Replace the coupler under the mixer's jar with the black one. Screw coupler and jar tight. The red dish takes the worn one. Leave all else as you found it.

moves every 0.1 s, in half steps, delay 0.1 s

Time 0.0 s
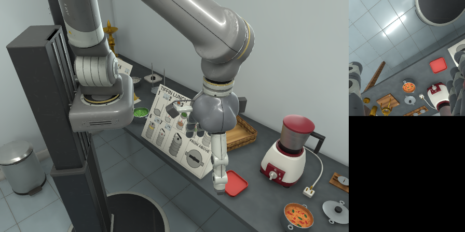C536 R524603357500600500486500599152t500408676i530590678m500590678r470590678e446495403

hold
E509504
E533513
E566527
E598540
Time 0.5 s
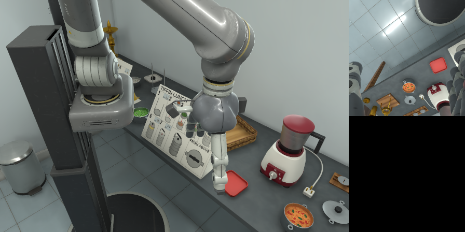C536 R524603357500600500486500599152t500408676i530590678m500590678r470590678e446495403

E621549
E631553
E626552
E607544
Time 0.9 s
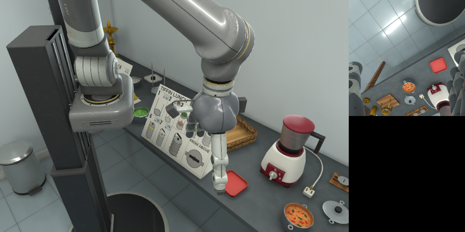C536 R524603357500600500486500599152t500408676i530590678m500590678r470590678e446495403

E576531
hold
hold
hold
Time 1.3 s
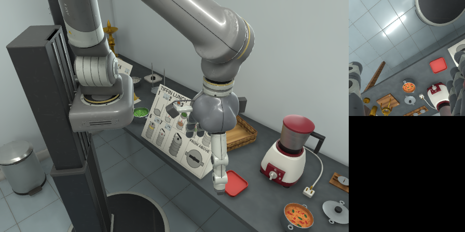C536 R524603357500600500486500599152t500408676i530590678m500590678r470590678e446495403

hold
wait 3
B500500501
B500500506
B500500513
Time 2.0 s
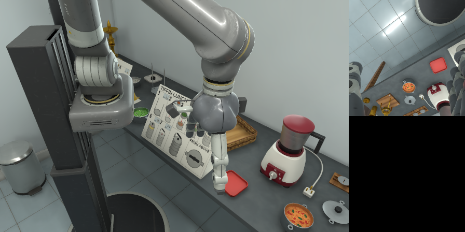C536 R524603357500600500486500599152t500408676i530590678m500590678r470590678e446495403

B500500521
R501500501 B500500528
B500500534
B500500540
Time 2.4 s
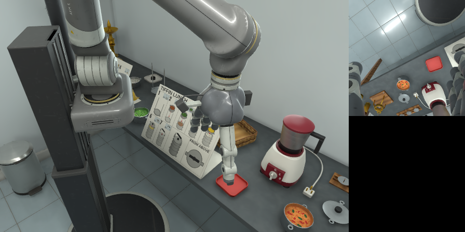C536 R529603364500600500479500598152t500408676i530590678m500590678r470590678e448495405

B500500546
B500500553
R500500503 B500500558
B500500563
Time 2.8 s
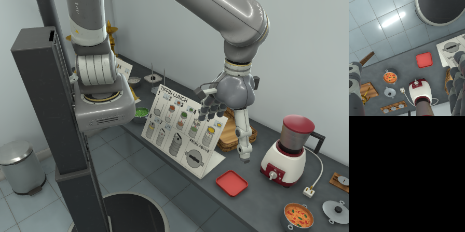C536 R539603381500600500465500594152t500408676i530590678m500590678r470590678e452495408

B500500567
B500500571
B500500575
B500500578
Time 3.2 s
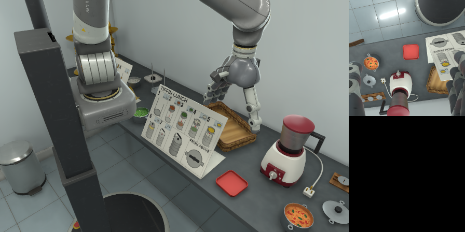C536 R548603407500600500446500584152t500408676i530590678m500590678r470590678e457495415

B500500579
B500500581
B500500582
R500500502 B500500582
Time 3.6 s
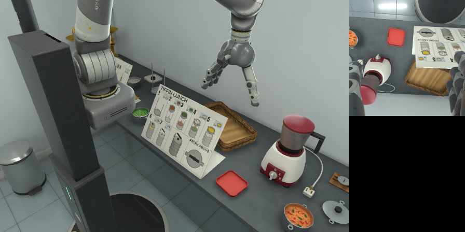C536 R551603438500600500427500568152t500408676i530590678m500590678r470590678e461495424

B500500582
B500500582
B500500580
B500500577
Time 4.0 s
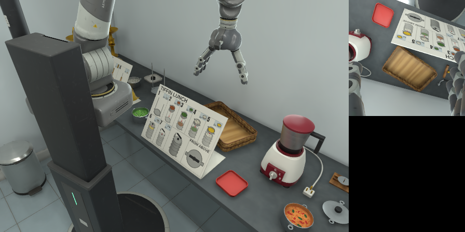C536 R547603470500600500412500547152t500408676i530590678m500590678r470590678e463495433

B500500575
B500500572
B500500567
R501498498 B500500562
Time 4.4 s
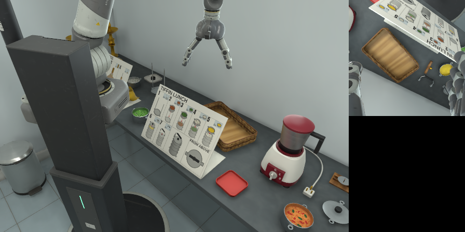C536 R536603497500600500404500526152t500408676i530590678m500590678r470590678e462495443

B500500558
B500500553
B500500547
B500500541
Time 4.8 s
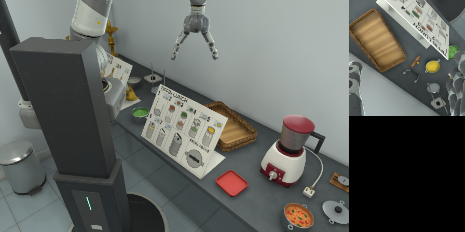C536 R523603516500600500400500509152t500408676i530590678m500590678r470590678e460495450

R501500498 B500500534
B500500527
B500500521
B500500514
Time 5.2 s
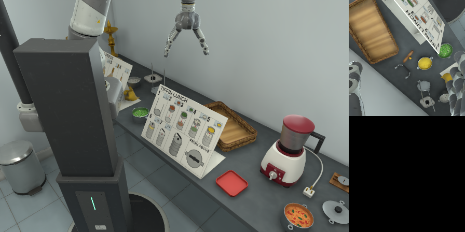C536 R515603525500600500400500499152t500408676i530590678m500590678r470590678e459495453

R501500498 B500500506
B502500497
B506500486
B510500474
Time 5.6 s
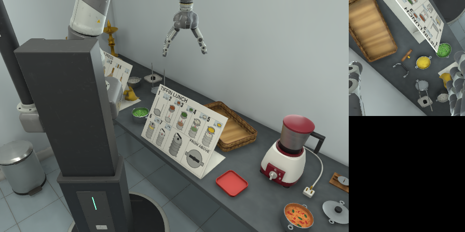C536 R514603526500600500400500498152t500408676i530590678m500590678r470590678e458495454

B515499462
B520499452
R503500499 B524499444
B527498436
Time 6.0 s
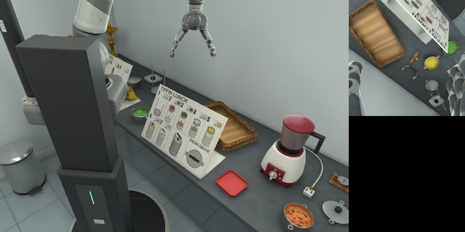C536 R525603521500600500401500511152t500408676i530590678m500590678r470590678e460495457

B529498429
B530498427
B531498426
R501500498 B532498425
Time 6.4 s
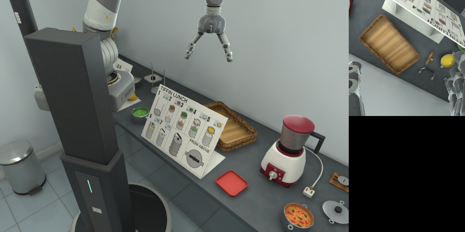C536 R543603510500600500405500532152t500408676i530590678m500590678r470590678e465495461

B531498427
B529498431
R500500500 B526498437
B523498445
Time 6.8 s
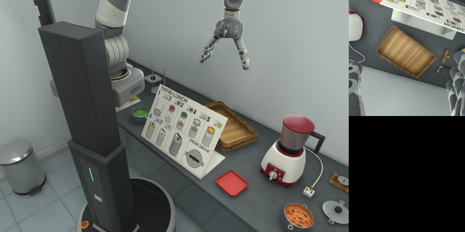C536 R557603495500600500415500553152t500408676i530590678m500590678r470590678e471495465

B519499455
R498500500 B515499465
B510499476
B505499488
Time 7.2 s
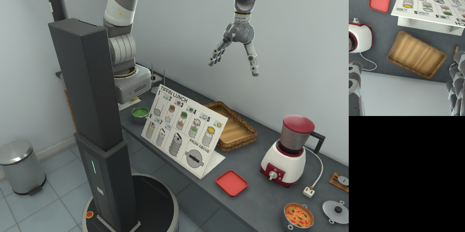C536 R564603485500600500422500563152t500408676i530590678m500590678r470590678e475495466

R498498502
hold
hold
hold
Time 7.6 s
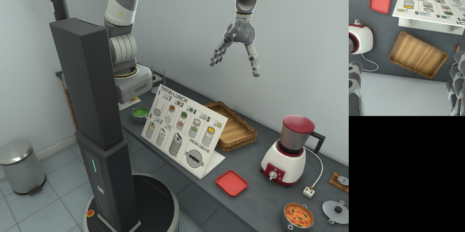C536 R565603485500600500423500564152t500408676i530590678m500590678r470590678e476495467

B500500500 E497500
E480500
E451500
E417500
E388500
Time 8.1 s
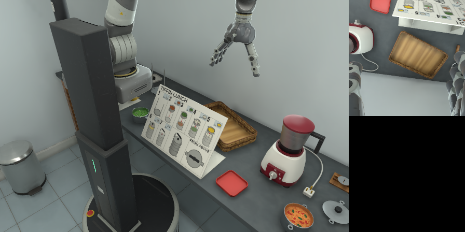C536 R565603485500600500423500564152t500408676i530590678m500590678r470590678e476495467

E370500
E367500
E378500
E403500
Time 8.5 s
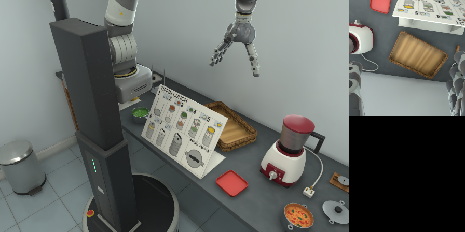C536 R565603484500600500423500564152t500408676i530590678m500590678r470590678e476495467

E439500
hold
hold
hold
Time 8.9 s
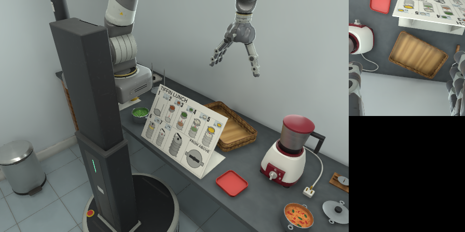C536 R565603484500600500423500564152t500408676i530590678m500590678r470590678e476495467

hold
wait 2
R511504493500526500500t500502500i500498500m500498500r500498500
R525508485500552500500t500505500i500495500m500495500r500495500
R538512478500574500500
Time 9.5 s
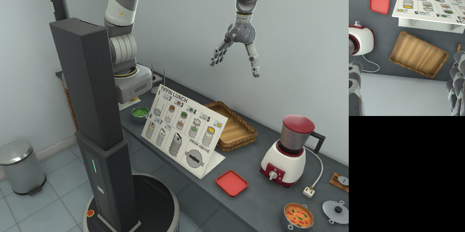C536 R566603484500600500429500570152t500408676i530590678m500590678r470590678e476495467

R544514472500590500500t500504500i500496500m500496500r500496500
R548516470500600500500t500503500i500496500m500496500r500496500
R548516470500602500500t500503500i500496500m500496500r500496500e543522490
R550516469498602499500t500503499e542522492
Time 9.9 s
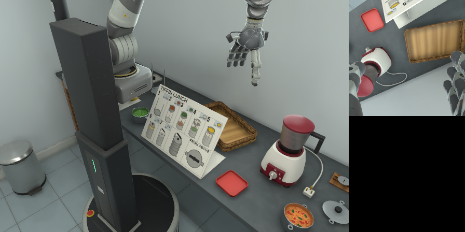C536 R575606478499600500487500599146t500414676i530583679m500583679r470583679e485499465

R549516468498602499500t500502500
R549516468499602497500t500508502i500496501m500496501r500496501
R549518468499602497500t500501501i500499500m500499500r500499500
R549518468498602499500t500506502i500497501m500497501r500497501
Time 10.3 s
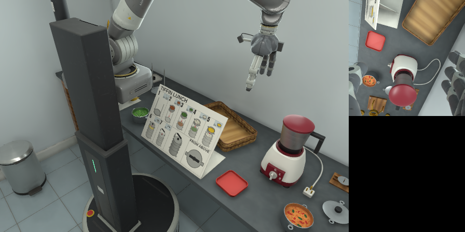C536 R586610471499600500562500579139t500418677i530580679m500580679r470580679e495504464

R549516468500602500500t500498498i500502499m500502499r500502499e541528501
R549516468501604498500e538528499
R547518467499604497500e539528504
R546518469498602499500e540530507
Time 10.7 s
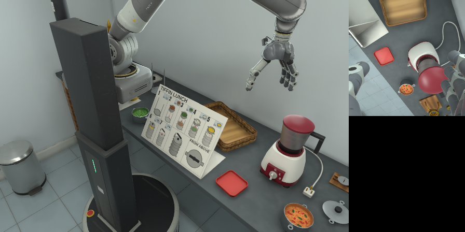C536 R597614464499600501600501510137t500419676i530580678m500580678r470580678e505511465

R546518469498602499500t500499500
R547518467499602497500
R545518466499602497500
R544518468498602499500
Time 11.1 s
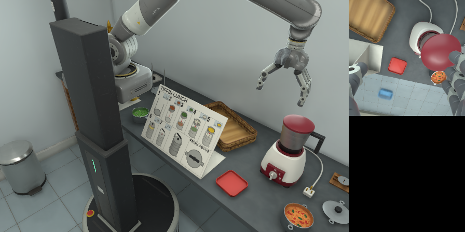C536 R607618457499600500576501436140t500418676i530581678m500581678r470581678e514519467

R546520469498602499500
R547522471499602497500e538550501
R545522470499600497500
R541522468498600499500
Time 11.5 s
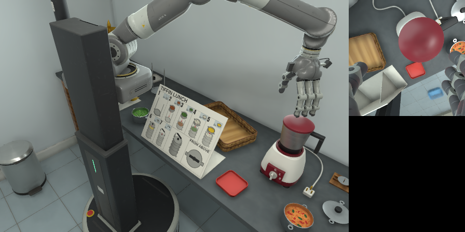C536 R618623450499600500507500400140t500417676i530581678m500581678r470581678e524529469

R541522473498596499500
R533522480499580497500
R522520485499560497500
R511510493501532498500
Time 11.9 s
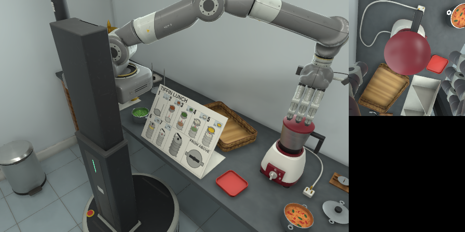C536 R626628444499600500440500420140t500417676i530581678m500581678r470581678e532543469

hold
R500500500498500499500
hold
hold
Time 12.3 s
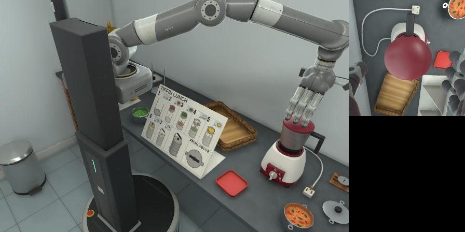C536 R628629443500600500429500430140t500417676i530581678m500581678r470581678e534546469

R496522500t500505500i500496500m500496500r500496500
R491546499t500512500i500488500m500488500r500488500
R492554502i500488500m500488500r500488500
R496550502t500508500i500488500m500488500r500488500
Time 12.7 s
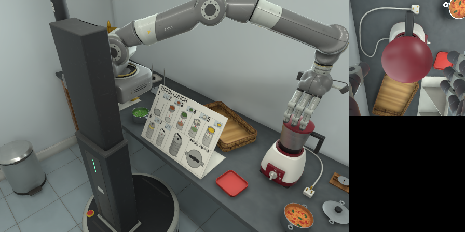C536 R627634443500600500429500430130t500423676i530575678m500575678r470575678e534546469

R497542501t500505500i500488500m500488500r500488500
R498532499t500505500i500488500m500488500r500488500
R500516500t500506500i500489500m500500501r500489500
Rt500507502i500497501m500494501r500497501
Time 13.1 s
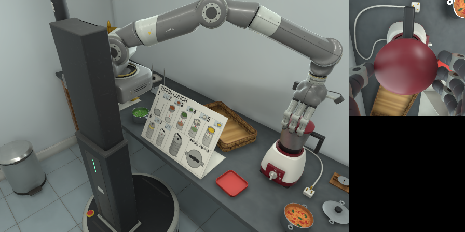C536 R626643443500600500429500430111t500430676i530560678m500564678r470560678e535548469

Rt500520502i500494501m500487501r500493501
Rt500531500i500488500m500480500r500487500
Rm500480500r500486500
Rt500535497i500481498m500473498r500480498
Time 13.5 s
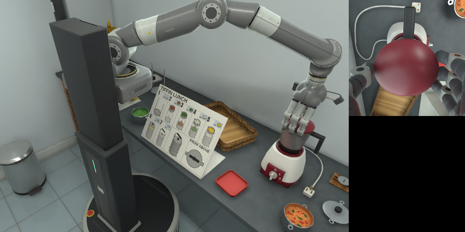C536 R626644443500600500429500430109t500433677i530556679m500565678r470558678e535548469

hold
hold
R501504503500488500500i500483499m500475499
R501504503500474500500
R501504503499458502500
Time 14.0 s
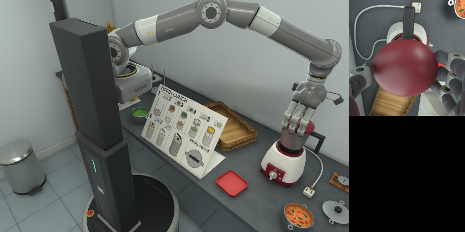C536 R626644443501600500431500428108t500432676i530555678m500563678r470556678e534548469

R502504501499444502500e498504483
R502502501500426500500
R502502501500412500500
R502502501499406502500
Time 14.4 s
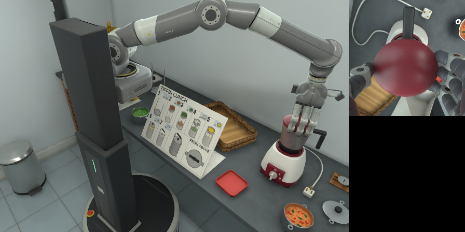C536 R626644443501600500466500406108t500431676i530555678m500563678r470556678e534548466

R502502501499406502500
R502502501500408500500
R502502501500410500500
R502502501500420500500
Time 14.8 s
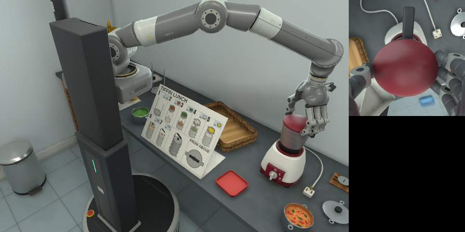C536 R627643443500600500535500407108t500431676i530554678m500563678r470556678e533548463

R500500500500436500500
R500498500500452500500
R500494500500466500500
R500494500500482500500
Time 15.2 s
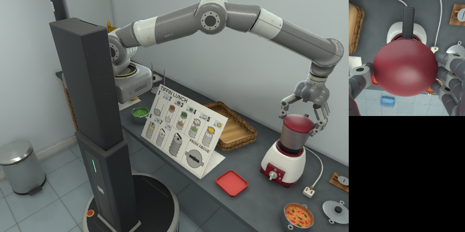C536 R627643443500600500576500436108t500431676i530554678m500563678r470556678e533549461

hold
hold
R500478500
R498460499
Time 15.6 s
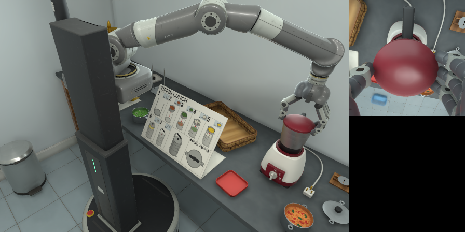C536 R627643443500600501581500442108t500431676i530554678m500563678r470556678e533549461

R492454491
R483458478
R467474458500508500500e476468474
R453490438500518500500e467464465
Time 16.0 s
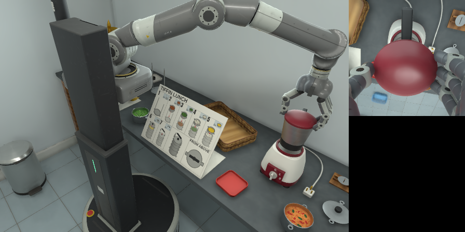C536 R625635441500600500581500442108t500432676i530553678m500562678r470556678e531544461

R438510420500532500500e465464461
R431524412500542500500
R429540411500544500500
R433552413500544500500
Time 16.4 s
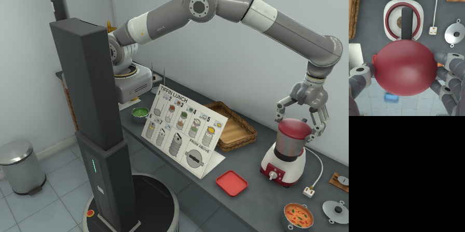C536 R613637424500600500566500425108t500432676i530553678m500562678r470556678e523536452

R437568422501546503500
R445580431500544500500
R458590445500542500500
R467592458500540500500e508542470
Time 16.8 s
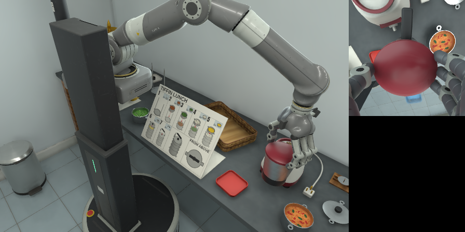C536 R599652407500600500537500407108t500432676i530553678m500562678r470556678e520538445

R477588475498536499500e511542476
R487578486498528499500
R495562497498514499500
R499550502
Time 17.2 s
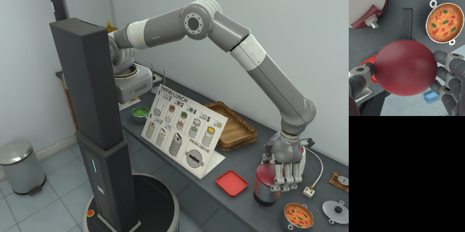C536 R594672400500600500510500400108t500432676i530553678m500562678r470556678e522548439

R501536503500500500500
R500524500
hold
Rt500537498i500487499
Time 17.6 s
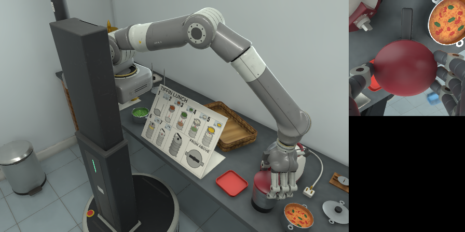C536 R594681400500600500508500400108t500431676i530553678m500562678r470556678e525553439

R500508500
hold
R500510500t500529500m500482500r500489500
Rt500527502i500494501m500488501r500498501
Rt500504505i500505503m500499504r500524501
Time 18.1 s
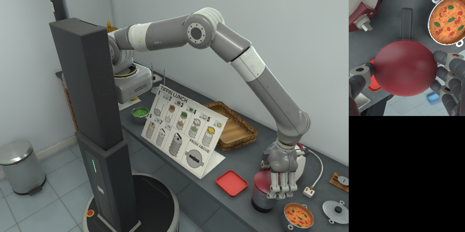C536 R594681400500600500508500400108t500431676i530553678m500562678r470556678e525553439

Rt500484503i500525503m500518503r500554490
Rt500478500i500529500m500524500r500554485
Rt500480497i500522498m500518498r500536484
Ri500514497m500512497r500518487
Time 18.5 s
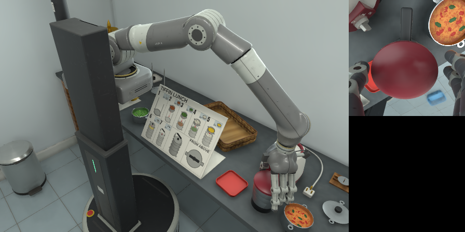C536 R594682400500600500508500400144t500416678i530579681m500583680r470610669e525554439

Rt500494498i500509498r500511491
Rr500505496
R500496500t500502499i500497499m500496500r500506495
R497480501t500511500i500489500m500488500
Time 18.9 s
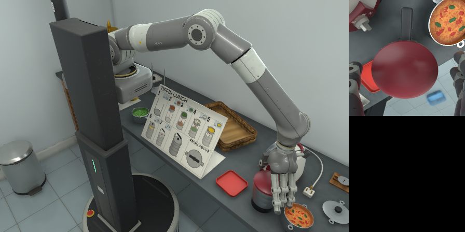C536 R594682400500600500508500400152t500408676i530589678m500590678r470622659e525554439

R499462502500502500500t500511500i500489500m500488500
R504454505500518500500t500510499i500489499m500489499
R508458514500538500500t500508499i500490499m500489499
R518464533500562500500t500507500i500489500m500488500
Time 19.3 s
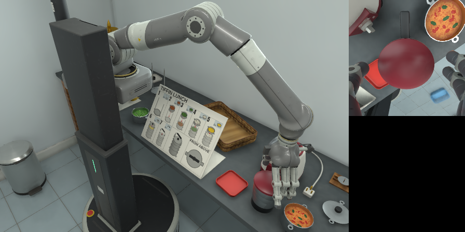C536 R594674401500600500498500400130t500421676i530574678m500574678r470624658e524549440

R533468551500582500500t500507500i500488500m500487500
R543474562499592502500t500507500i500487500m500487500e526494559
R545478566499594502500t500508500i500488500m500488500
R546482564500594500500t500508499i500488500m500487500
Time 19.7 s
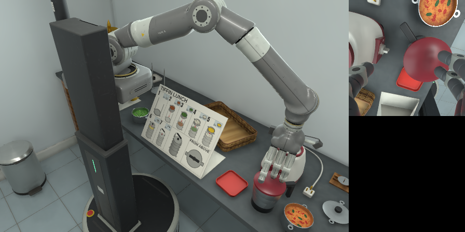C536 R602667412500600500439500421106t500429676i530559678m500558678r470624658e528546451

R548486565500596500500t500509499i500488500m500488500
R549488563500596500500t500510500i500488500m500488500
R552490562500594500500t500511500i500488500m500488500
R550492561500594500500t500511500i500488500m500488500
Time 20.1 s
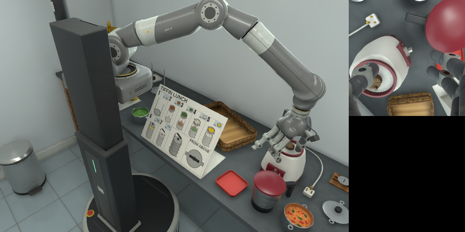C536 R613664426500600500401500484081t500439676i530545678m500544678r470624658e534549465

R551494560500594500500t500511500i500488500m500489500e522538545
R541498549500578500500t500512500i500495500m500495500e516532532
R526500531500554500500t500512500i500495500m500496500
R518500520500538500500t500512500i500497500
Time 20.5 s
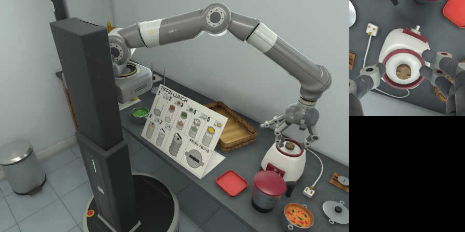C536 R622663438500600500411499546057t500452676i530534678m500533678r470624658e539556475

R517502519500534500500t500512500
R518502520498534499500t500504499i500496499m500496499e512528528
R514504515498530499500t500501500i500499500m500499500e513538545
R511506513500524500500t500503500i500498500m500499500e511548548
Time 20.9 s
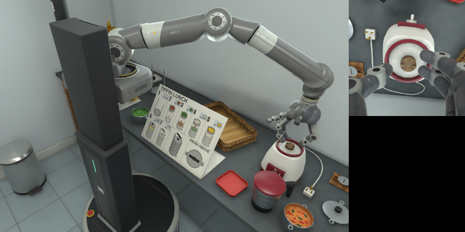C536 R626664442499600500427500568044t500463676i530530678m500530677r470624658e541562480

R510506510501522498500t500513497i500492498m500493498r500498502e512554546
R509506508501520498500t500505500i500501500m500501500r500501499e510560543
R508504509500516500500t500505499i500498499m500497499r500499500e504550530
R505502507t500497501i500505501m500504501r500502498e501528514
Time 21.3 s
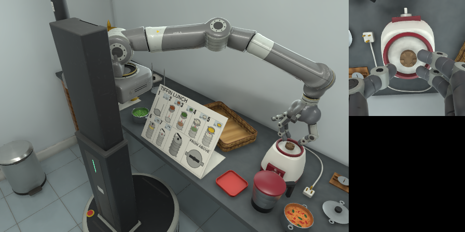C536 R628665444500600500439500580035t500470675i530527677m500527677r470623659e543574490

Rt500498501m500503501r500504497e500506507
Rr500503497
Rr500503497
Rr500501499
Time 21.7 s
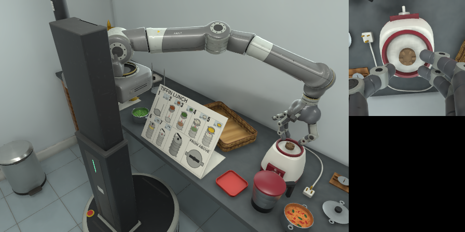C536 R629665445500600500441500581039t500468676i530530678m500530678r470624658e544577491

R500502500
R498518499
R498536496
R498538496e500526500
R498530499e499526506
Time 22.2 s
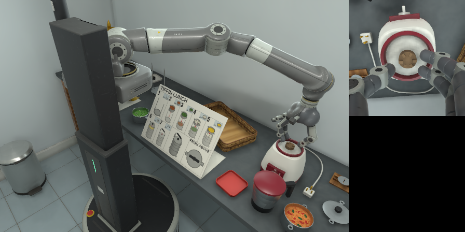C536 R629669445499600500441499581039t500467676i530530678m500530678r470624657e544580491

R499516502
hold
hold
R498500496t500503500i500497500m500497500
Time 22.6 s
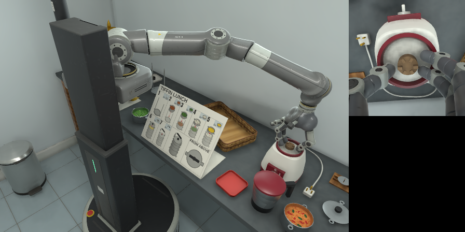C536 R628673445499600500441499581039t500467676i530530678m500530678r470624657e544583491

R498500496t500511500i500489500m500489500
Rt500512500i500489500m500489500
R498498499498498499500t500508500i500493500m500499500
Rt500505497i500499498m500494497r500498502
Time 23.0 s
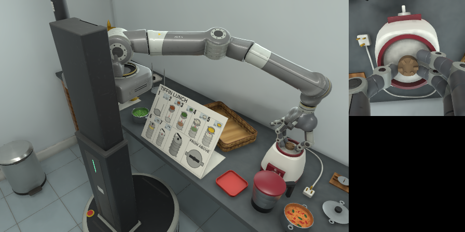C536 R628673444500600500441499581029t500474676i530522678m500526679r470624657e544583491

R498500499500496500500t500515493i500492496m500484494r500493506
R498500499500486500500t500525487i500484492m500475490r500493506
R497498501500470500500t500525488i500485494r500492506
R495498501500442500500t500526488i500485495m500472490r500492506
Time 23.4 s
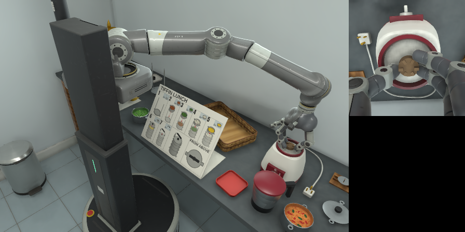C536 R628674444500600500437500577026t500477675i530517675m500526678r470619662e544583492

R494496503500414500500r500492506
R492496502500402500500r500492505
R490496501500398500500i500487495r500492505
R491496499500398500500r500492505
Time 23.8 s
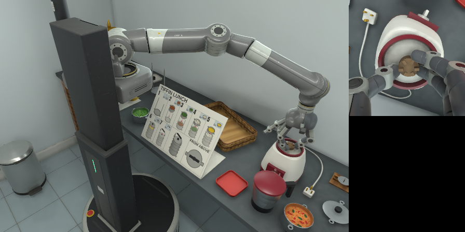C536 R627674445500600500405500531026t500477674i530515675m500526678r470610669e544579492

R490496497500398500500r500492505
R490496497498398499500
R491496495498398499500
R492496493500398500500
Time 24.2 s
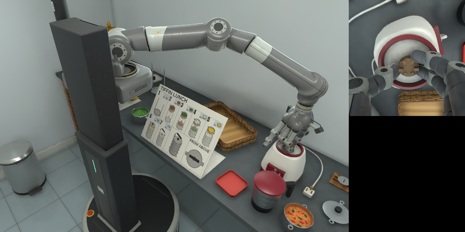C536 R626674445500600500411500455026t500477674i530515675m500526678r470600674e543573490

R493496492500396500500
R494496490500394500500e497486485
R495496488498394499500e499486481
R498496487498394499500e497482477
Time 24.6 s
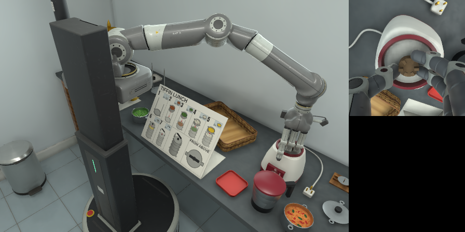C536 R624674445500600501470501405025t500477674i530515675m500526678r470599675e543569487

R500496488500394500500
R503496488500394500500
R504496489500394500500
R506496490500394500500
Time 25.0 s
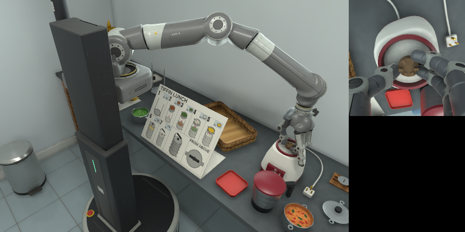C536 R624674443500600500548500412025t500477674i530515675m500525678r470599675e542566482

R508496491501394498500
R508496493501394498500
R508496493498394499500
R509496496498394499500
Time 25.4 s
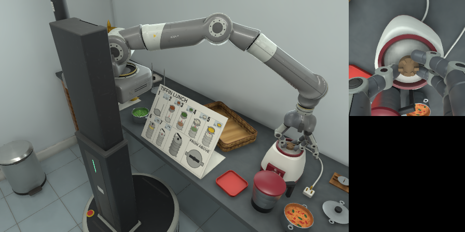C536 R625674442500600501597500475025t500477674i530515675m500525678r470599675e541565476

R510496499500394500500
R509496501500394500500
R508496502501394498500
R507496504501394498500
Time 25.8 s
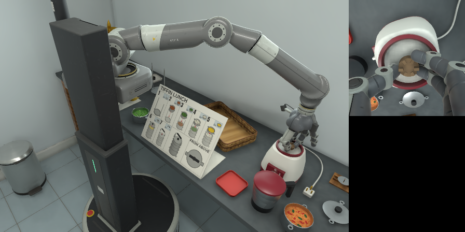C536 R627674441500600500585500553025t500477674i530515675m500526678r470599675e541566471

R506496506500394500500
R504496505500396500500
R503496506500396500500
R500496507500396500500
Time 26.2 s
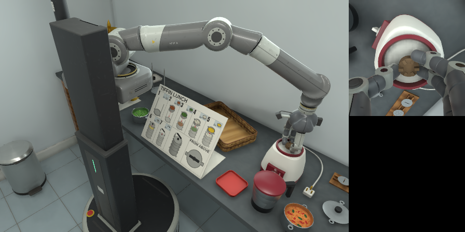C536 R628673442500600500519500598025t500477674i530515675m500526678r470599675e540566467

R498496508500396500500
R496496507500398500500
R497496505500414500500
R495496504500436500500
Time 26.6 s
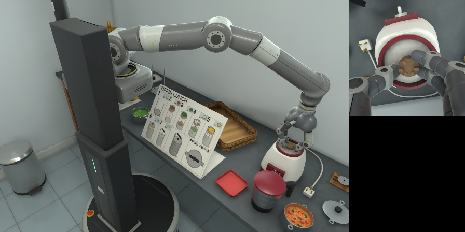C536 R628673444500600500443500582026t500477674i530515675m500526678r470599675e539565464

R496496502500468500500
R497496501502492501500
hold
hold
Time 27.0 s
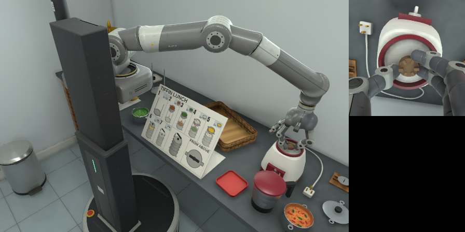C536 R628673444500600500421500561026t500477674i530515675m500526678r470599675e539565463

R499496502t500518493i500491497m500480493
R500496504t500505498i500497499m500494498
R500496504500502500500t500499500i500501500m500501500
R501496503500506500500t500498500i500502500m500502500
R501498503500518500500t500498500i500503500m500503500
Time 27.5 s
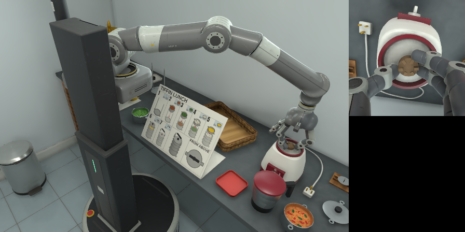C536 R628673445500600500422500562029t500475675i530516676m500527678r470599675e539565463

R502498501500534500500t500496500i500505500m500504500r500502499
R504498498500558500500t500494500i500511501r500513492
R503500495500580500500t500495501i500513502m500501500r500519488
R502502492500596500500i500509502r500518487
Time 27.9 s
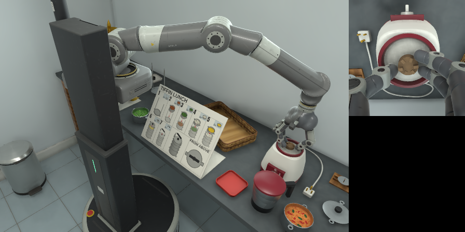C536 R628673444500600500441500581037t500471675i530522676m500531679r470603673e539566464

R501502491500602500500i500504501m500499499r500511491
R499500490500604500500r500508494
R498500492500606500500m500499500r500505496
R495500493500606500500
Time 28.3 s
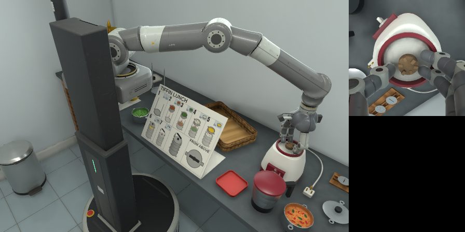C536 R629673443500600500514500599039t500468676i530530678m500530678r470621660e540567466

R493500492499604502500r500501499
R492498493500604500500
R491500495500604500500
R490498497500604500500r500501499
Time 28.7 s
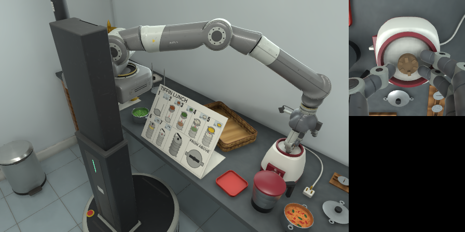C536 R628673441500600500582500558039t500468676i530530678m500530678r470624658e541566469

R490500501500604500500
R490500501500604500500
R492500502500604500500
R491498504500604500500
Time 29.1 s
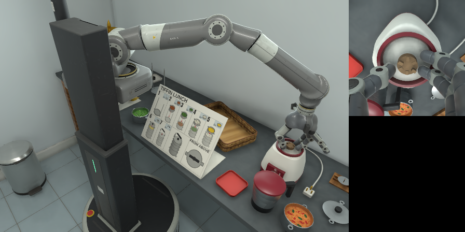C536 R626673441500600500598500480039t500468676i530530678m500530678r470624657e541565474

R493498508500604500500
R493500508500604500500
R495500509500604500500
R498500508500604500500
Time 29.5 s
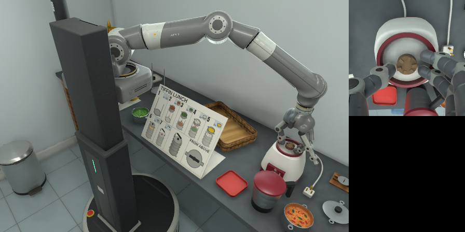C536 R624673442500600500553500415039t500468676i530530678m500530678r470625657e541564479

R499500509500604500500
R501500510500604500500
R501500510500604500500
R505500507500602500500
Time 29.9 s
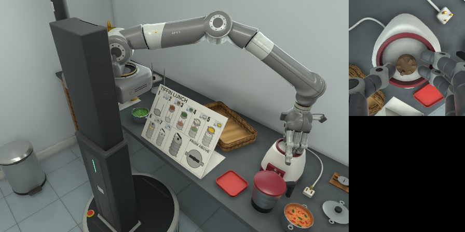C536 R624673444500600500475500403039t500468676i530530678m500530678r470625657e542566486

R505500507500600500500
R507500504500600500500
R509500505500600500500
R508502502500600500500
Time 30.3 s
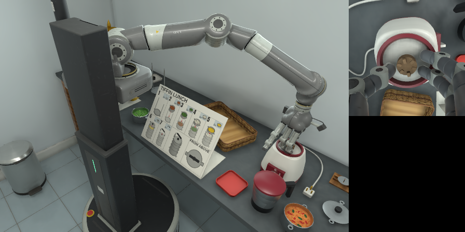C536 R625673445500600500414500450039t500468676i530530678m500530678r470625657e543571490

R509500501500600500500
R509500501500600500500
R508500498500598500500
R507500495500596500500
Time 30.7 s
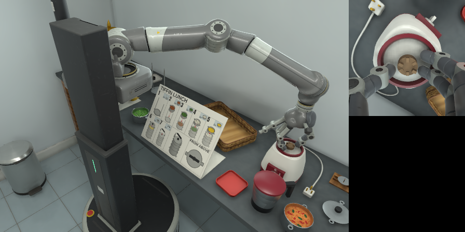C536 R627673446500600500403500525039t500468676i530530678m500530678r470625657e544576491

R506500494500584500500
R503500495500566500500e501530505
R501500498500536500500
hold
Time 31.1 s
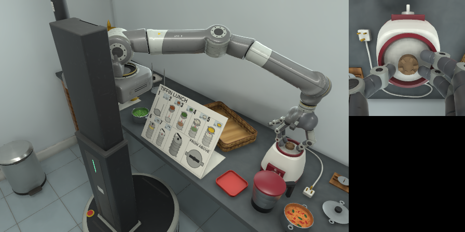C536 R628673444500600500438500578039t500468676i530530678m500530678r470625657e544582491

hold
hold
R498500496t500504500i500496500m500495500
R499500495t500512500i500489500m500488500
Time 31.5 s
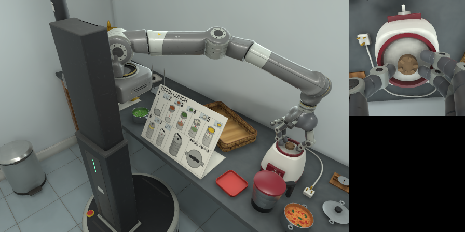C536 R628673445500600500441500581039t500468676i530530678m500530678r470625657e544583492

R498500496t500512500i500489500m500488500
R499500497500496500500t500501500i500501500m500498499
R498500499500484500500t500508496i500497498m500490496r500496503
R497502501500470500500t500519491i500489495m500481492r500493506
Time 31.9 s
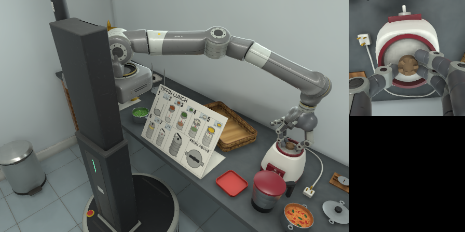C536 R628673444500600500440500580029t500474677i530522678m500527680r470625657e544583491

R496500502498442499500t500527487i500481492m500474490r500492506
R494498503500416500500i500485494m500474490r500492506
R492496502500404500500t500527488i500486495m500472489r500492506
R491496499500400500500r500492505
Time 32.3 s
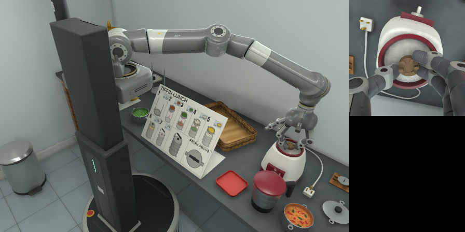C536 R628673445500600500412500548026t500477675i530517675m500526678r470616664e544580492

R489496498498398499500r500492505
R490496497498398499500r500492505
R491496495499400502500r500492505e498482492
R492496493499400502500r500492505e499486490
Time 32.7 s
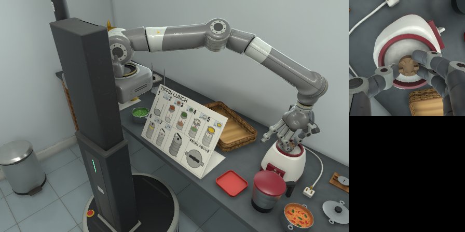C536 R626673446501600500404501473026t500477674i530516675m500526678r470606670e543574491

R493496492500398500500r500491504
R494496490500398500500
R495496488500398500500
R497496489500398500500
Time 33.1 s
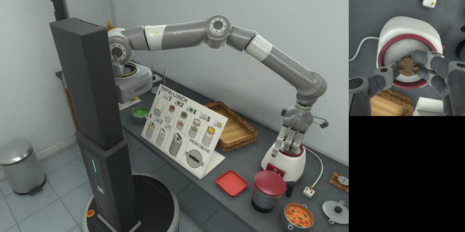C536 R625673445500600500451500413026t500477674i530516675m500526678r470596675e543570488

R498496487500396500500
R501496487501394498500
R503496488501394498500
R504496489498394499500
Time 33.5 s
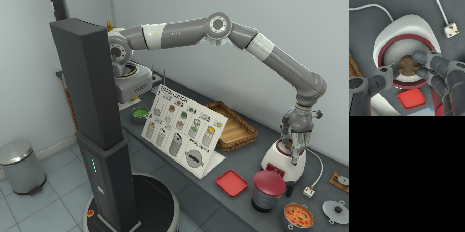C536 R624673443500600500528501404025t500477675i530516675m500525678r470595676e542566483

R506496490498394499500
R507496492500394500500
R508496493500394500500
R508496493500394500500
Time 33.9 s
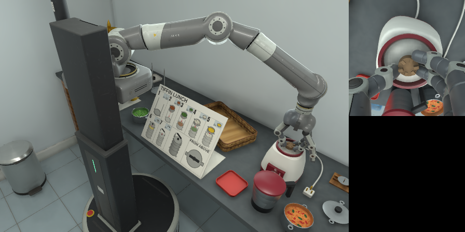C536 R625673442500600500589500454025t500477675i530516675m500525678r470595676e541565477

R509496496500394500500
R508496498500394500500
R509496501501396498500
R508496502501396498500
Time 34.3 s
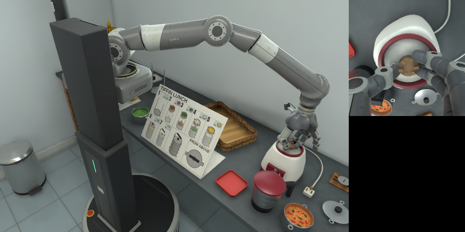C536 R626673441500600500594501534025t500477675i530516675m500525678r470595676e541565472

R507496504500394500500
R504496505500394500500
R503496506500396500500
R500496507500396500500
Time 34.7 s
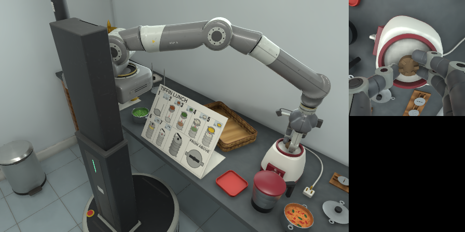C536 R628673442500600500540500592025t500477675i530516675m500526678r470595676e540566468

R499496506500396500500
R499496506500396500500
R496496507500398500500
R495496504500414500500
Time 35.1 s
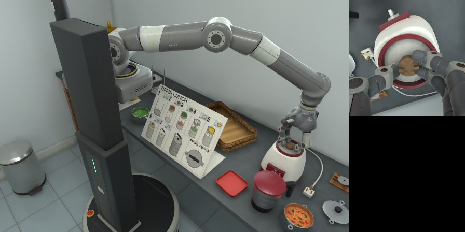C536 R628673444500600500461500592025t500477675i530516675m500526678r470595676e539566465

R495496501500434500500
R496496500500462500500
hold
hold
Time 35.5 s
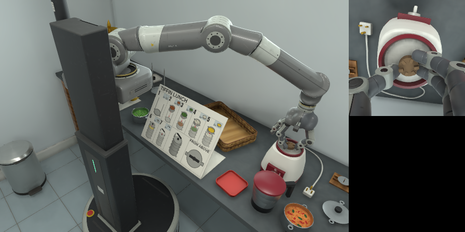C536 R628673445500600500421500562025t500477675i530516675m500526678r470595676e539565463

R497496501t500521492i500489496m500477492
R499496502t500508498i500496499m500491498
R499496502t500499500i500501500m500501500
R499498502500506500500t500498500i500502500m500502500
R500498500500518500500t500498499i500503499m500503499
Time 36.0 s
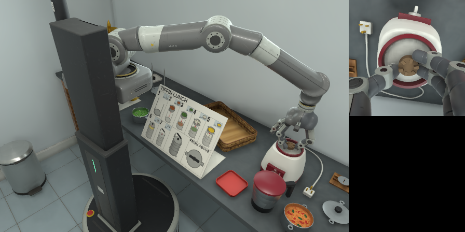C536 R628673445500600500421500561028t500475675i530517676m500527679r470595676e539565463

R502498501500534500500t500497500i500504500m500503500
R504500498500560500500t500495500i500509501m500503499r500513494
R503500495500582500500i500510502m500501499r500517491
R502500492500594500500t500496501r500520488
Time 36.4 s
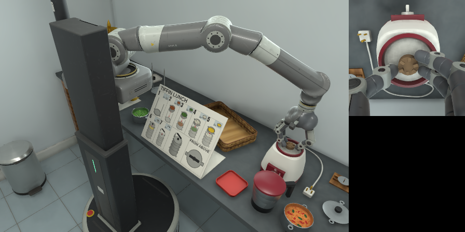C536 R628673444500600500441500581035t500472675i530522676m500531679r470598674e539565464

R501500491500602500500m500499500r500516489
R499500490500604500500i500501501r500512491
R498500492500604500500r500507494
R495500493500604500500r500504496
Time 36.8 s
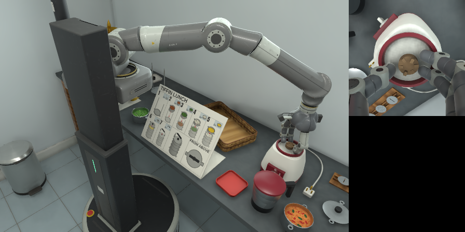C536 R629673442500600500514500599039t500468676i530530678m500530678r470620661e540567466

R494500494500602500500
R494500494500600500500
R491500495500602500500
R490500497500604500500r500501500
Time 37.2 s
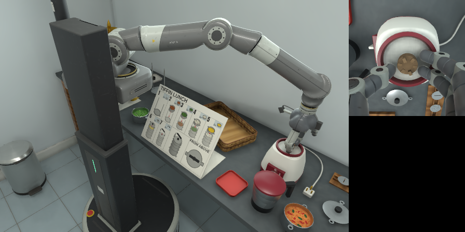C536 R628673441500600500580500560039t500468676i530530678m500530678r470624657e540566469

R491498499500604500500
R489498498500604500500
R492498502500604500500
R491500504500606500500
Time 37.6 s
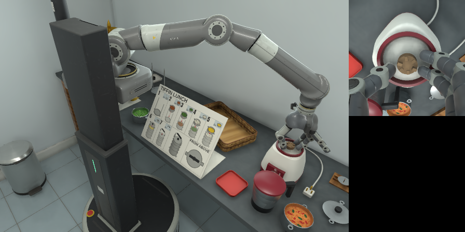C536 R626673440500600500599500483039t500468676i530530678m500530678r470625657e541565473

R493500508500604500500
R493500508500604500500
R495500509500604500500
R497500510500604500500
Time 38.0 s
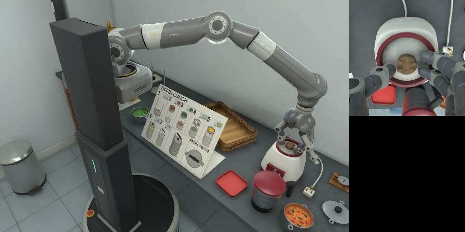C536 R624673442500600500555500416039t500468676i530530678m500530678r470625657e541564479

R499500509500604500500
R499500509500604500500
R502500508500604500500
R504500509500602500500
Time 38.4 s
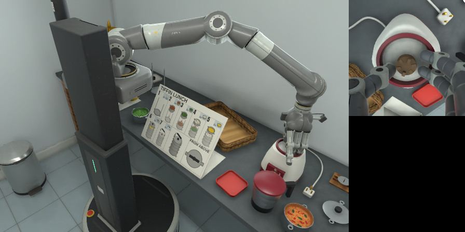C536 R624673444500600500477500403039t500468676i530530678m500530678r470625657e542566485

R505500507500600500500
R506500506500600500500
R509500505500600500500
R508500502500600500500
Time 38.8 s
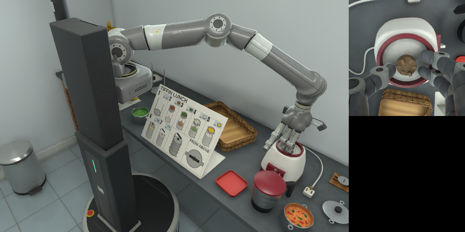C536 R625672445500600500415500448039t500468676i530530678m500530678r470625657e543570490

R509500501500600500500
R509500501500600500500
R508500498500600500500
R507500495500598500500
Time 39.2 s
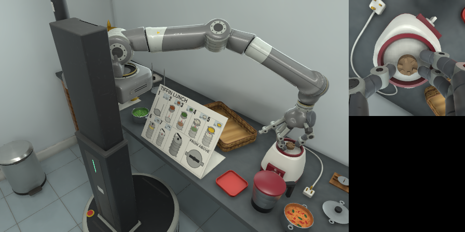C536 R627673445500600500403500523039t500468676i530530678m500530678r470625657e544576491

R506500494500584500500
R505500496500568500500e500526504
R502500497500540500500
R500502500500512500500
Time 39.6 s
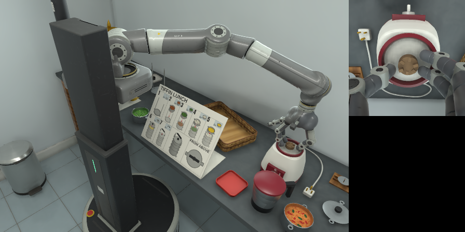C536 R628672444500600500437500578039t500468676i530530678m500530678r470625657e544581491

hold
R500500500
Rt500504500i500497500m500497500
Rt500512500i500488500m500489500
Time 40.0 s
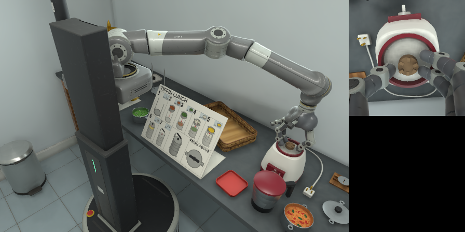C536 R628673444500600500441500581039t500468676i530530678m500530678r470625657e544582491

Rt500512500i500488500m500488500
R499500502500498500500t500500499i500500499m500500499
R500500500500496500500t500503498i500501499m500497498r500498502
R499500502500486500500t500509495i500497497m500492496r500494505
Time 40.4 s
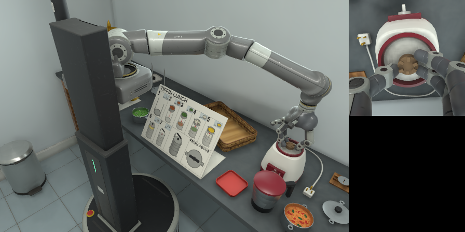C536 R628673445500600500441500580028t500474677i530521678m500526679r470625657e544582491

R497500501500472500500t500511496i500494498m500491497r500492507
R495498504500446500500t500512496i500492498m500489497r500492506
R493496505500418500500t500513496m500488497r500492506
R491496504500406500500m500487497r500492506e498482508
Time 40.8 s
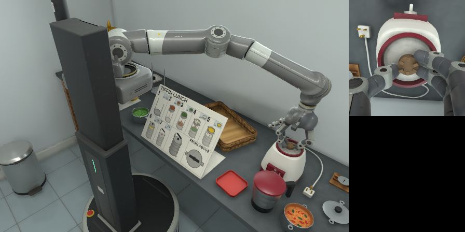C536 R628673445500600500423500564026t500476675i530520676m500525677r470617663e544581491

R490498501500402500500t500514496i500493498r500492505
R489498498500400500500t500514495r500492505
R489498496500400500500m500487496r500494504
R489498496500400500500r500493504
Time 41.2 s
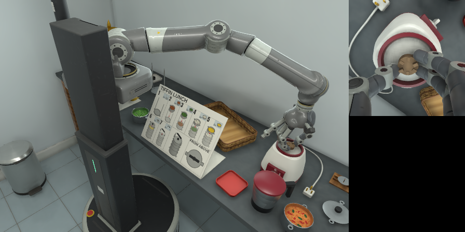C536 R626673446500600500400500494025t500476675i530519677m500525678r470607670e544576492

R490498494498400499500
R492498491498400499500r500498501
R493496489500400500500r500498501
R495498488500400500500
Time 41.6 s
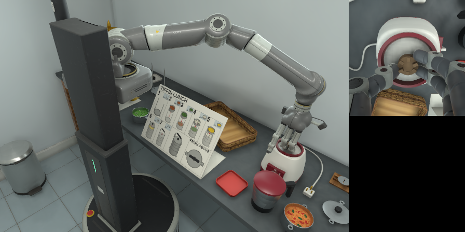C536 R624673445500600500433500426025t500476675i530519677m500525678r470601674e543570490

R498498487500398500500
R498496487500396500500
R501498487500396500500r500498501
R504498486498396499500
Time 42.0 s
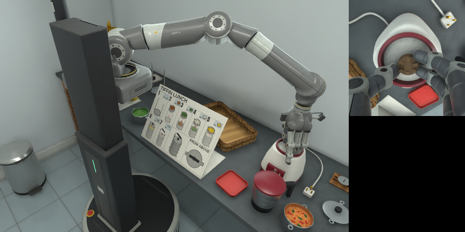C536 R623673444500600501506501400025t500476675i530519677m500525678r470600675e542566484

R505496487498394499500
R508498491500394500500
R509498492500396500500
R511496493500396500500
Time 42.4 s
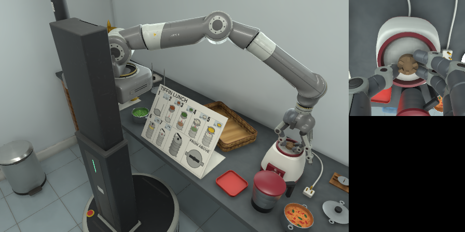C536 R624673441500600500577500436025t500476675i530519677m500524678r470598675e541564478

R512496495500396500500e498508480
R511498497501396498500e498506483
R512498500501394498500
R511496502500394500500
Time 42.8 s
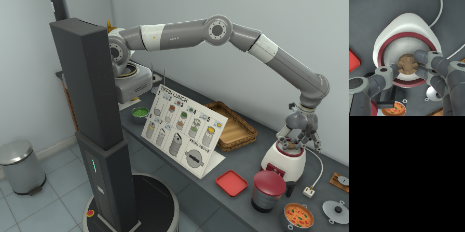C536 R626673441500600500599500512025t500476675i530519677m500524678r470598675e541566473

R509496505500396500500
R508498507500396500500
R507498508500396500500
R504496509501396498500
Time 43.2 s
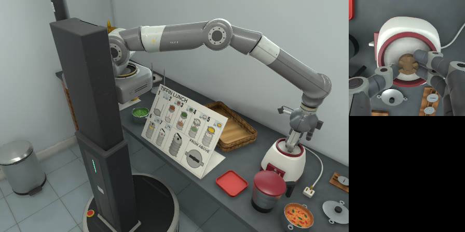C536 R628673441500600500560500580025t500476675i530519677m500524678r470598675e541567469

R501496510501396498500
R499496509500394500500
R497496510500394500500
R495494509500398500500
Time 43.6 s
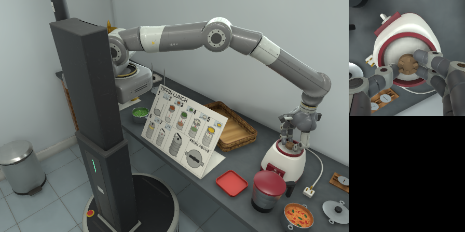C536 R629673443500600500482500598025t500476675i530519677m500525678r470598675e540566466

R496492507500412500500
R495494504500432500500
R496496502500460500500e498494487
hold
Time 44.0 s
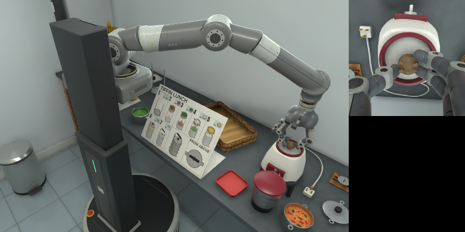C536 R628671445500600500425501566025t500476675i530519677m500525678r470598675e539564464

hold
Rt500508497i500496498m500491497r500499500
R499498502t500507498m500492497
R499482502i500497499m500492498r500499500
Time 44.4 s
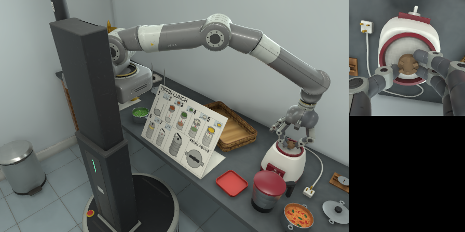C536 R628671445500600500421500561025t500476675i530519677m500525678r470598676e538563463

R497466498500502500500t500506498i500498499m500493498r500498501
R479468492500512500500
R458482485502522501500t500505498
R432494477502532501500r500499500
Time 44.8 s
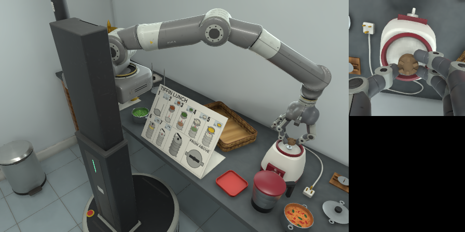C536 R626666444501600500424501565026t500476675i530520677m500525678r470596676e537558462

R413504470499542502500t500507498i500497499
R398514464499550502500t500508498i500496499m500492498
R390522462502554501500
R387532460502556501500
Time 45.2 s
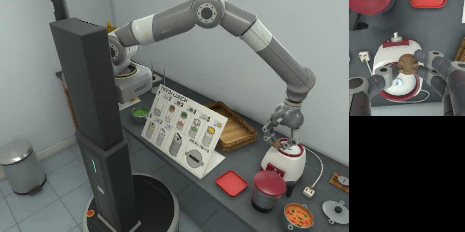C536 R608667438500600500447501585026t500476675i530520676m500525678r470594676e529542459

R389542461499556502500
R396554465499554502500
R403564467502554501500
R420570470502550501500
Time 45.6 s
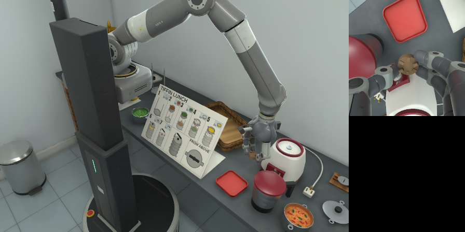C536 R584676430500600500488500599026t500476675i530520676m500525678r470595676e523534456

R438574476499544502500
R458572485499538502500
R473566491500532500500
R485554494500518500500
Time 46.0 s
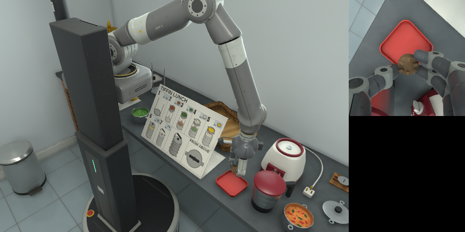C536 R570693424500600500523500597026t500476675i530520676m500525678r470595676e525540451

R493540496500506500500
R497522501t500506498i500498499m500493498
Rt500504499i500499500m500494498
hold
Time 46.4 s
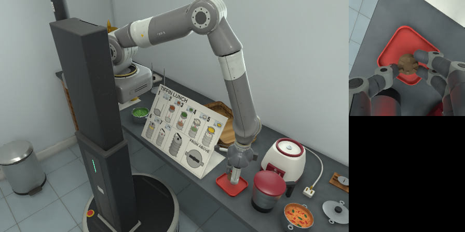C536 R567702423500600500532500595026t500476675i530520676m500525678r470595676e527546449

hold
R504512500i500498499
R509526501
R506532501
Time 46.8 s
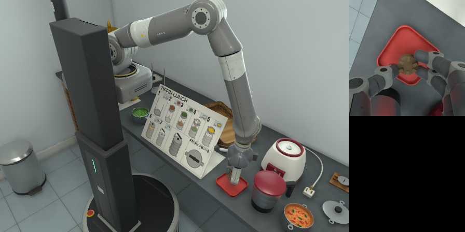C536 R568703423500600500531500595026t500475676i530520677m500525678r470595676e527547449

R502530501
R499524502
R499516502
R500508500
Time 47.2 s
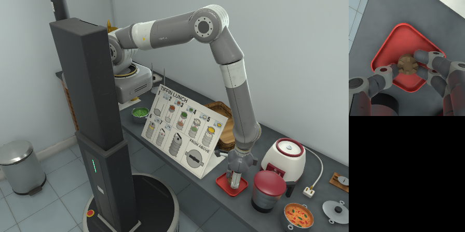C536 R569709424500600500531500595026t500475676i530520676m500525678r470595676e530553448

hold
Rt500506498i500497499
Rm500493498
R500500500t500507498i500496499m500492498
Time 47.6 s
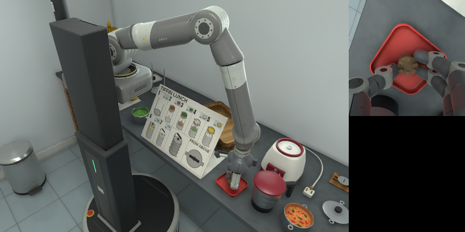C536 R568710424500600500531500595026t500476675i530520676m500525678r470595676e530553448

hold
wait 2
Rt500506498i500497499m500493498
R500502500t500503499i500499499m500497499
R500502500500498500500t500499500i500501500m500501500
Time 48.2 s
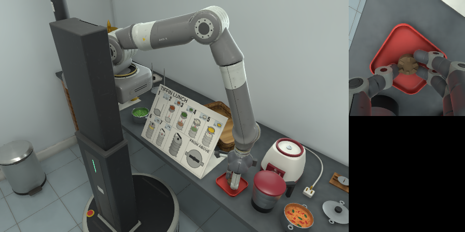C536 R568710424500600500531500595026t500476675i530520676m500525678r470595676e530553448

Rt500498500i500502500m500502500
Rt500497500i500503500m500503500
R500498500t500495500i500504500m500504500
R500476500t500491500i500509501m500507500r500512494
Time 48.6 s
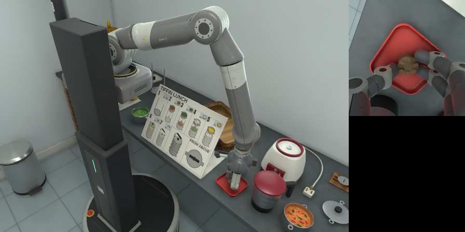C536 R569710424500600500530500595029t500474675i530522676m500527678r470595676e530553448

R503446502500502500500m500505500r500520489
R515412513i500506501m500502500r500520488
R527386529i500503501r500516489
R536374549r500511491
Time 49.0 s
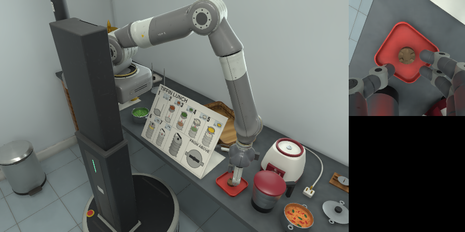C536 R570699425500600500531500595043t500466675i530530677m500533678r470612667e527544451

R543372566r500507494
R538378587r500504496
R527390606r500503498
R514406624
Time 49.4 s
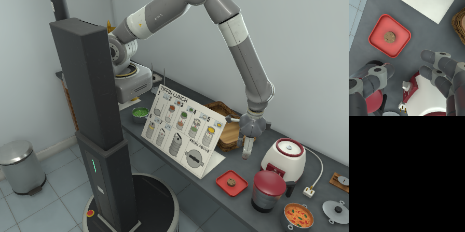C536 R578671439501600500531500595044t500465675i530532678m500532678r470623658e520526465

R501422634501498503500
R487438643499488502500
R477452648500480500500
R462468649502478501500e458466568
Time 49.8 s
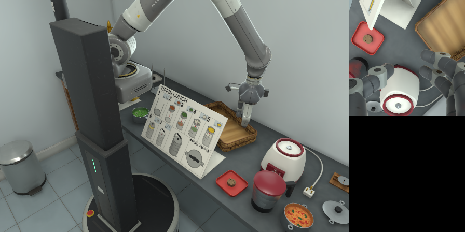C536 R579653467501600499528500596044t500465675i530532678m500532678r470625657e511513482

R452482648501478503500e462472566
R445494646501478503500
R443502647502478501500
R441506646502478501500
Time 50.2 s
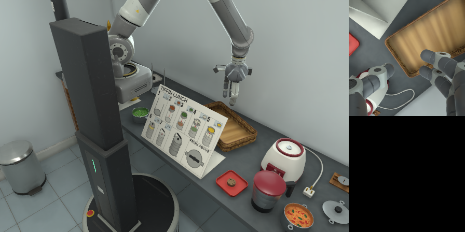C536 R569649500500600500511500599044t500465675i530532678m500532678r470625657e502506496

R441504646500478500500
R441506646500478500500
R439508645502478501500
R439508645502478501500
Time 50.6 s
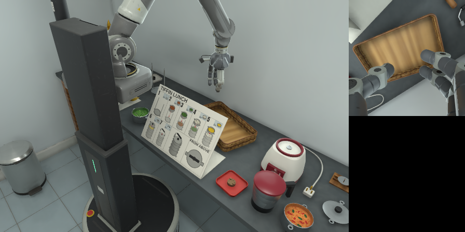C536 R555650533501600499494501600044t500465675i530532678m500532678r470625657e496505509

R437508644502478501500
R434510642502478501500
R433512639500478500500
R429516639500478500500
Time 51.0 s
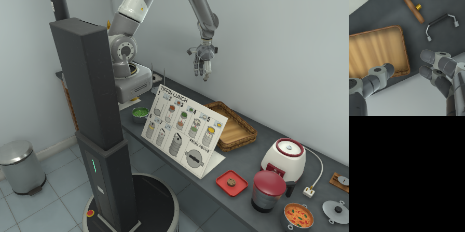C536 R541652565500600500477500597044t500465675i530532678m500532678r470625657e493508523

R424518636502478501500
R418518633503478499500
R415520631503478499500
R411524626502478501500e467542573
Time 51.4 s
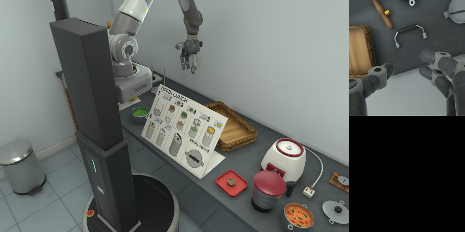C536 R524656595500600499461500592044t500465675i530532678m500532678r470625657e488514539

R408528623500478500500
R405532621501486498500
R403534615503496499500
R401538611
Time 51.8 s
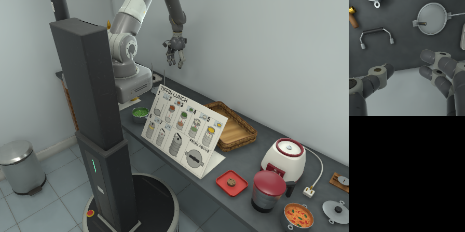C536 R504662623500600499448501586044t500465675i530532678m500532678r470625657e480525556

R400544609
R401554607
R408562604
R419570596
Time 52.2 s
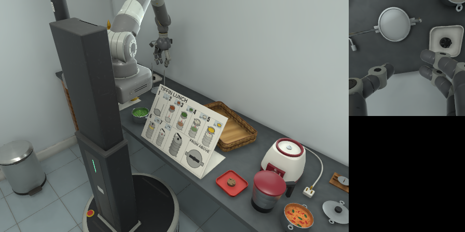C536 R481672647500600499448501585044t500465675i530532678m500532678r470625657e469542571

R432578585
R453582565
R473580547
R489566526
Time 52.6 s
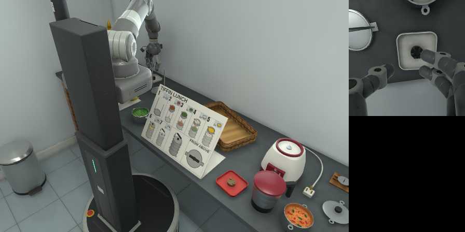C536 R465689666500600498448501585044t500465675i530532678m500532678r470625657e459568582

R498550511
R505526503
R504508500
hold
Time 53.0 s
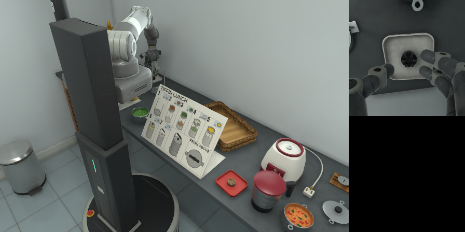C536 R464700669500600499448501585044t500465675i530532678m500532678r470625657e458582584

hold
R503514506
R506530510
R504540505
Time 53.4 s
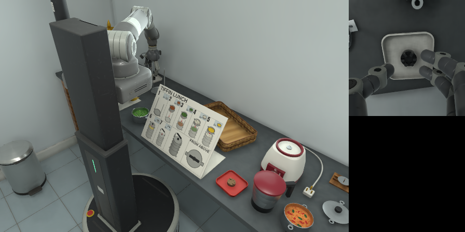C536 R464701670500600500448500586044t500465675i530532678m500532678r470625657e458583584

R502538504
R500530500
R500520500
R502510501
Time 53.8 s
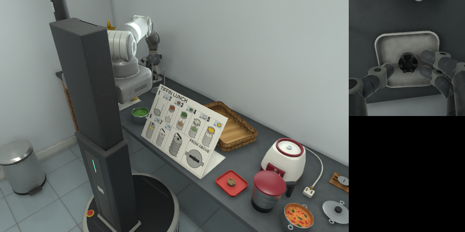C536 R465709671500600500448500586044t500465675i530532678m500532678r470625657e458594584

hold
hold
Ri500501500
Rt500503500i500496500m500496500
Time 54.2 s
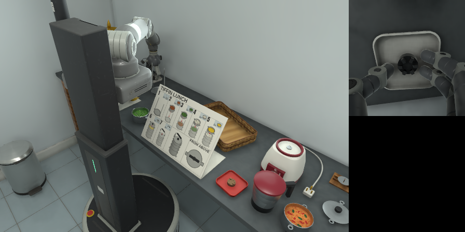C536 R465710671500600500448500585044t500465675i530531678m500532678r470625657e458595584

Rt500511500i500489500m500489500
Ri500489500m500489500
Rt500511500i500489500m500488500
Rt500499500i500495500m500501500
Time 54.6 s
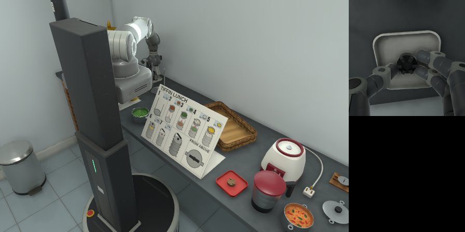C536 R465710671500600500448500586028t500473676i530522678m500524678r470625657e458595584

R498502499t500501500i500499500m500499500
Rt500504499i500498499m500496499r500499501
Rt500509498i500496498m500493498r500495504
R500498500t500511496i500494497m500491497r500492507
R500482500t500510497i500494498r500493506
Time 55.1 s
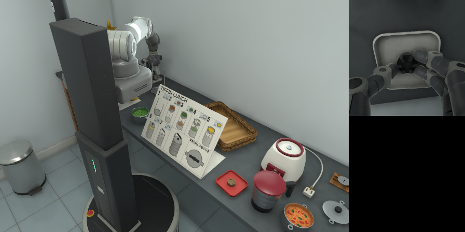C536 R465710671500600500448500585026t500474676i530520678m500523678r470623658e458595584

R501458498i500494498m500491497r500492506
R506430485r500491506
R515414470r500493505
R530414453r500492505
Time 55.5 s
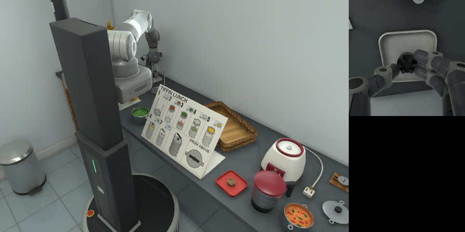C536 R465702670500600500448500586024t500475676i530519677m500523678r470612667e459583584

R540422440r500492505
R554428427
R568434415m500492498r500495503
R579444407
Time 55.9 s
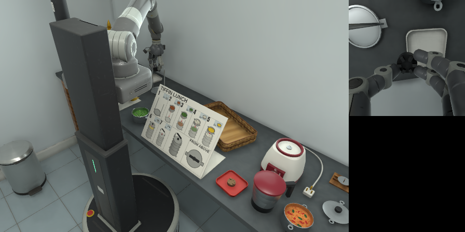C536 R474684657500600501448499585024t500475676i530519677m500523678r470604672e465555578

R586454404
R589464402
R592470401
R590474400
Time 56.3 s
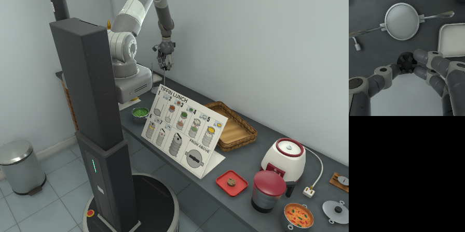C536 R492673636500600501448499585024t500475676i530519677m500523678r470601674e476536566

R589476399
R588480396
R586480395
R584480394497498501500e536466442
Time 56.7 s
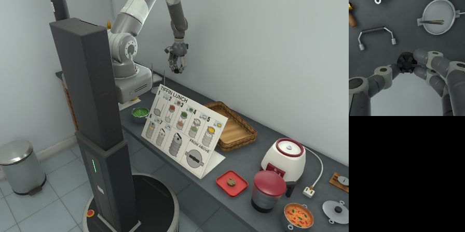C536 R512668614500600501448499585024t500475676i530519677m500523678r470601674e487525552

R582480395497494501500
R582482395498494499500
R581482392500494500500
R579482391500492500500
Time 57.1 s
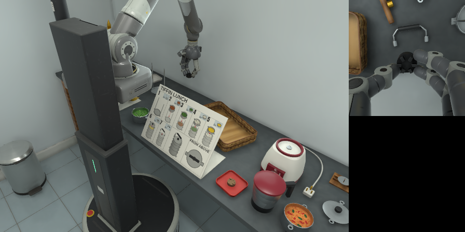C536 R530664590500600500445500584024t500475675i530519677m500522678r470601674e495518538

R577482392498492499500
R575482391497492501500
R577482392499492502500
R578482390500492500500
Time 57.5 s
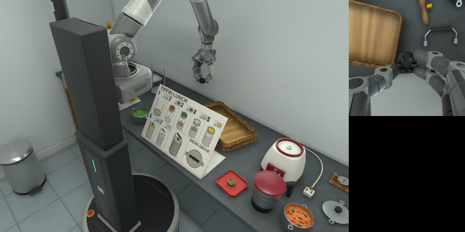C536 R547660566500600500440500580023t500476675i530519677m500522678r470601674e503514522

R576482389498492499500
R574482388498492499500
R573484390500492500500
R576484389500492500500
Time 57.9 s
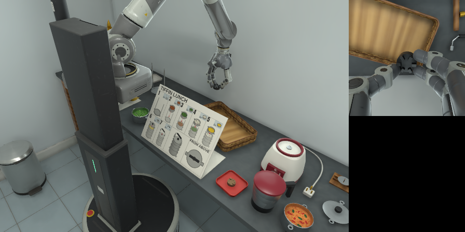C536 R564656541500600500435500576023t500476675i530519677m500522678r470601674e508513507

R574484388498492499500
R573484390498492499500
R573486390500492500500
R574486388500494500500
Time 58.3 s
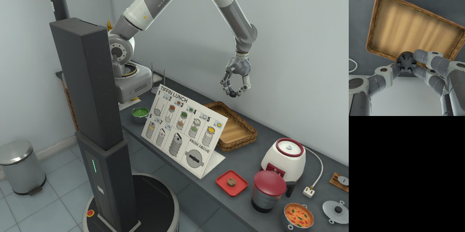C536 R581652517500600500430500571022t500476675i530519677m500522678r470601674e513515493

R575486386498494499500
R574488388498492499500
R573490390500492500500
R574492388501492498500
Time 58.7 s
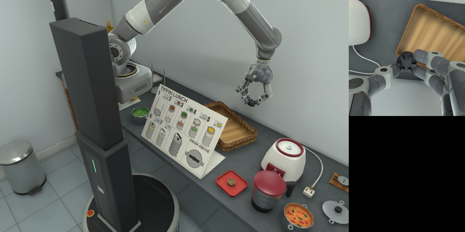C536 R598649492499600500426499567022t500476675i530519677m500521678r470601674e519521481

R575496386499492497500
R573506390498494499500
R574518393498494499500
R568534403
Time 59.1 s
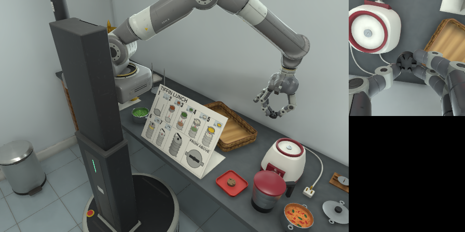C536 R614648467499600500422499562022t500476675i530519677m500521678r470601674e527534469

R555550416
R540558440
R526560464
R514554483
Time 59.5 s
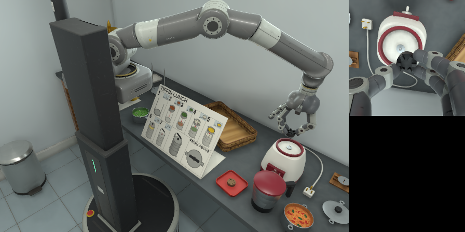C536 R626658448499600501421499561022t500476675i530519677m500521678r470601674e536555462

R506544494
R503528499
hold
hold
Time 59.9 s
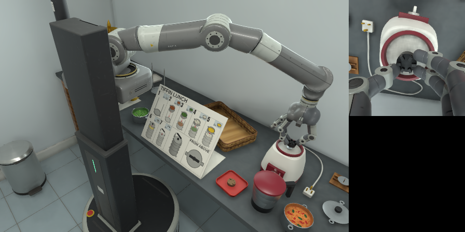C536 R629668445499600500421499561022t500476675i530519677m500521678r470601674e538563461

R499500502
hold
R499502502
R497504505
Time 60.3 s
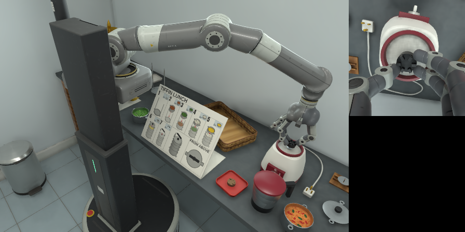C536 R628668446500600500421500561022t500476675i530519677m500521678r470601674e538563461

R497506505
R499506502
R500506500
R500506500
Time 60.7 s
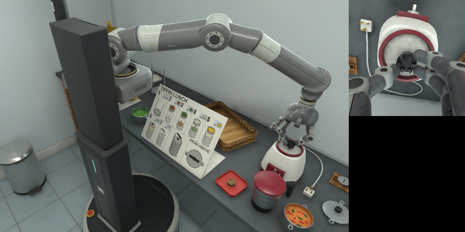C536 R628670446500600500421500561022t500476675i530519677m500521678r470601674e538563461

R499506502
R499506502
R500508500
R500508500
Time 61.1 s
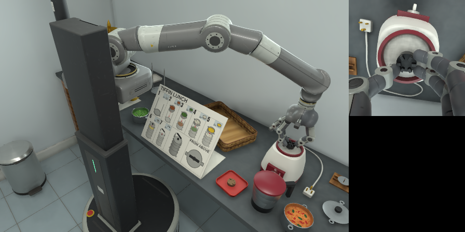C536 R628671446500600500421500561022t500476675i530519677m500521678r470601674e538564462

R500508500
hold
R500500500
hold
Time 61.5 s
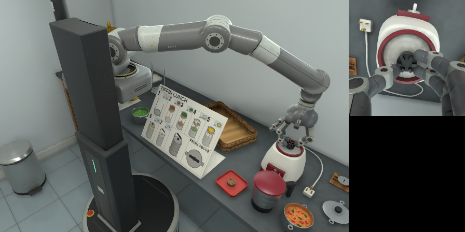C536 R628671446500600500421500561021t500477675i530519677m500521678r470601674e538564462

hold
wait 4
R500504500
R500508500
hold
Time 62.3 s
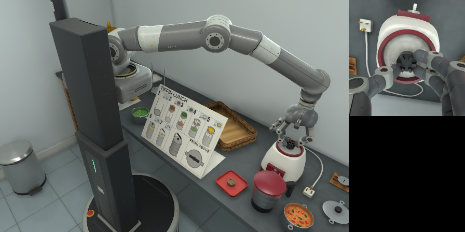C536 R628671446500600500421500561021t500477675i530519677m500521678r470601674e538564462

R498508499
hold
hold
R500500500
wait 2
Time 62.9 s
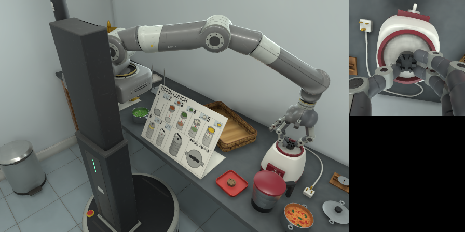C536 R628671446500600500421500561021t500477675i530519677m500521678r470601674e538564462

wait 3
R500504500
R500506500
R498508499
R498510499
hold
hold
R500500500500500500500
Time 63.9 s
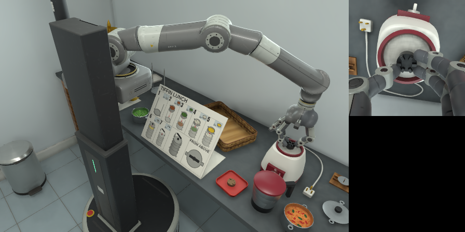C536 R628671446500600500421500561021t500477675i530520677m500521678r470601674e538564462

hold
hold
hold
R500500500
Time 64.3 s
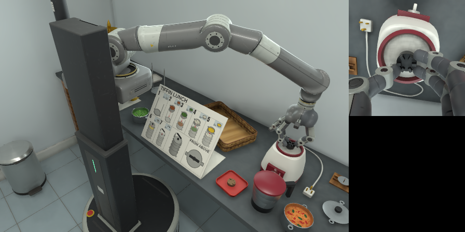C536 R628671446500600499421501561021t500477675i530520677m500521678r470601674e538564462

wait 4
Rt500503499i500497499m500497499
Rt500499500i500501500m500501500
Rt500498500i500502500m500502500
Rt500497500i500503500m500503500
Rt500496500i500503500m500504500
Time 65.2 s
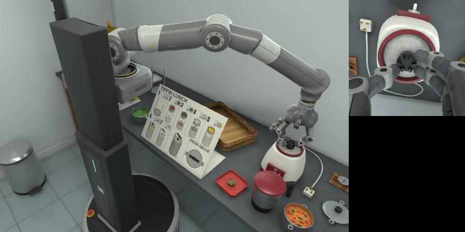C536 R628671446500600500421501561024t500476675i530521678m500523678r470601674e538564462

Rt500492500i500509500m500507500r500508495
Rm500506500r500514491
Rr500514491
Rt500498501m500502500r500514490
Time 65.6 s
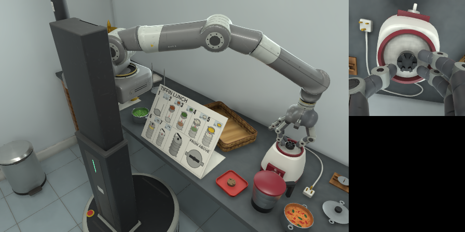C536 R628671446500600500421500561036t500469675i530529678m500529678r470607670e538564462

Rr500511491
R499504497
R497510494r500504496
R497510494r500505496
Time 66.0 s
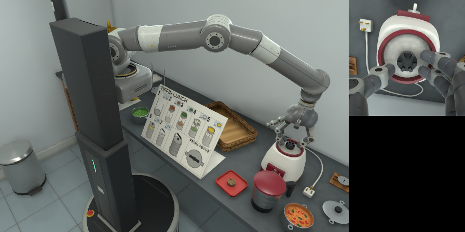C536 R628671446500600500421500561040t500467676i530531678m500531678r470621661e538564461

hold
hold
Rr500501499
hold
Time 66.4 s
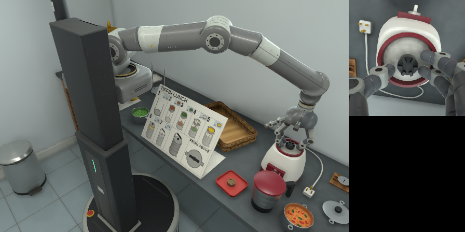C536 R628673445500600500421500561040t500467676i530531678m500531678r470624657e538565461

Rt500505500i500496501m500495500
Rt500512500i500489501m500488500
Rt500512500i500488500m500488500
R500500500502502501500t500501499i500499499m500499499
R499500497502506501500t500503498i500500499m500497498r500497503
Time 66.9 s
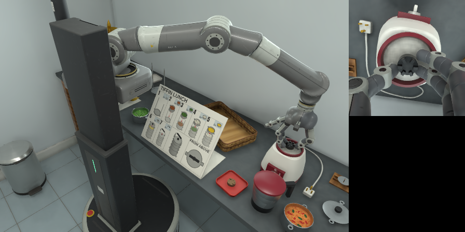C536 R628673445500600500421500561026t500474676i530522679m500524679r470625657e538565461

R499500497500516500500t500509495i500496497m500492496r500493506
R501500498498532499500t500514495i500491497m500488496r500493506
R502500497500560500500r500492506
R502500492500586500500t500513496i500493498m500487496r500492506
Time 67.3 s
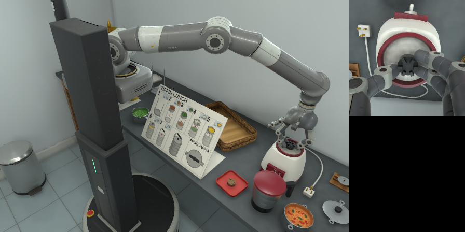C536 R628673445500600500430500571025t500476675i530520676m500524678r470619662e538565461

R502500492500600500500r500492506
R501500491500604500500r500492505
R498500492500604500500r500492505
R497500494500602500500r500493504
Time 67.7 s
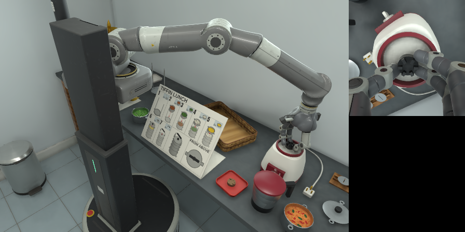C536 R629673443500600500495500600024t500476675i530520676m500524677r470610669e539567464

R495500493500600500500r500493504
R494498494500600500500
R493498496500600500500r500495502
R492500498500602500500
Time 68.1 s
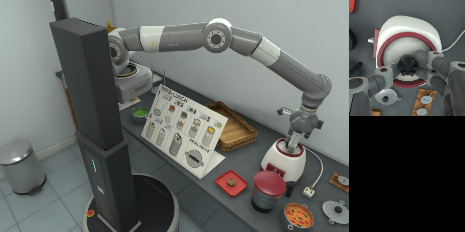C536 R628673441500600500567500574024t500476675i530519676m500523677r470601674e540567466

R492500498500600500500r500497501
R493498500500600500500r500496502
R492500502500600500500
R493500505499602502500
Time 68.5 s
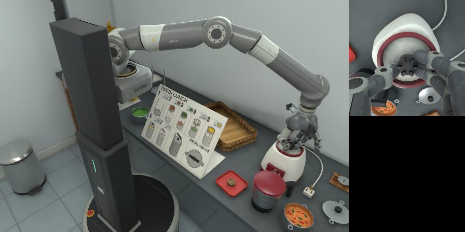C536 R626673440500600500600500506024t500476675i530519676m500523677r470597675e540565469

R493498505499604502500
R494500506500604500500
R495500509498604499500
R497498510500604500500
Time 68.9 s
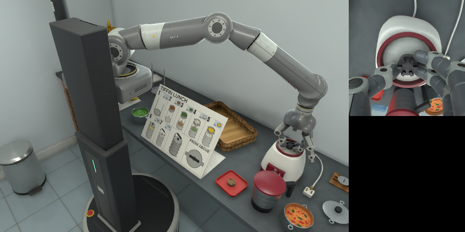C536 R624673441500600500574500432024t500476675i530519676m500523677r470594677e541563475

R499500509500606500500
R501500510500606500500
R504500509500604500500
R505500507500604500500
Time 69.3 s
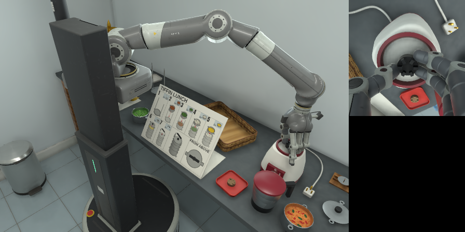C536 R623673444500600500501500400024t500476675i530519676m500523677r470594677e542564481

R508500507499604502500
R508500507499606502500
R509500505498604499500
R508500502498600499500
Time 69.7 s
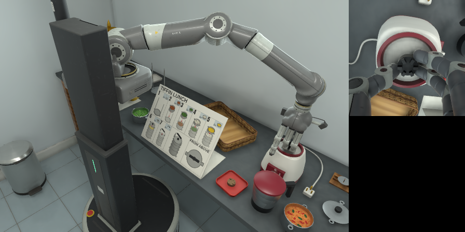C536 R624673446499600500428500430024t500476675i530519676m500523678r470594677e543568487

R509500501500600500500
R510500499500600500500
R509500496500600500500
R507500495500600500500
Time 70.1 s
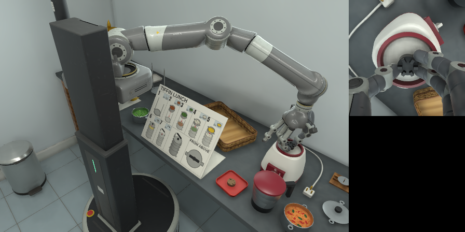C536 R626673446500600500400500501024t500476675i530519676m500523678r470594677e543573490

R507500492500598500500
R504500493500576500500
R502500497500548500500
R500500496498532499500
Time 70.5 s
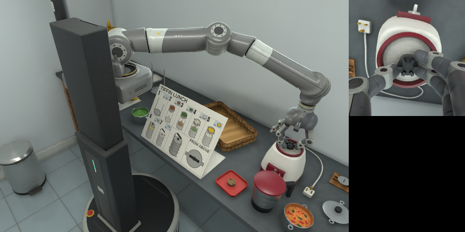C536 R628673445500600500424499565024t500476675i530519676m500523678r470594677e544578489

R499500495500528500500e500524512
R499500497500522500500t500512496m500490497e499532518
Rt500513495m500488496
Ri500493498
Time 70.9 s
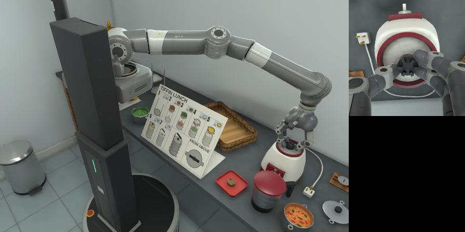C536 R629673445500600500440500580024t500476675i530519676m500523678r470594677e544583491

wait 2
Rt500507498i500497499m500494498
Rt500500501i500499500m500499500
R498500499500498500500t500498500i500501500m500501500
R498500499500494500500t500498500i500503500m500503500
R497500501500482500500t500497499i500504500m500504500
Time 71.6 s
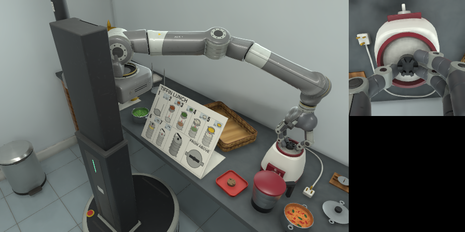C536 R628673445500600500441500580027t500474676i530520677m500524678r470594677e544583492

R496500502500466500500t500495500i500507501m500505500r500509496
R495500504500442500500t500495500i500507501r500517491
R494500506500420500500m500502500r500522486
R494498503500408500500i500503501r500519487
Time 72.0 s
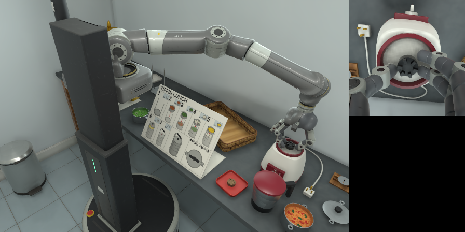C536 R628674445500600500421500561036t500470676i530526677m500529678r470603673e544581492

R492498502500402500500r500513490
R490500501500400500500r500507494
R490500501500400500500i500501500r500503497e498478499
R492498498500400500500r500505496e498480496
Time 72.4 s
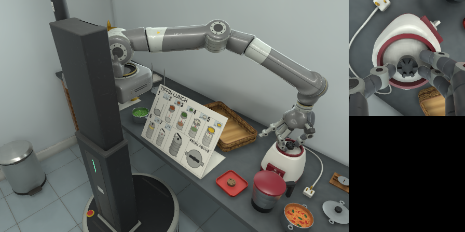C536 R626674446500600500400500492038t500468676i530529678m500530678r470621660e544575492

R493500496500400500500
R492500493500400500500r500503497
R492500493500400500500
R495498493500400500500
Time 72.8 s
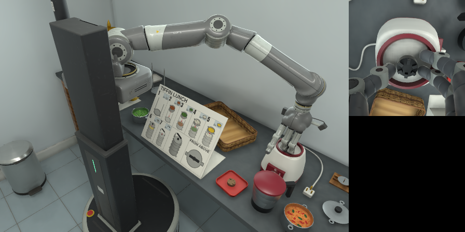C536 R624674445500600500435500424038t500468676i530530678m500530678r470625657e543571490

R498498492499398502500
R499498490500396500500
R501500491500396500500
R501500491500396500500
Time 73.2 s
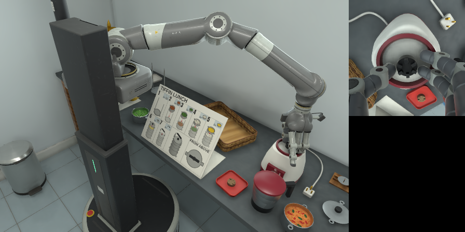C536 R624673443500600500509500400038t500468676i530530678m500530678r470624657e542566485

R504500493500396500500
R507500492500396500500
R506500494500396500500
R507500495500396500500
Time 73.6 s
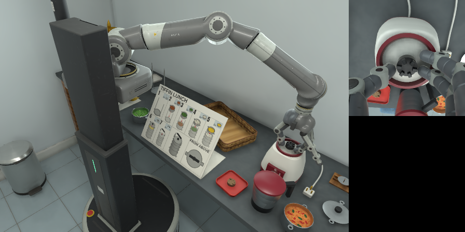C536 R625673441500600500578500438038t500468676i530530678m500530678r470624657e542565478

R508498498499396502500
R509500501499396502500
R511500502500394500500
R508500502500396500500
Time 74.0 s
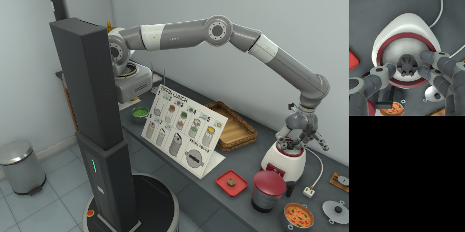C536 R626673441500600500599500514038t500468676i530530678m500530678r470624657e541566473

R507500504500396500500e501508491
R508500507500396500500
R506500510500396500500
R502498508500396500500
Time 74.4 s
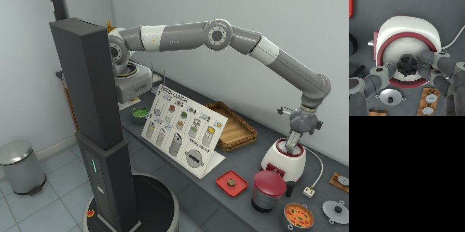C536 R628674442500600500558500582038t500468676i530530678m500530678r470624657e541568470

R500498507500396500500
R499500509500396500500
R498500511500394500500
R497500510500398500500
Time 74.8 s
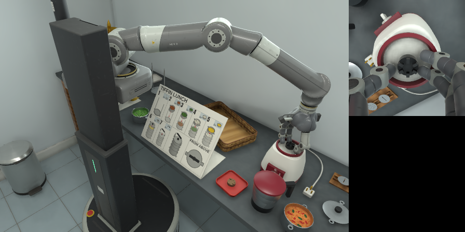C536 R629673444500600500481500598038t500468676i530530678m500530678r470624657e540567467

R496500507500414500500
R497500505500434500500
R499500502500464500500e496500486
hold
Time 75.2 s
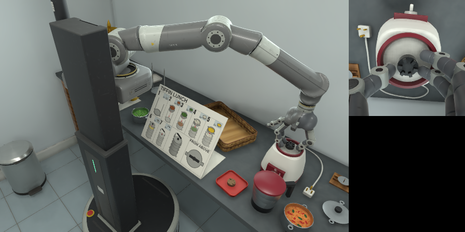C536 R628673445500600500424500565038t500468676i530530678m500530678r470624657e539565464

hold
hold
R497498498t500504500i500496500m500496500
R496496495t500511500i500488500m500489500
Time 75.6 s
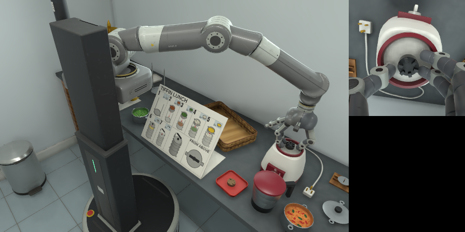C536 R628674445500600500421500561038t500468676i530530678m500530678r470624657e539565463

R498496496t500511500m500488500
R499498497500504500500t500501499i500500499m500499499
R499500497500516500500t500510495i500496497m500490495r500495504
R499500497500532500500t500521490i500488494m500481492r500493506
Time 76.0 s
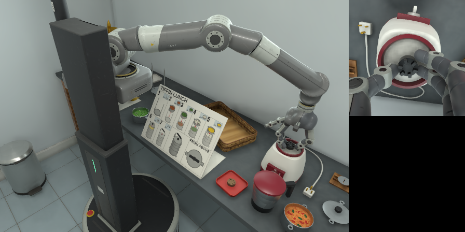C536 R628673445500600500423500564030t500473676i530522677m500527679r470624657e539564463

R502498497500558500500t500526488i500483493m500477491r500492506
R500498496500584500500m500477491r500492506
R499496495500598500500t500526489i500487496m500474491r500492506
R499496495500604500500r500492505
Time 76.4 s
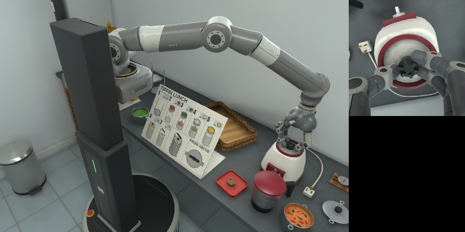C536 R628673444500600500464500593026t500476674i530515674m500526678r470615665e539565464

R497496494500606500500r500492505
R496496495500606500500i500487495m500473490r500492505
R495496497500606500500r500492505
R495496497500606500500r500492505
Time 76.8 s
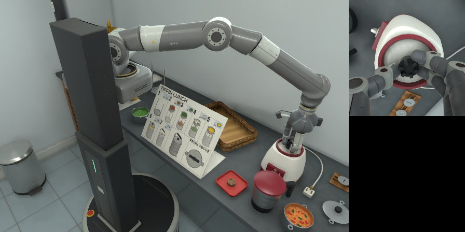C536 R628673442500600500542500591026t500477674i530515675m500526678r470605671e540566467

R494496499500606500500r500492504
R494496499500604500500
R493496500499604502500
R495496501499606502500
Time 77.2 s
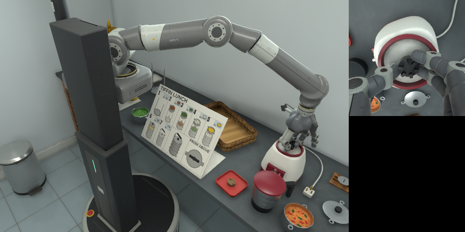C536 R626673441500600500595500531026t500477674i530515675m500526678r470596676e540565471

R495498501500606500500
R494496503500604500500
R495496504500604500500
R497498505500606500500
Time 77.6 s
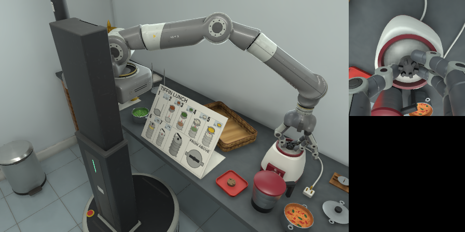C536 R625673442500600500588500452026t500476674i530515675m500525678r470596676e541564476

R497496505500604500500
R499496506500604500500
R499498506500604500500
R501498505500606500500
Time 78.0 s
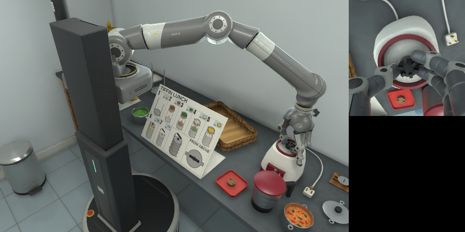C536 R624673443500600500526500403026t500476674i530515675m500525678r470596676e542565481

R501498505500606500500
R502496504500604500500
R503498502500602500500
R505498503500600500500
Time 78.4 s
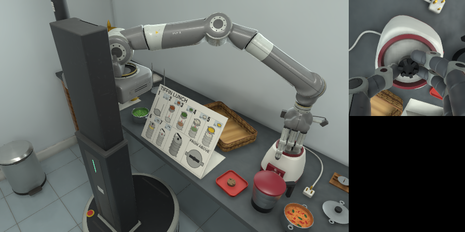C536 R625674445500600500448500415026t500476674i530515675m500525678r470596676e543568487

R504496500500600500500
R504498500500602500500
R505498499500600500500
R504498498500600500500
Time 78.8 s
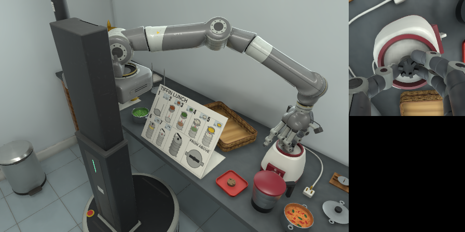C536 R626674446500600500403500476026t500476674i530515675m500525678r470596676e543573490

R505498496500600500500
R503498495500600500500e502526508
R503498495498598499500
R500498496497586501500
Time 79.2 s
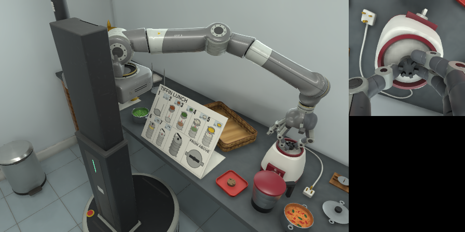C536 R628674445500600501414500551026t500477674i530515675m500525678r470596676e544579491

R500498496500566500500
R499498497500536500500
R498496499500512500500t500525489i500487494r500499500
hold
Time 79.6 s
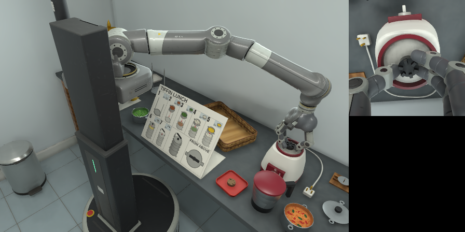C536 R628674444500600500441500581026t500476674i530515675m500525678r470596676e544582491

hold
R499496502t500513495i500493497m500486496
R500498504t500501500i500500501m500499500e498504508
R500498504500498500500t500499500i500501500m500501500e498506508
R500498504500494500500t500498500i500502500m500503500
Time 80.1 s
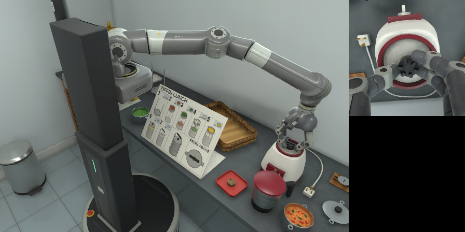C536 R628674444500600500441500581027t500475675i530516676m500526678r470595676e544582491

R500500504500482500500t500497499i500503499m500504499
R500500504500466500500t500496500i500509501m500504500r500509496
R497500505500442500500t500494500i500512502m500502500r500519490
R494500503500420500500t500496501i500512502r500520488
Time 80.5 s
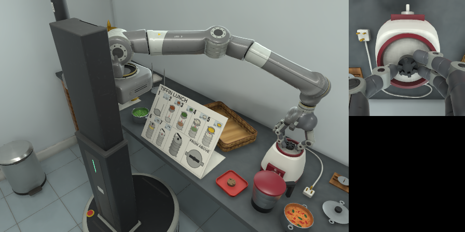C536 R628673445500600500430500572035t500471675i530520676m500530678r470597675e544582492

R491498504500406500500t500498501i500506501r500516489
R489498503500402500500i500502501r500512491
R490498501500400500500r500508493
R491500499500400500500r500505496
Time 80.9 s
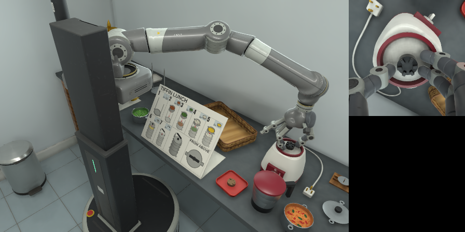C536 R626673446500600500401500511039t500468676i530530678m500530678r470619661e544576492

R490500497500400500500e498480496
R493500496500400500500
R493500496500400500500
R492500493500398500500
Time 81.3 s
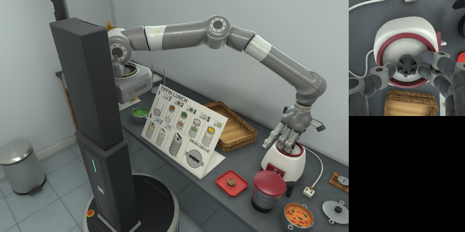C536 R625673445500600500422500438039t500468676i530530678m500530678r470625657e543572491

R493498492500396500500
R498498492500396500500
R499500490500396500500
R501500491500396500500
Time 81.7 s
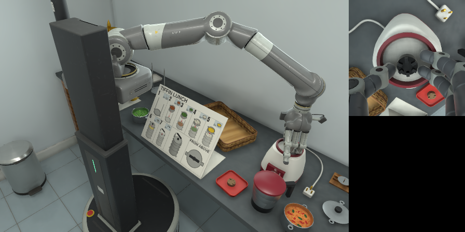C536 R624673444500600500490500400039t500468676i530530678m500530678r470624657e542567486

R503498490500396500500
R504500493500396500500
R506500494500396500500
R507498492500396500500
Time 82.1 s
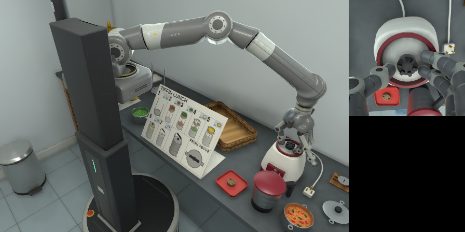C536 R624673442500600500566500425039t500468676i530530678m500530678r470624657e542565479

R507498495500396500500
R508500498500396500500
R509500501500396500500
R511500502500396500500
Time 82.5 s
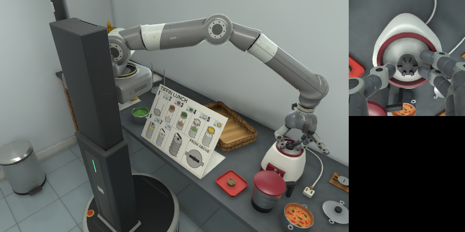C536 R626673441500600500600500496039t500468676i530530678m500530678r470624657e541565473

R508500502500396500500
R507500504500396500500
R507500508500396500500
R504500509500396500500
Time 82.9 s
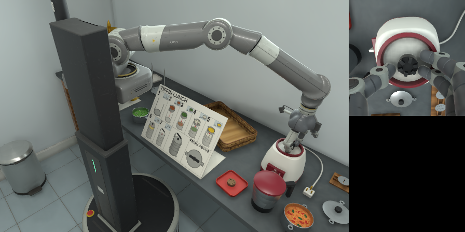C536 R628673441500600500572500569039t500468676i530530678m500530678r470624657e540567469

R502500508500394500500
R502498508500394500500
R499498509500396500500
R498500511500396500500e497492498
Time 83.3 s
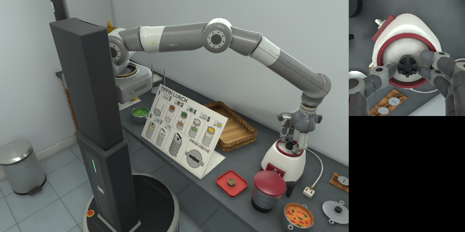C536 R629673443500600500498500600039t500468676i530530678m500530678r470624657e540567466

R497500510500400500500
R496500507500416500500
R498498503500438500500
R497498501500466500500
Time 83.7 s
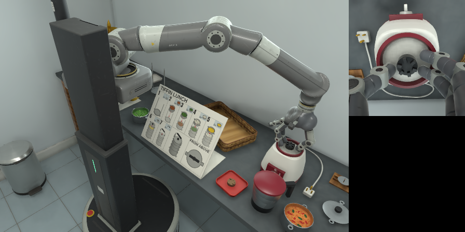C536 R628673445500600500431500572039t500468676i530530678m500530678r470624657e539565465

R499500502
hold
hold
R499500497t500505500i500495500m500495500
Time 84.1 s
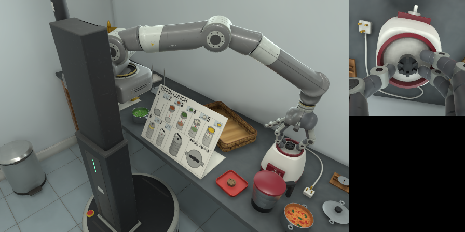C536 R628673445500600500421500561039t500468676i530530678m500530678r470624657e539565464

R498500496t500512500i500488500m500488500
R498500496500502500500t500512500i500488500m500488500
R499498497500506500500t500501499i500499499m500499499
R501500498500516500500t500510495i500495497m500490496r500497502
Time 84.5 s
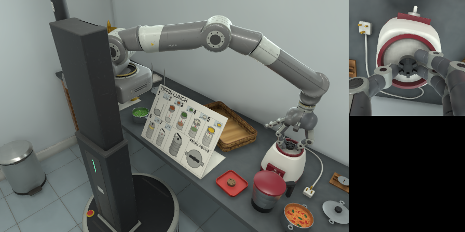C536 R628673445500600500422500562029t500474677i530520678m500526680r470624657e539565464

R501502498500530500500t500521490i500488494m500481492r500494505
R500500496500558500500t500526488i500483493m500477491r500493506
R501498494500584500500i500487495m500477491r500492506
R500498493500598500500t500528488i500486495m500473490r500492506
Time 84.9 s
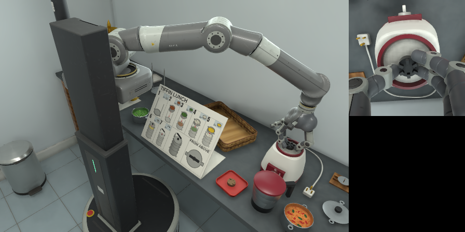C536 R628674444500600500447500585027t500476675i530515675m500526678r470618662e539566464

R500496493498602499500r500492506
R498496492498604499500i500487495r500492505
R497498494500606500500r500492505
R496498495500606500500
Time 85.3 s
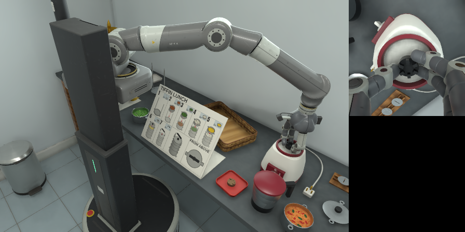C536 R628674442500600500523499597026t500476675i530515676m500526678r470608670e540566467

R494496494499604502500r500494503
R493496496499604502500
R493498496497604501500r500495503
R494498499497604501500r500495502
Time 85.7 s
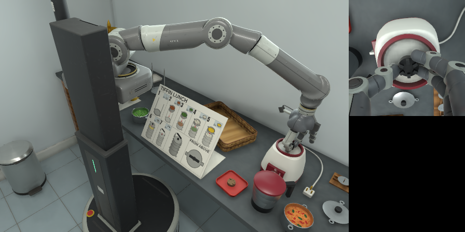C536 R627674441500600501587500550026t500476675i530515676m500526678r470601674e541566470

R493498500500604500500
R493498500500604500500
R495496501500606500500r500498501
R494496503499606502500
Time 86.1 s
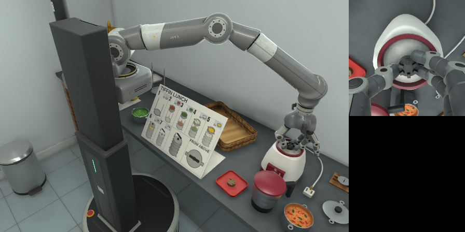C536 R625674441501600500596499472026t500476675i530515676m500526678r470596675e541564475

R495496504502604501500
R497498505502604501500
R497498505500604500500
R499498506500604500500
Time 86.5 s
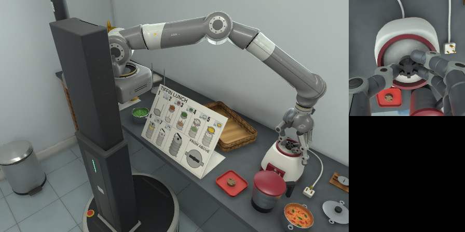C536 R624674443500600500546500411026t500476675i530515676m500526678r470595676e542565481

R500496504500606500500
R501496505502606501500
R502498504502604501500
R502498504500604500500
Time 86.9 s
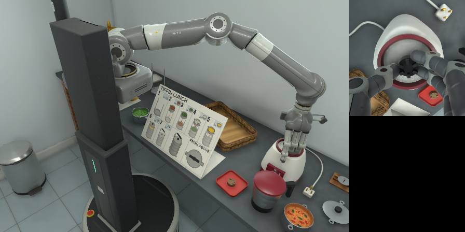C536 R624674444500600500467500405026t500476675i530515676m500526678r470595676e542568486

R505496503500604500500
R504496500500602500500
R504496500501594498500
R503496499499584497500
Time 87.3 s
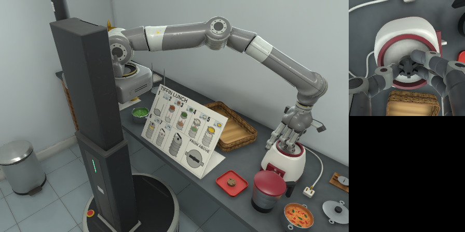C536 R626674445499600500410499456026t500476675i530515676m500526678r470595676e543573490

R504498498500576500500
R504498498500568500500
R501496498500560500500
R501496498498556499500
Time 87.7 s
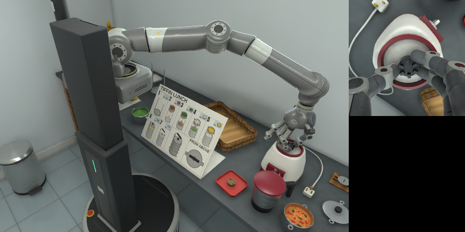C536 R627674445499600500401499510026t500476675i530514675m500526678r470595676e544576491

R501498498498552499500
R501496498500548500500
R499496497501544498500
R500498500499540497500
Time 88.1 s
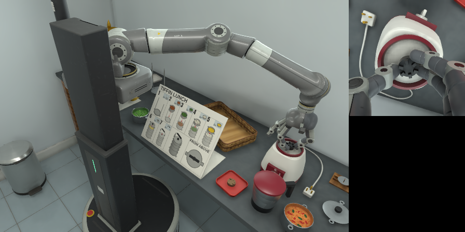C536 R627674445499600500411499546027t500476675i530513675m500526678r470595676e544579490

R500498500498536499500i500491496m500471489
R500498500500532500500
R501498503500520500500i500494497m500470488
hold
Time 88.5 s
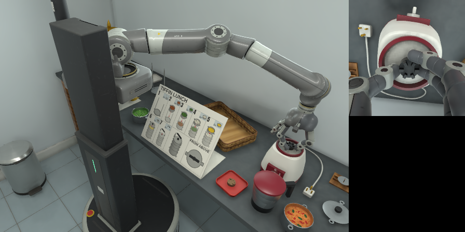C536 R628673444500600500425500566027t500477675i530510674m500528678r470595676e544580491

hold
R499500502500500500500
hold
Ri500496498m500471489
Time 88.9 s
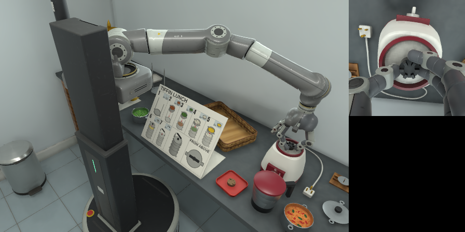C536 R628674444500600500425500566027t500477675i530510674m500528678r470595676e544580490

hold
R500500500500500500500
hold
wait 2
R498498503498504499500t500520491i500496498m500476492
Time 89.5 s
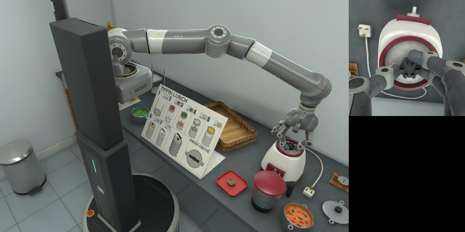C536 R628674444500600501424499565027t500478675i530510675m500528678r470595676e544580490

R499498506498506499500t500508497i500499499m500491498
Rt500499500i500501500m500501500
R499494506t500498500i500502500m500502500
R499478506t500498500i500503500m500503500
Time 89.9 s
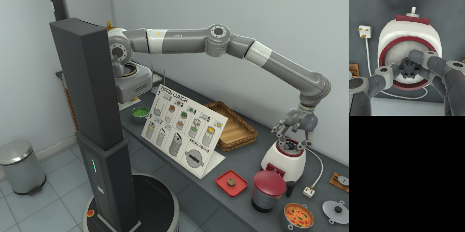C536 R628673444500600500426500567031t500475675i530511675m500530679r470595676e544580491

R498460503500498500500t500498500i500504500m500504500
R492456493500480500500t500493500i500516502m500505500r500513493
R483466478499460502500t500493500i500517502m500501499r500519489
R468482459499438502500i500513502m500498499r500519488e492444477
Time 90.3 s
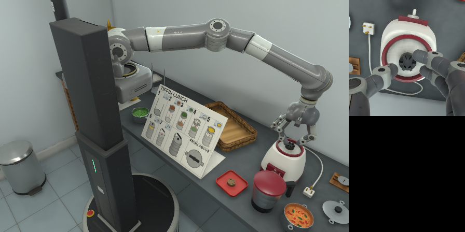C536 R626666443500600500419500558040t500471675i530522676m500534679r470602673e543575492

R458490445500420500500r500517488e488428461
R452492440500412500500e482424448
R449496440500408500500r500508494e478428434
R452498440500406500500e479444437
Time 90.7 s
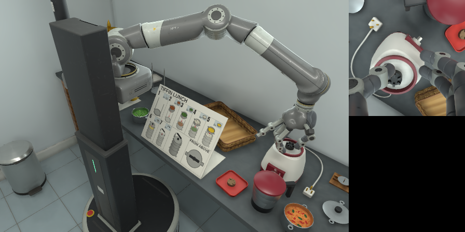C536 R617664431500600500400501501042t500467675i530530677m500532678r470622660e541561484

R451500437499406502500e478460441
R450502439499408502500
R450504439500408500500
R450506439502406501500
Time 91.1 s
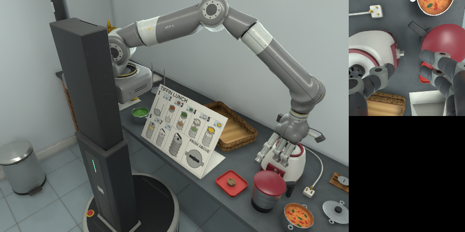C536 R606664417500600500425500434042t500467675i530531677m500532678r470624657e536550471

R452506440501408503500
R455508442500410500500
R461512452500422500500
R470514464500440500500
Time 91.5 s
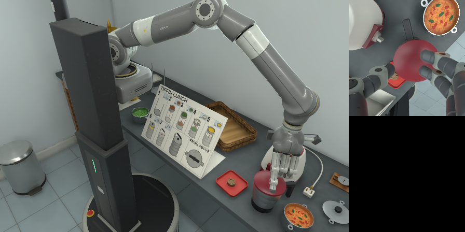C536 R596666404500600500486500401042t500467675i530531678m500532678r470624657e530546458

R484510479500466500500
R494502494500488500500
hold
hold
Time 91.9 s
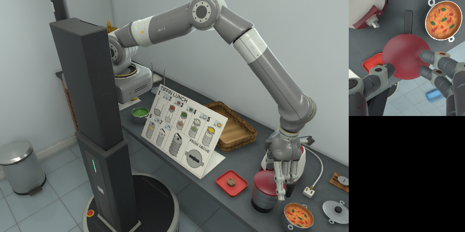C536 R593668401500600500509500400042t500467675i530531678m500532678r470624657e528545452

R500500500i500501500
Rt500493502i500507502m500506502r500497502
Rt500476506i500520504m500519504r500488509
Rt500459505i500540504m500540504r500479515
Rt500450499i500544500m500544500r500472517
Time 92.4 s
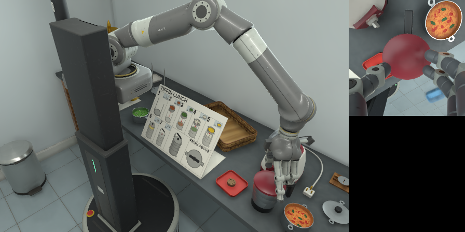C536 R593668401500600500508500400068t500454680i530544681m500544681r470617663e528545452

Rt500461495i500538496m500538496r500477512
R500500500t500478495m500522495
Rt500490496i500510497r500495502
hold
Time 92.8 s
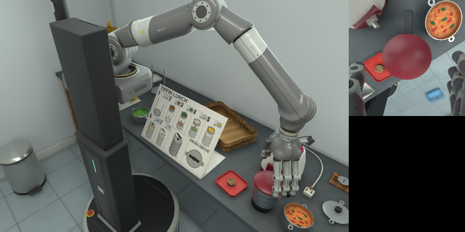C536 R593668400500600500508500400152t500411678i530588679m500589679r470591678e528545452

R500500500t500500498i500499499m500499499r500497500
R500516500t500509499i500489500m500489500r500489500
R501538498t500511500i500488500m500488500r500488500
R501550498t500511500i500488500m500489500r500489500
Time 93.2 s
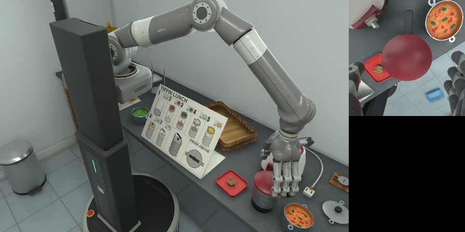C536 R593670400500600500508500400145t500415676i530582678m500583678r470582679e528546452

R502548501t500509500i500489500m500489500r500489500
R499540502t500507500i500489500m500489500r500489500
R500530500t500506500i500489500m500489500r500489500
R500518500t500506500i500489500m500489500r500489500
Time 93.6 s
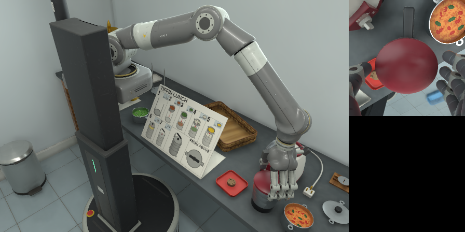C536 R593680400500600500508500400120t500425677i530568678m500569678r470568678e531553451

Rt500507500i500489500m500489500r500489500
Rt500508499i500490500m500502500r500490500
Rt500496499i500495500r500496500
Rt500502500i500499500m500497500r500499500
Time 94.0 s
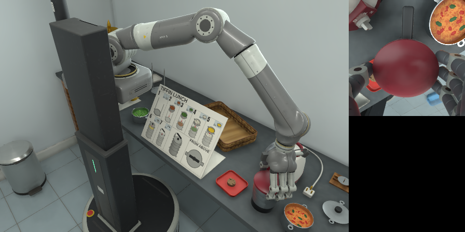C536 R593682400500600500508500400114t500429676i530557678m500567678r470558678e531554450

Rt500516501i500493500m500489500r500493500
Rt500530500i500486499m500483500r500486499
Rt500535499i500482499m500480500r500482499
Rt500533499
Rt500536497i500479498m500476499r500479498
hold
R500486500
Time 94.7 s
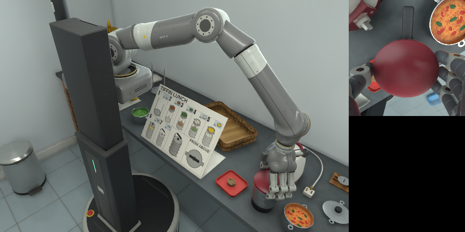C536 R593682400500600500508500400109t500432676i530555678m500564678r470557678e531554450

R499468502
R502442501500496500500
R502420504500490500500
R511404513500480500500
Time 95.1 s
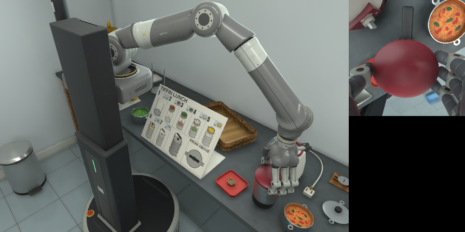C536 R593674401500600500510500401109t500432676i530554678m500563678r470556678e530550451

R520394525500470500500
R533394540499466502500
R543400553499464502500
R551414567502462501500
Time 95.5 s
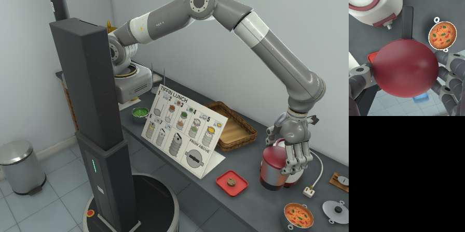C536 R599651407500600499533499405108t500431676i530554678m500563678r470556678e526538456

R559426574502462501500
R563440578500464500500
R564454581500468500500
R559468578502470501500
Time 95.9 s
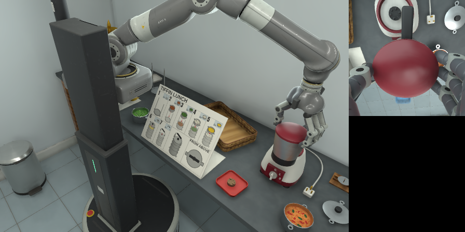C536 R612636424500600500558499418108t500431676i530554678m500563678r470556678e527535463

R554480571502472501500
R546490557500482500500
R537500547500492500500
R526508536
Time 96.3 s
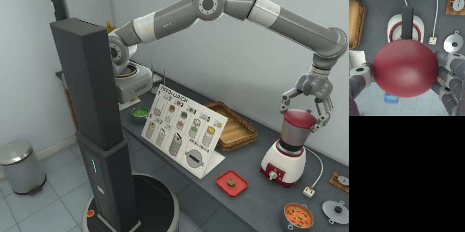C536 R623633438499600500571500429108t500431676i530554678m500563678r470556678e532542469

R516512523
R508508509
hold
R499498502
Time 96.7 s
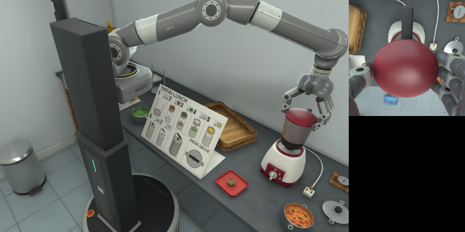C536 R627636442499600500571501430108t500431676i530554678m500563678r470556678e534547471

hold
hold
hold
R500508500
R499518502
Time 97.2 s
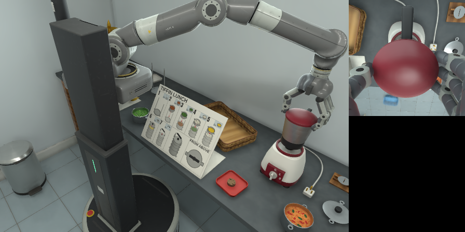C536 R627636443500600500571501430108t500431676i530554678m500563678r470556678e534547471

R499524502
R501522503
R499520502e500504496
R499516502e500502493
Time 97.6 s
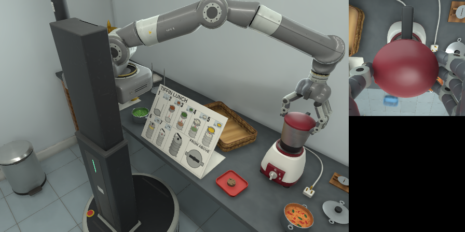C536 R627641443499600500571501430108t500431676i530554678m500563678r470556678e535549471

R498508499
hold
hold
hold
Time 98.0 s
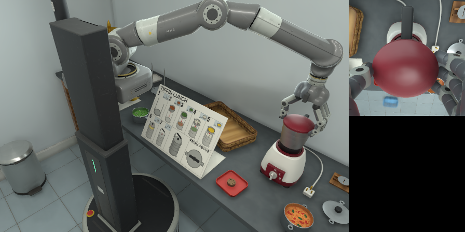C536 R627644443500600500571500430109t500431675i530554678m500563678r470556678e535549470

R498498499498514499500
R500498500498528499500
R498498499500544500500
R498498499500560500500
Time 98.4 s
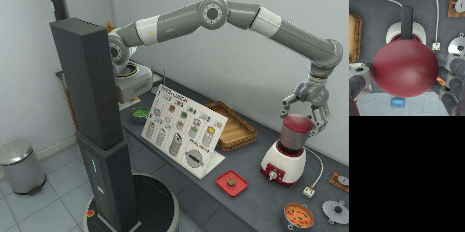C536 R627644443500600500560500420109t500431675i530554678m500563678r470556678e535549470

R498498499498578499500
R498500499500594500500
R497500501500600500500
R497498501498598499500
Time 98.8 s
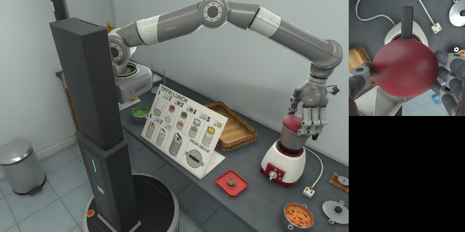C536 R627644443500600501500501400109t500431675i530554678m500563677r470556678e536550473

R497498501500582500500
R497498501500564500500
R499498502499550502500
R499498502499538502500
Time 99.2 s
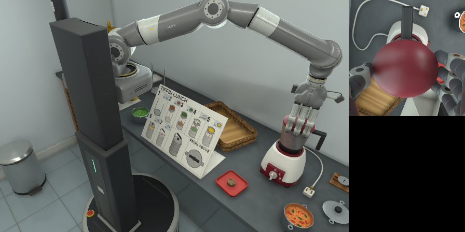C536 R626644443500600500444500417109t500431675i530554678m500563678r470556678e537550477

R499498502500530500500
R499498502500524500500
R499498502500520500500
R499498502500516500500
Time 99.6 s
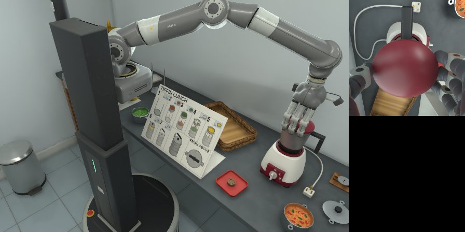C536 R626644443500600500428500431109t500431675i530554678m500563677r470556678e537550478

hold
hold
R499496502500500500500
hold
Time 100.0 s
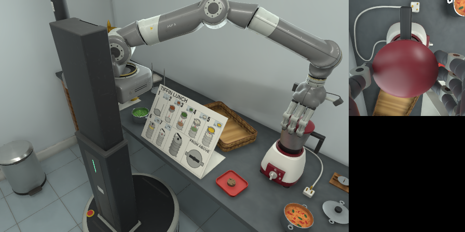C536 R626644443500600500427500431108t500431675i530554678m500563678r470556678e537550479

hold
hold
R499496502500500500500
hold
hold
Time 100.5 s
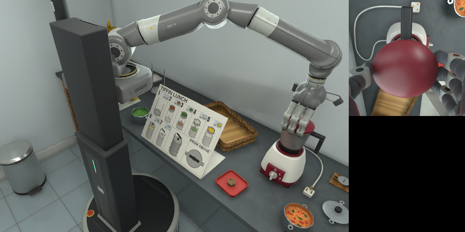C536 R626644443500600500428500431108t500431675i530554678m500563678r470556678e537550479

hold
Rt500535499i500483499m500479500r500482499
R499500502500506500500t500517501i500492500m500490501r500491500
R500500504499512502500t500499500i500501500m500501500r500501500
R498500503499510502500t500498500i500501500m500501500r500501500
R498502503500508500500t500497500i500502500m500502500r500502500
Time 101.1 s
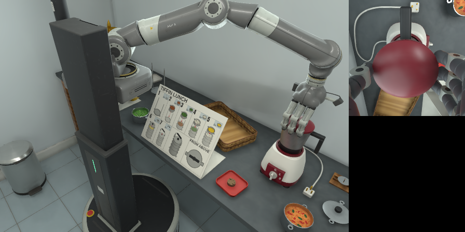C536 R626644443500600500426500433110t500431675i530555678m500564678r470557678e537551479

Rt500496500i500503500m500503500r500503500
R499498502t500494500i500513500m500508500r500511500
R500482500t500488500i500519499m500515500r500518500
R498460499500500500500t500483500i500526499m500520500r500521500
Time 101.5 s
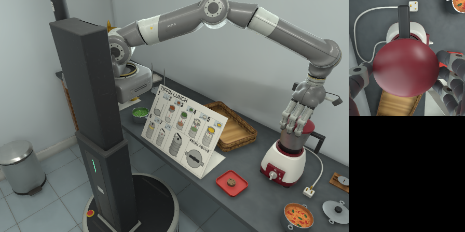C536 R626644443500600500424500435119t500426675i530561678m500569678r470562678e537550479

R493446500t500484501i500524500m500517500r500522500
R484444504i500514500
R462448510
R435452516
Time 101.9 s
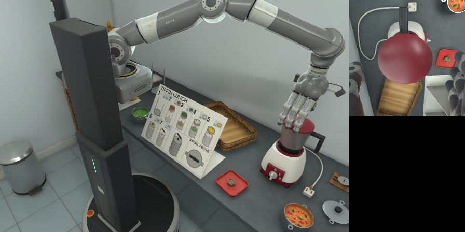C536 R624634443501600500424500435152t500407676i530591678m500591678r470590678e535544481

R415456520r500499500
R403458524t500501500
R402464526
R405470524
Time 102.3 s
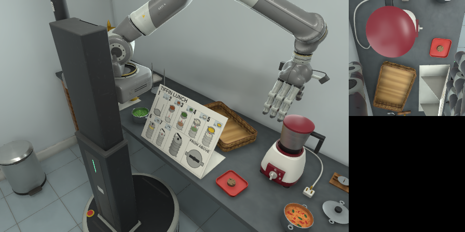C536 R607624448501600500424501435152t500407677i530590678m500591678r470590678e522524488

R416476521
R427480518
R442486513
R457490510
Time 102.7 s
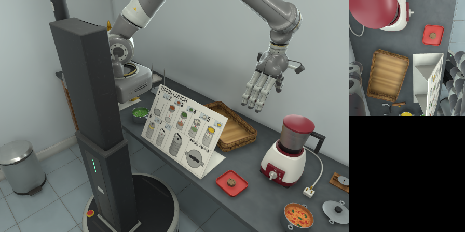C536 R588618452501600500424501435152t500408676i530590678m500591678r470590678e507509493

R475494507
hold
R500500500
hold
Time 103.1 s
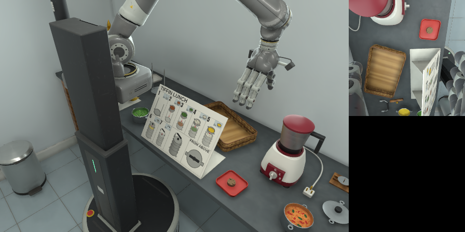C536 R582617454501600500424500435152t500408676i530590678m500591678r470590678e502506494

hold
hold
hold
hold
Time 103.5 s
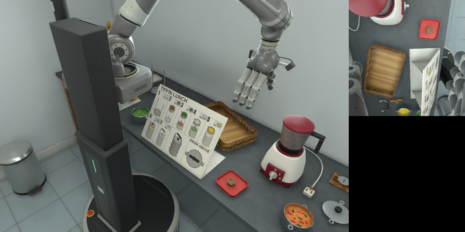C536 R582617454500600500424500435152t500408676i530590678m500591678r470590678e502506494

hold
hold
hold
hold
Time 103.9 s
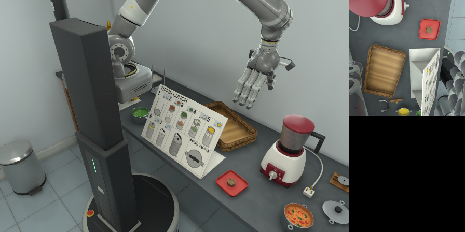C536 R582617454500600500424500435152t500408676i530590678m500591678r470590678e502506494

done
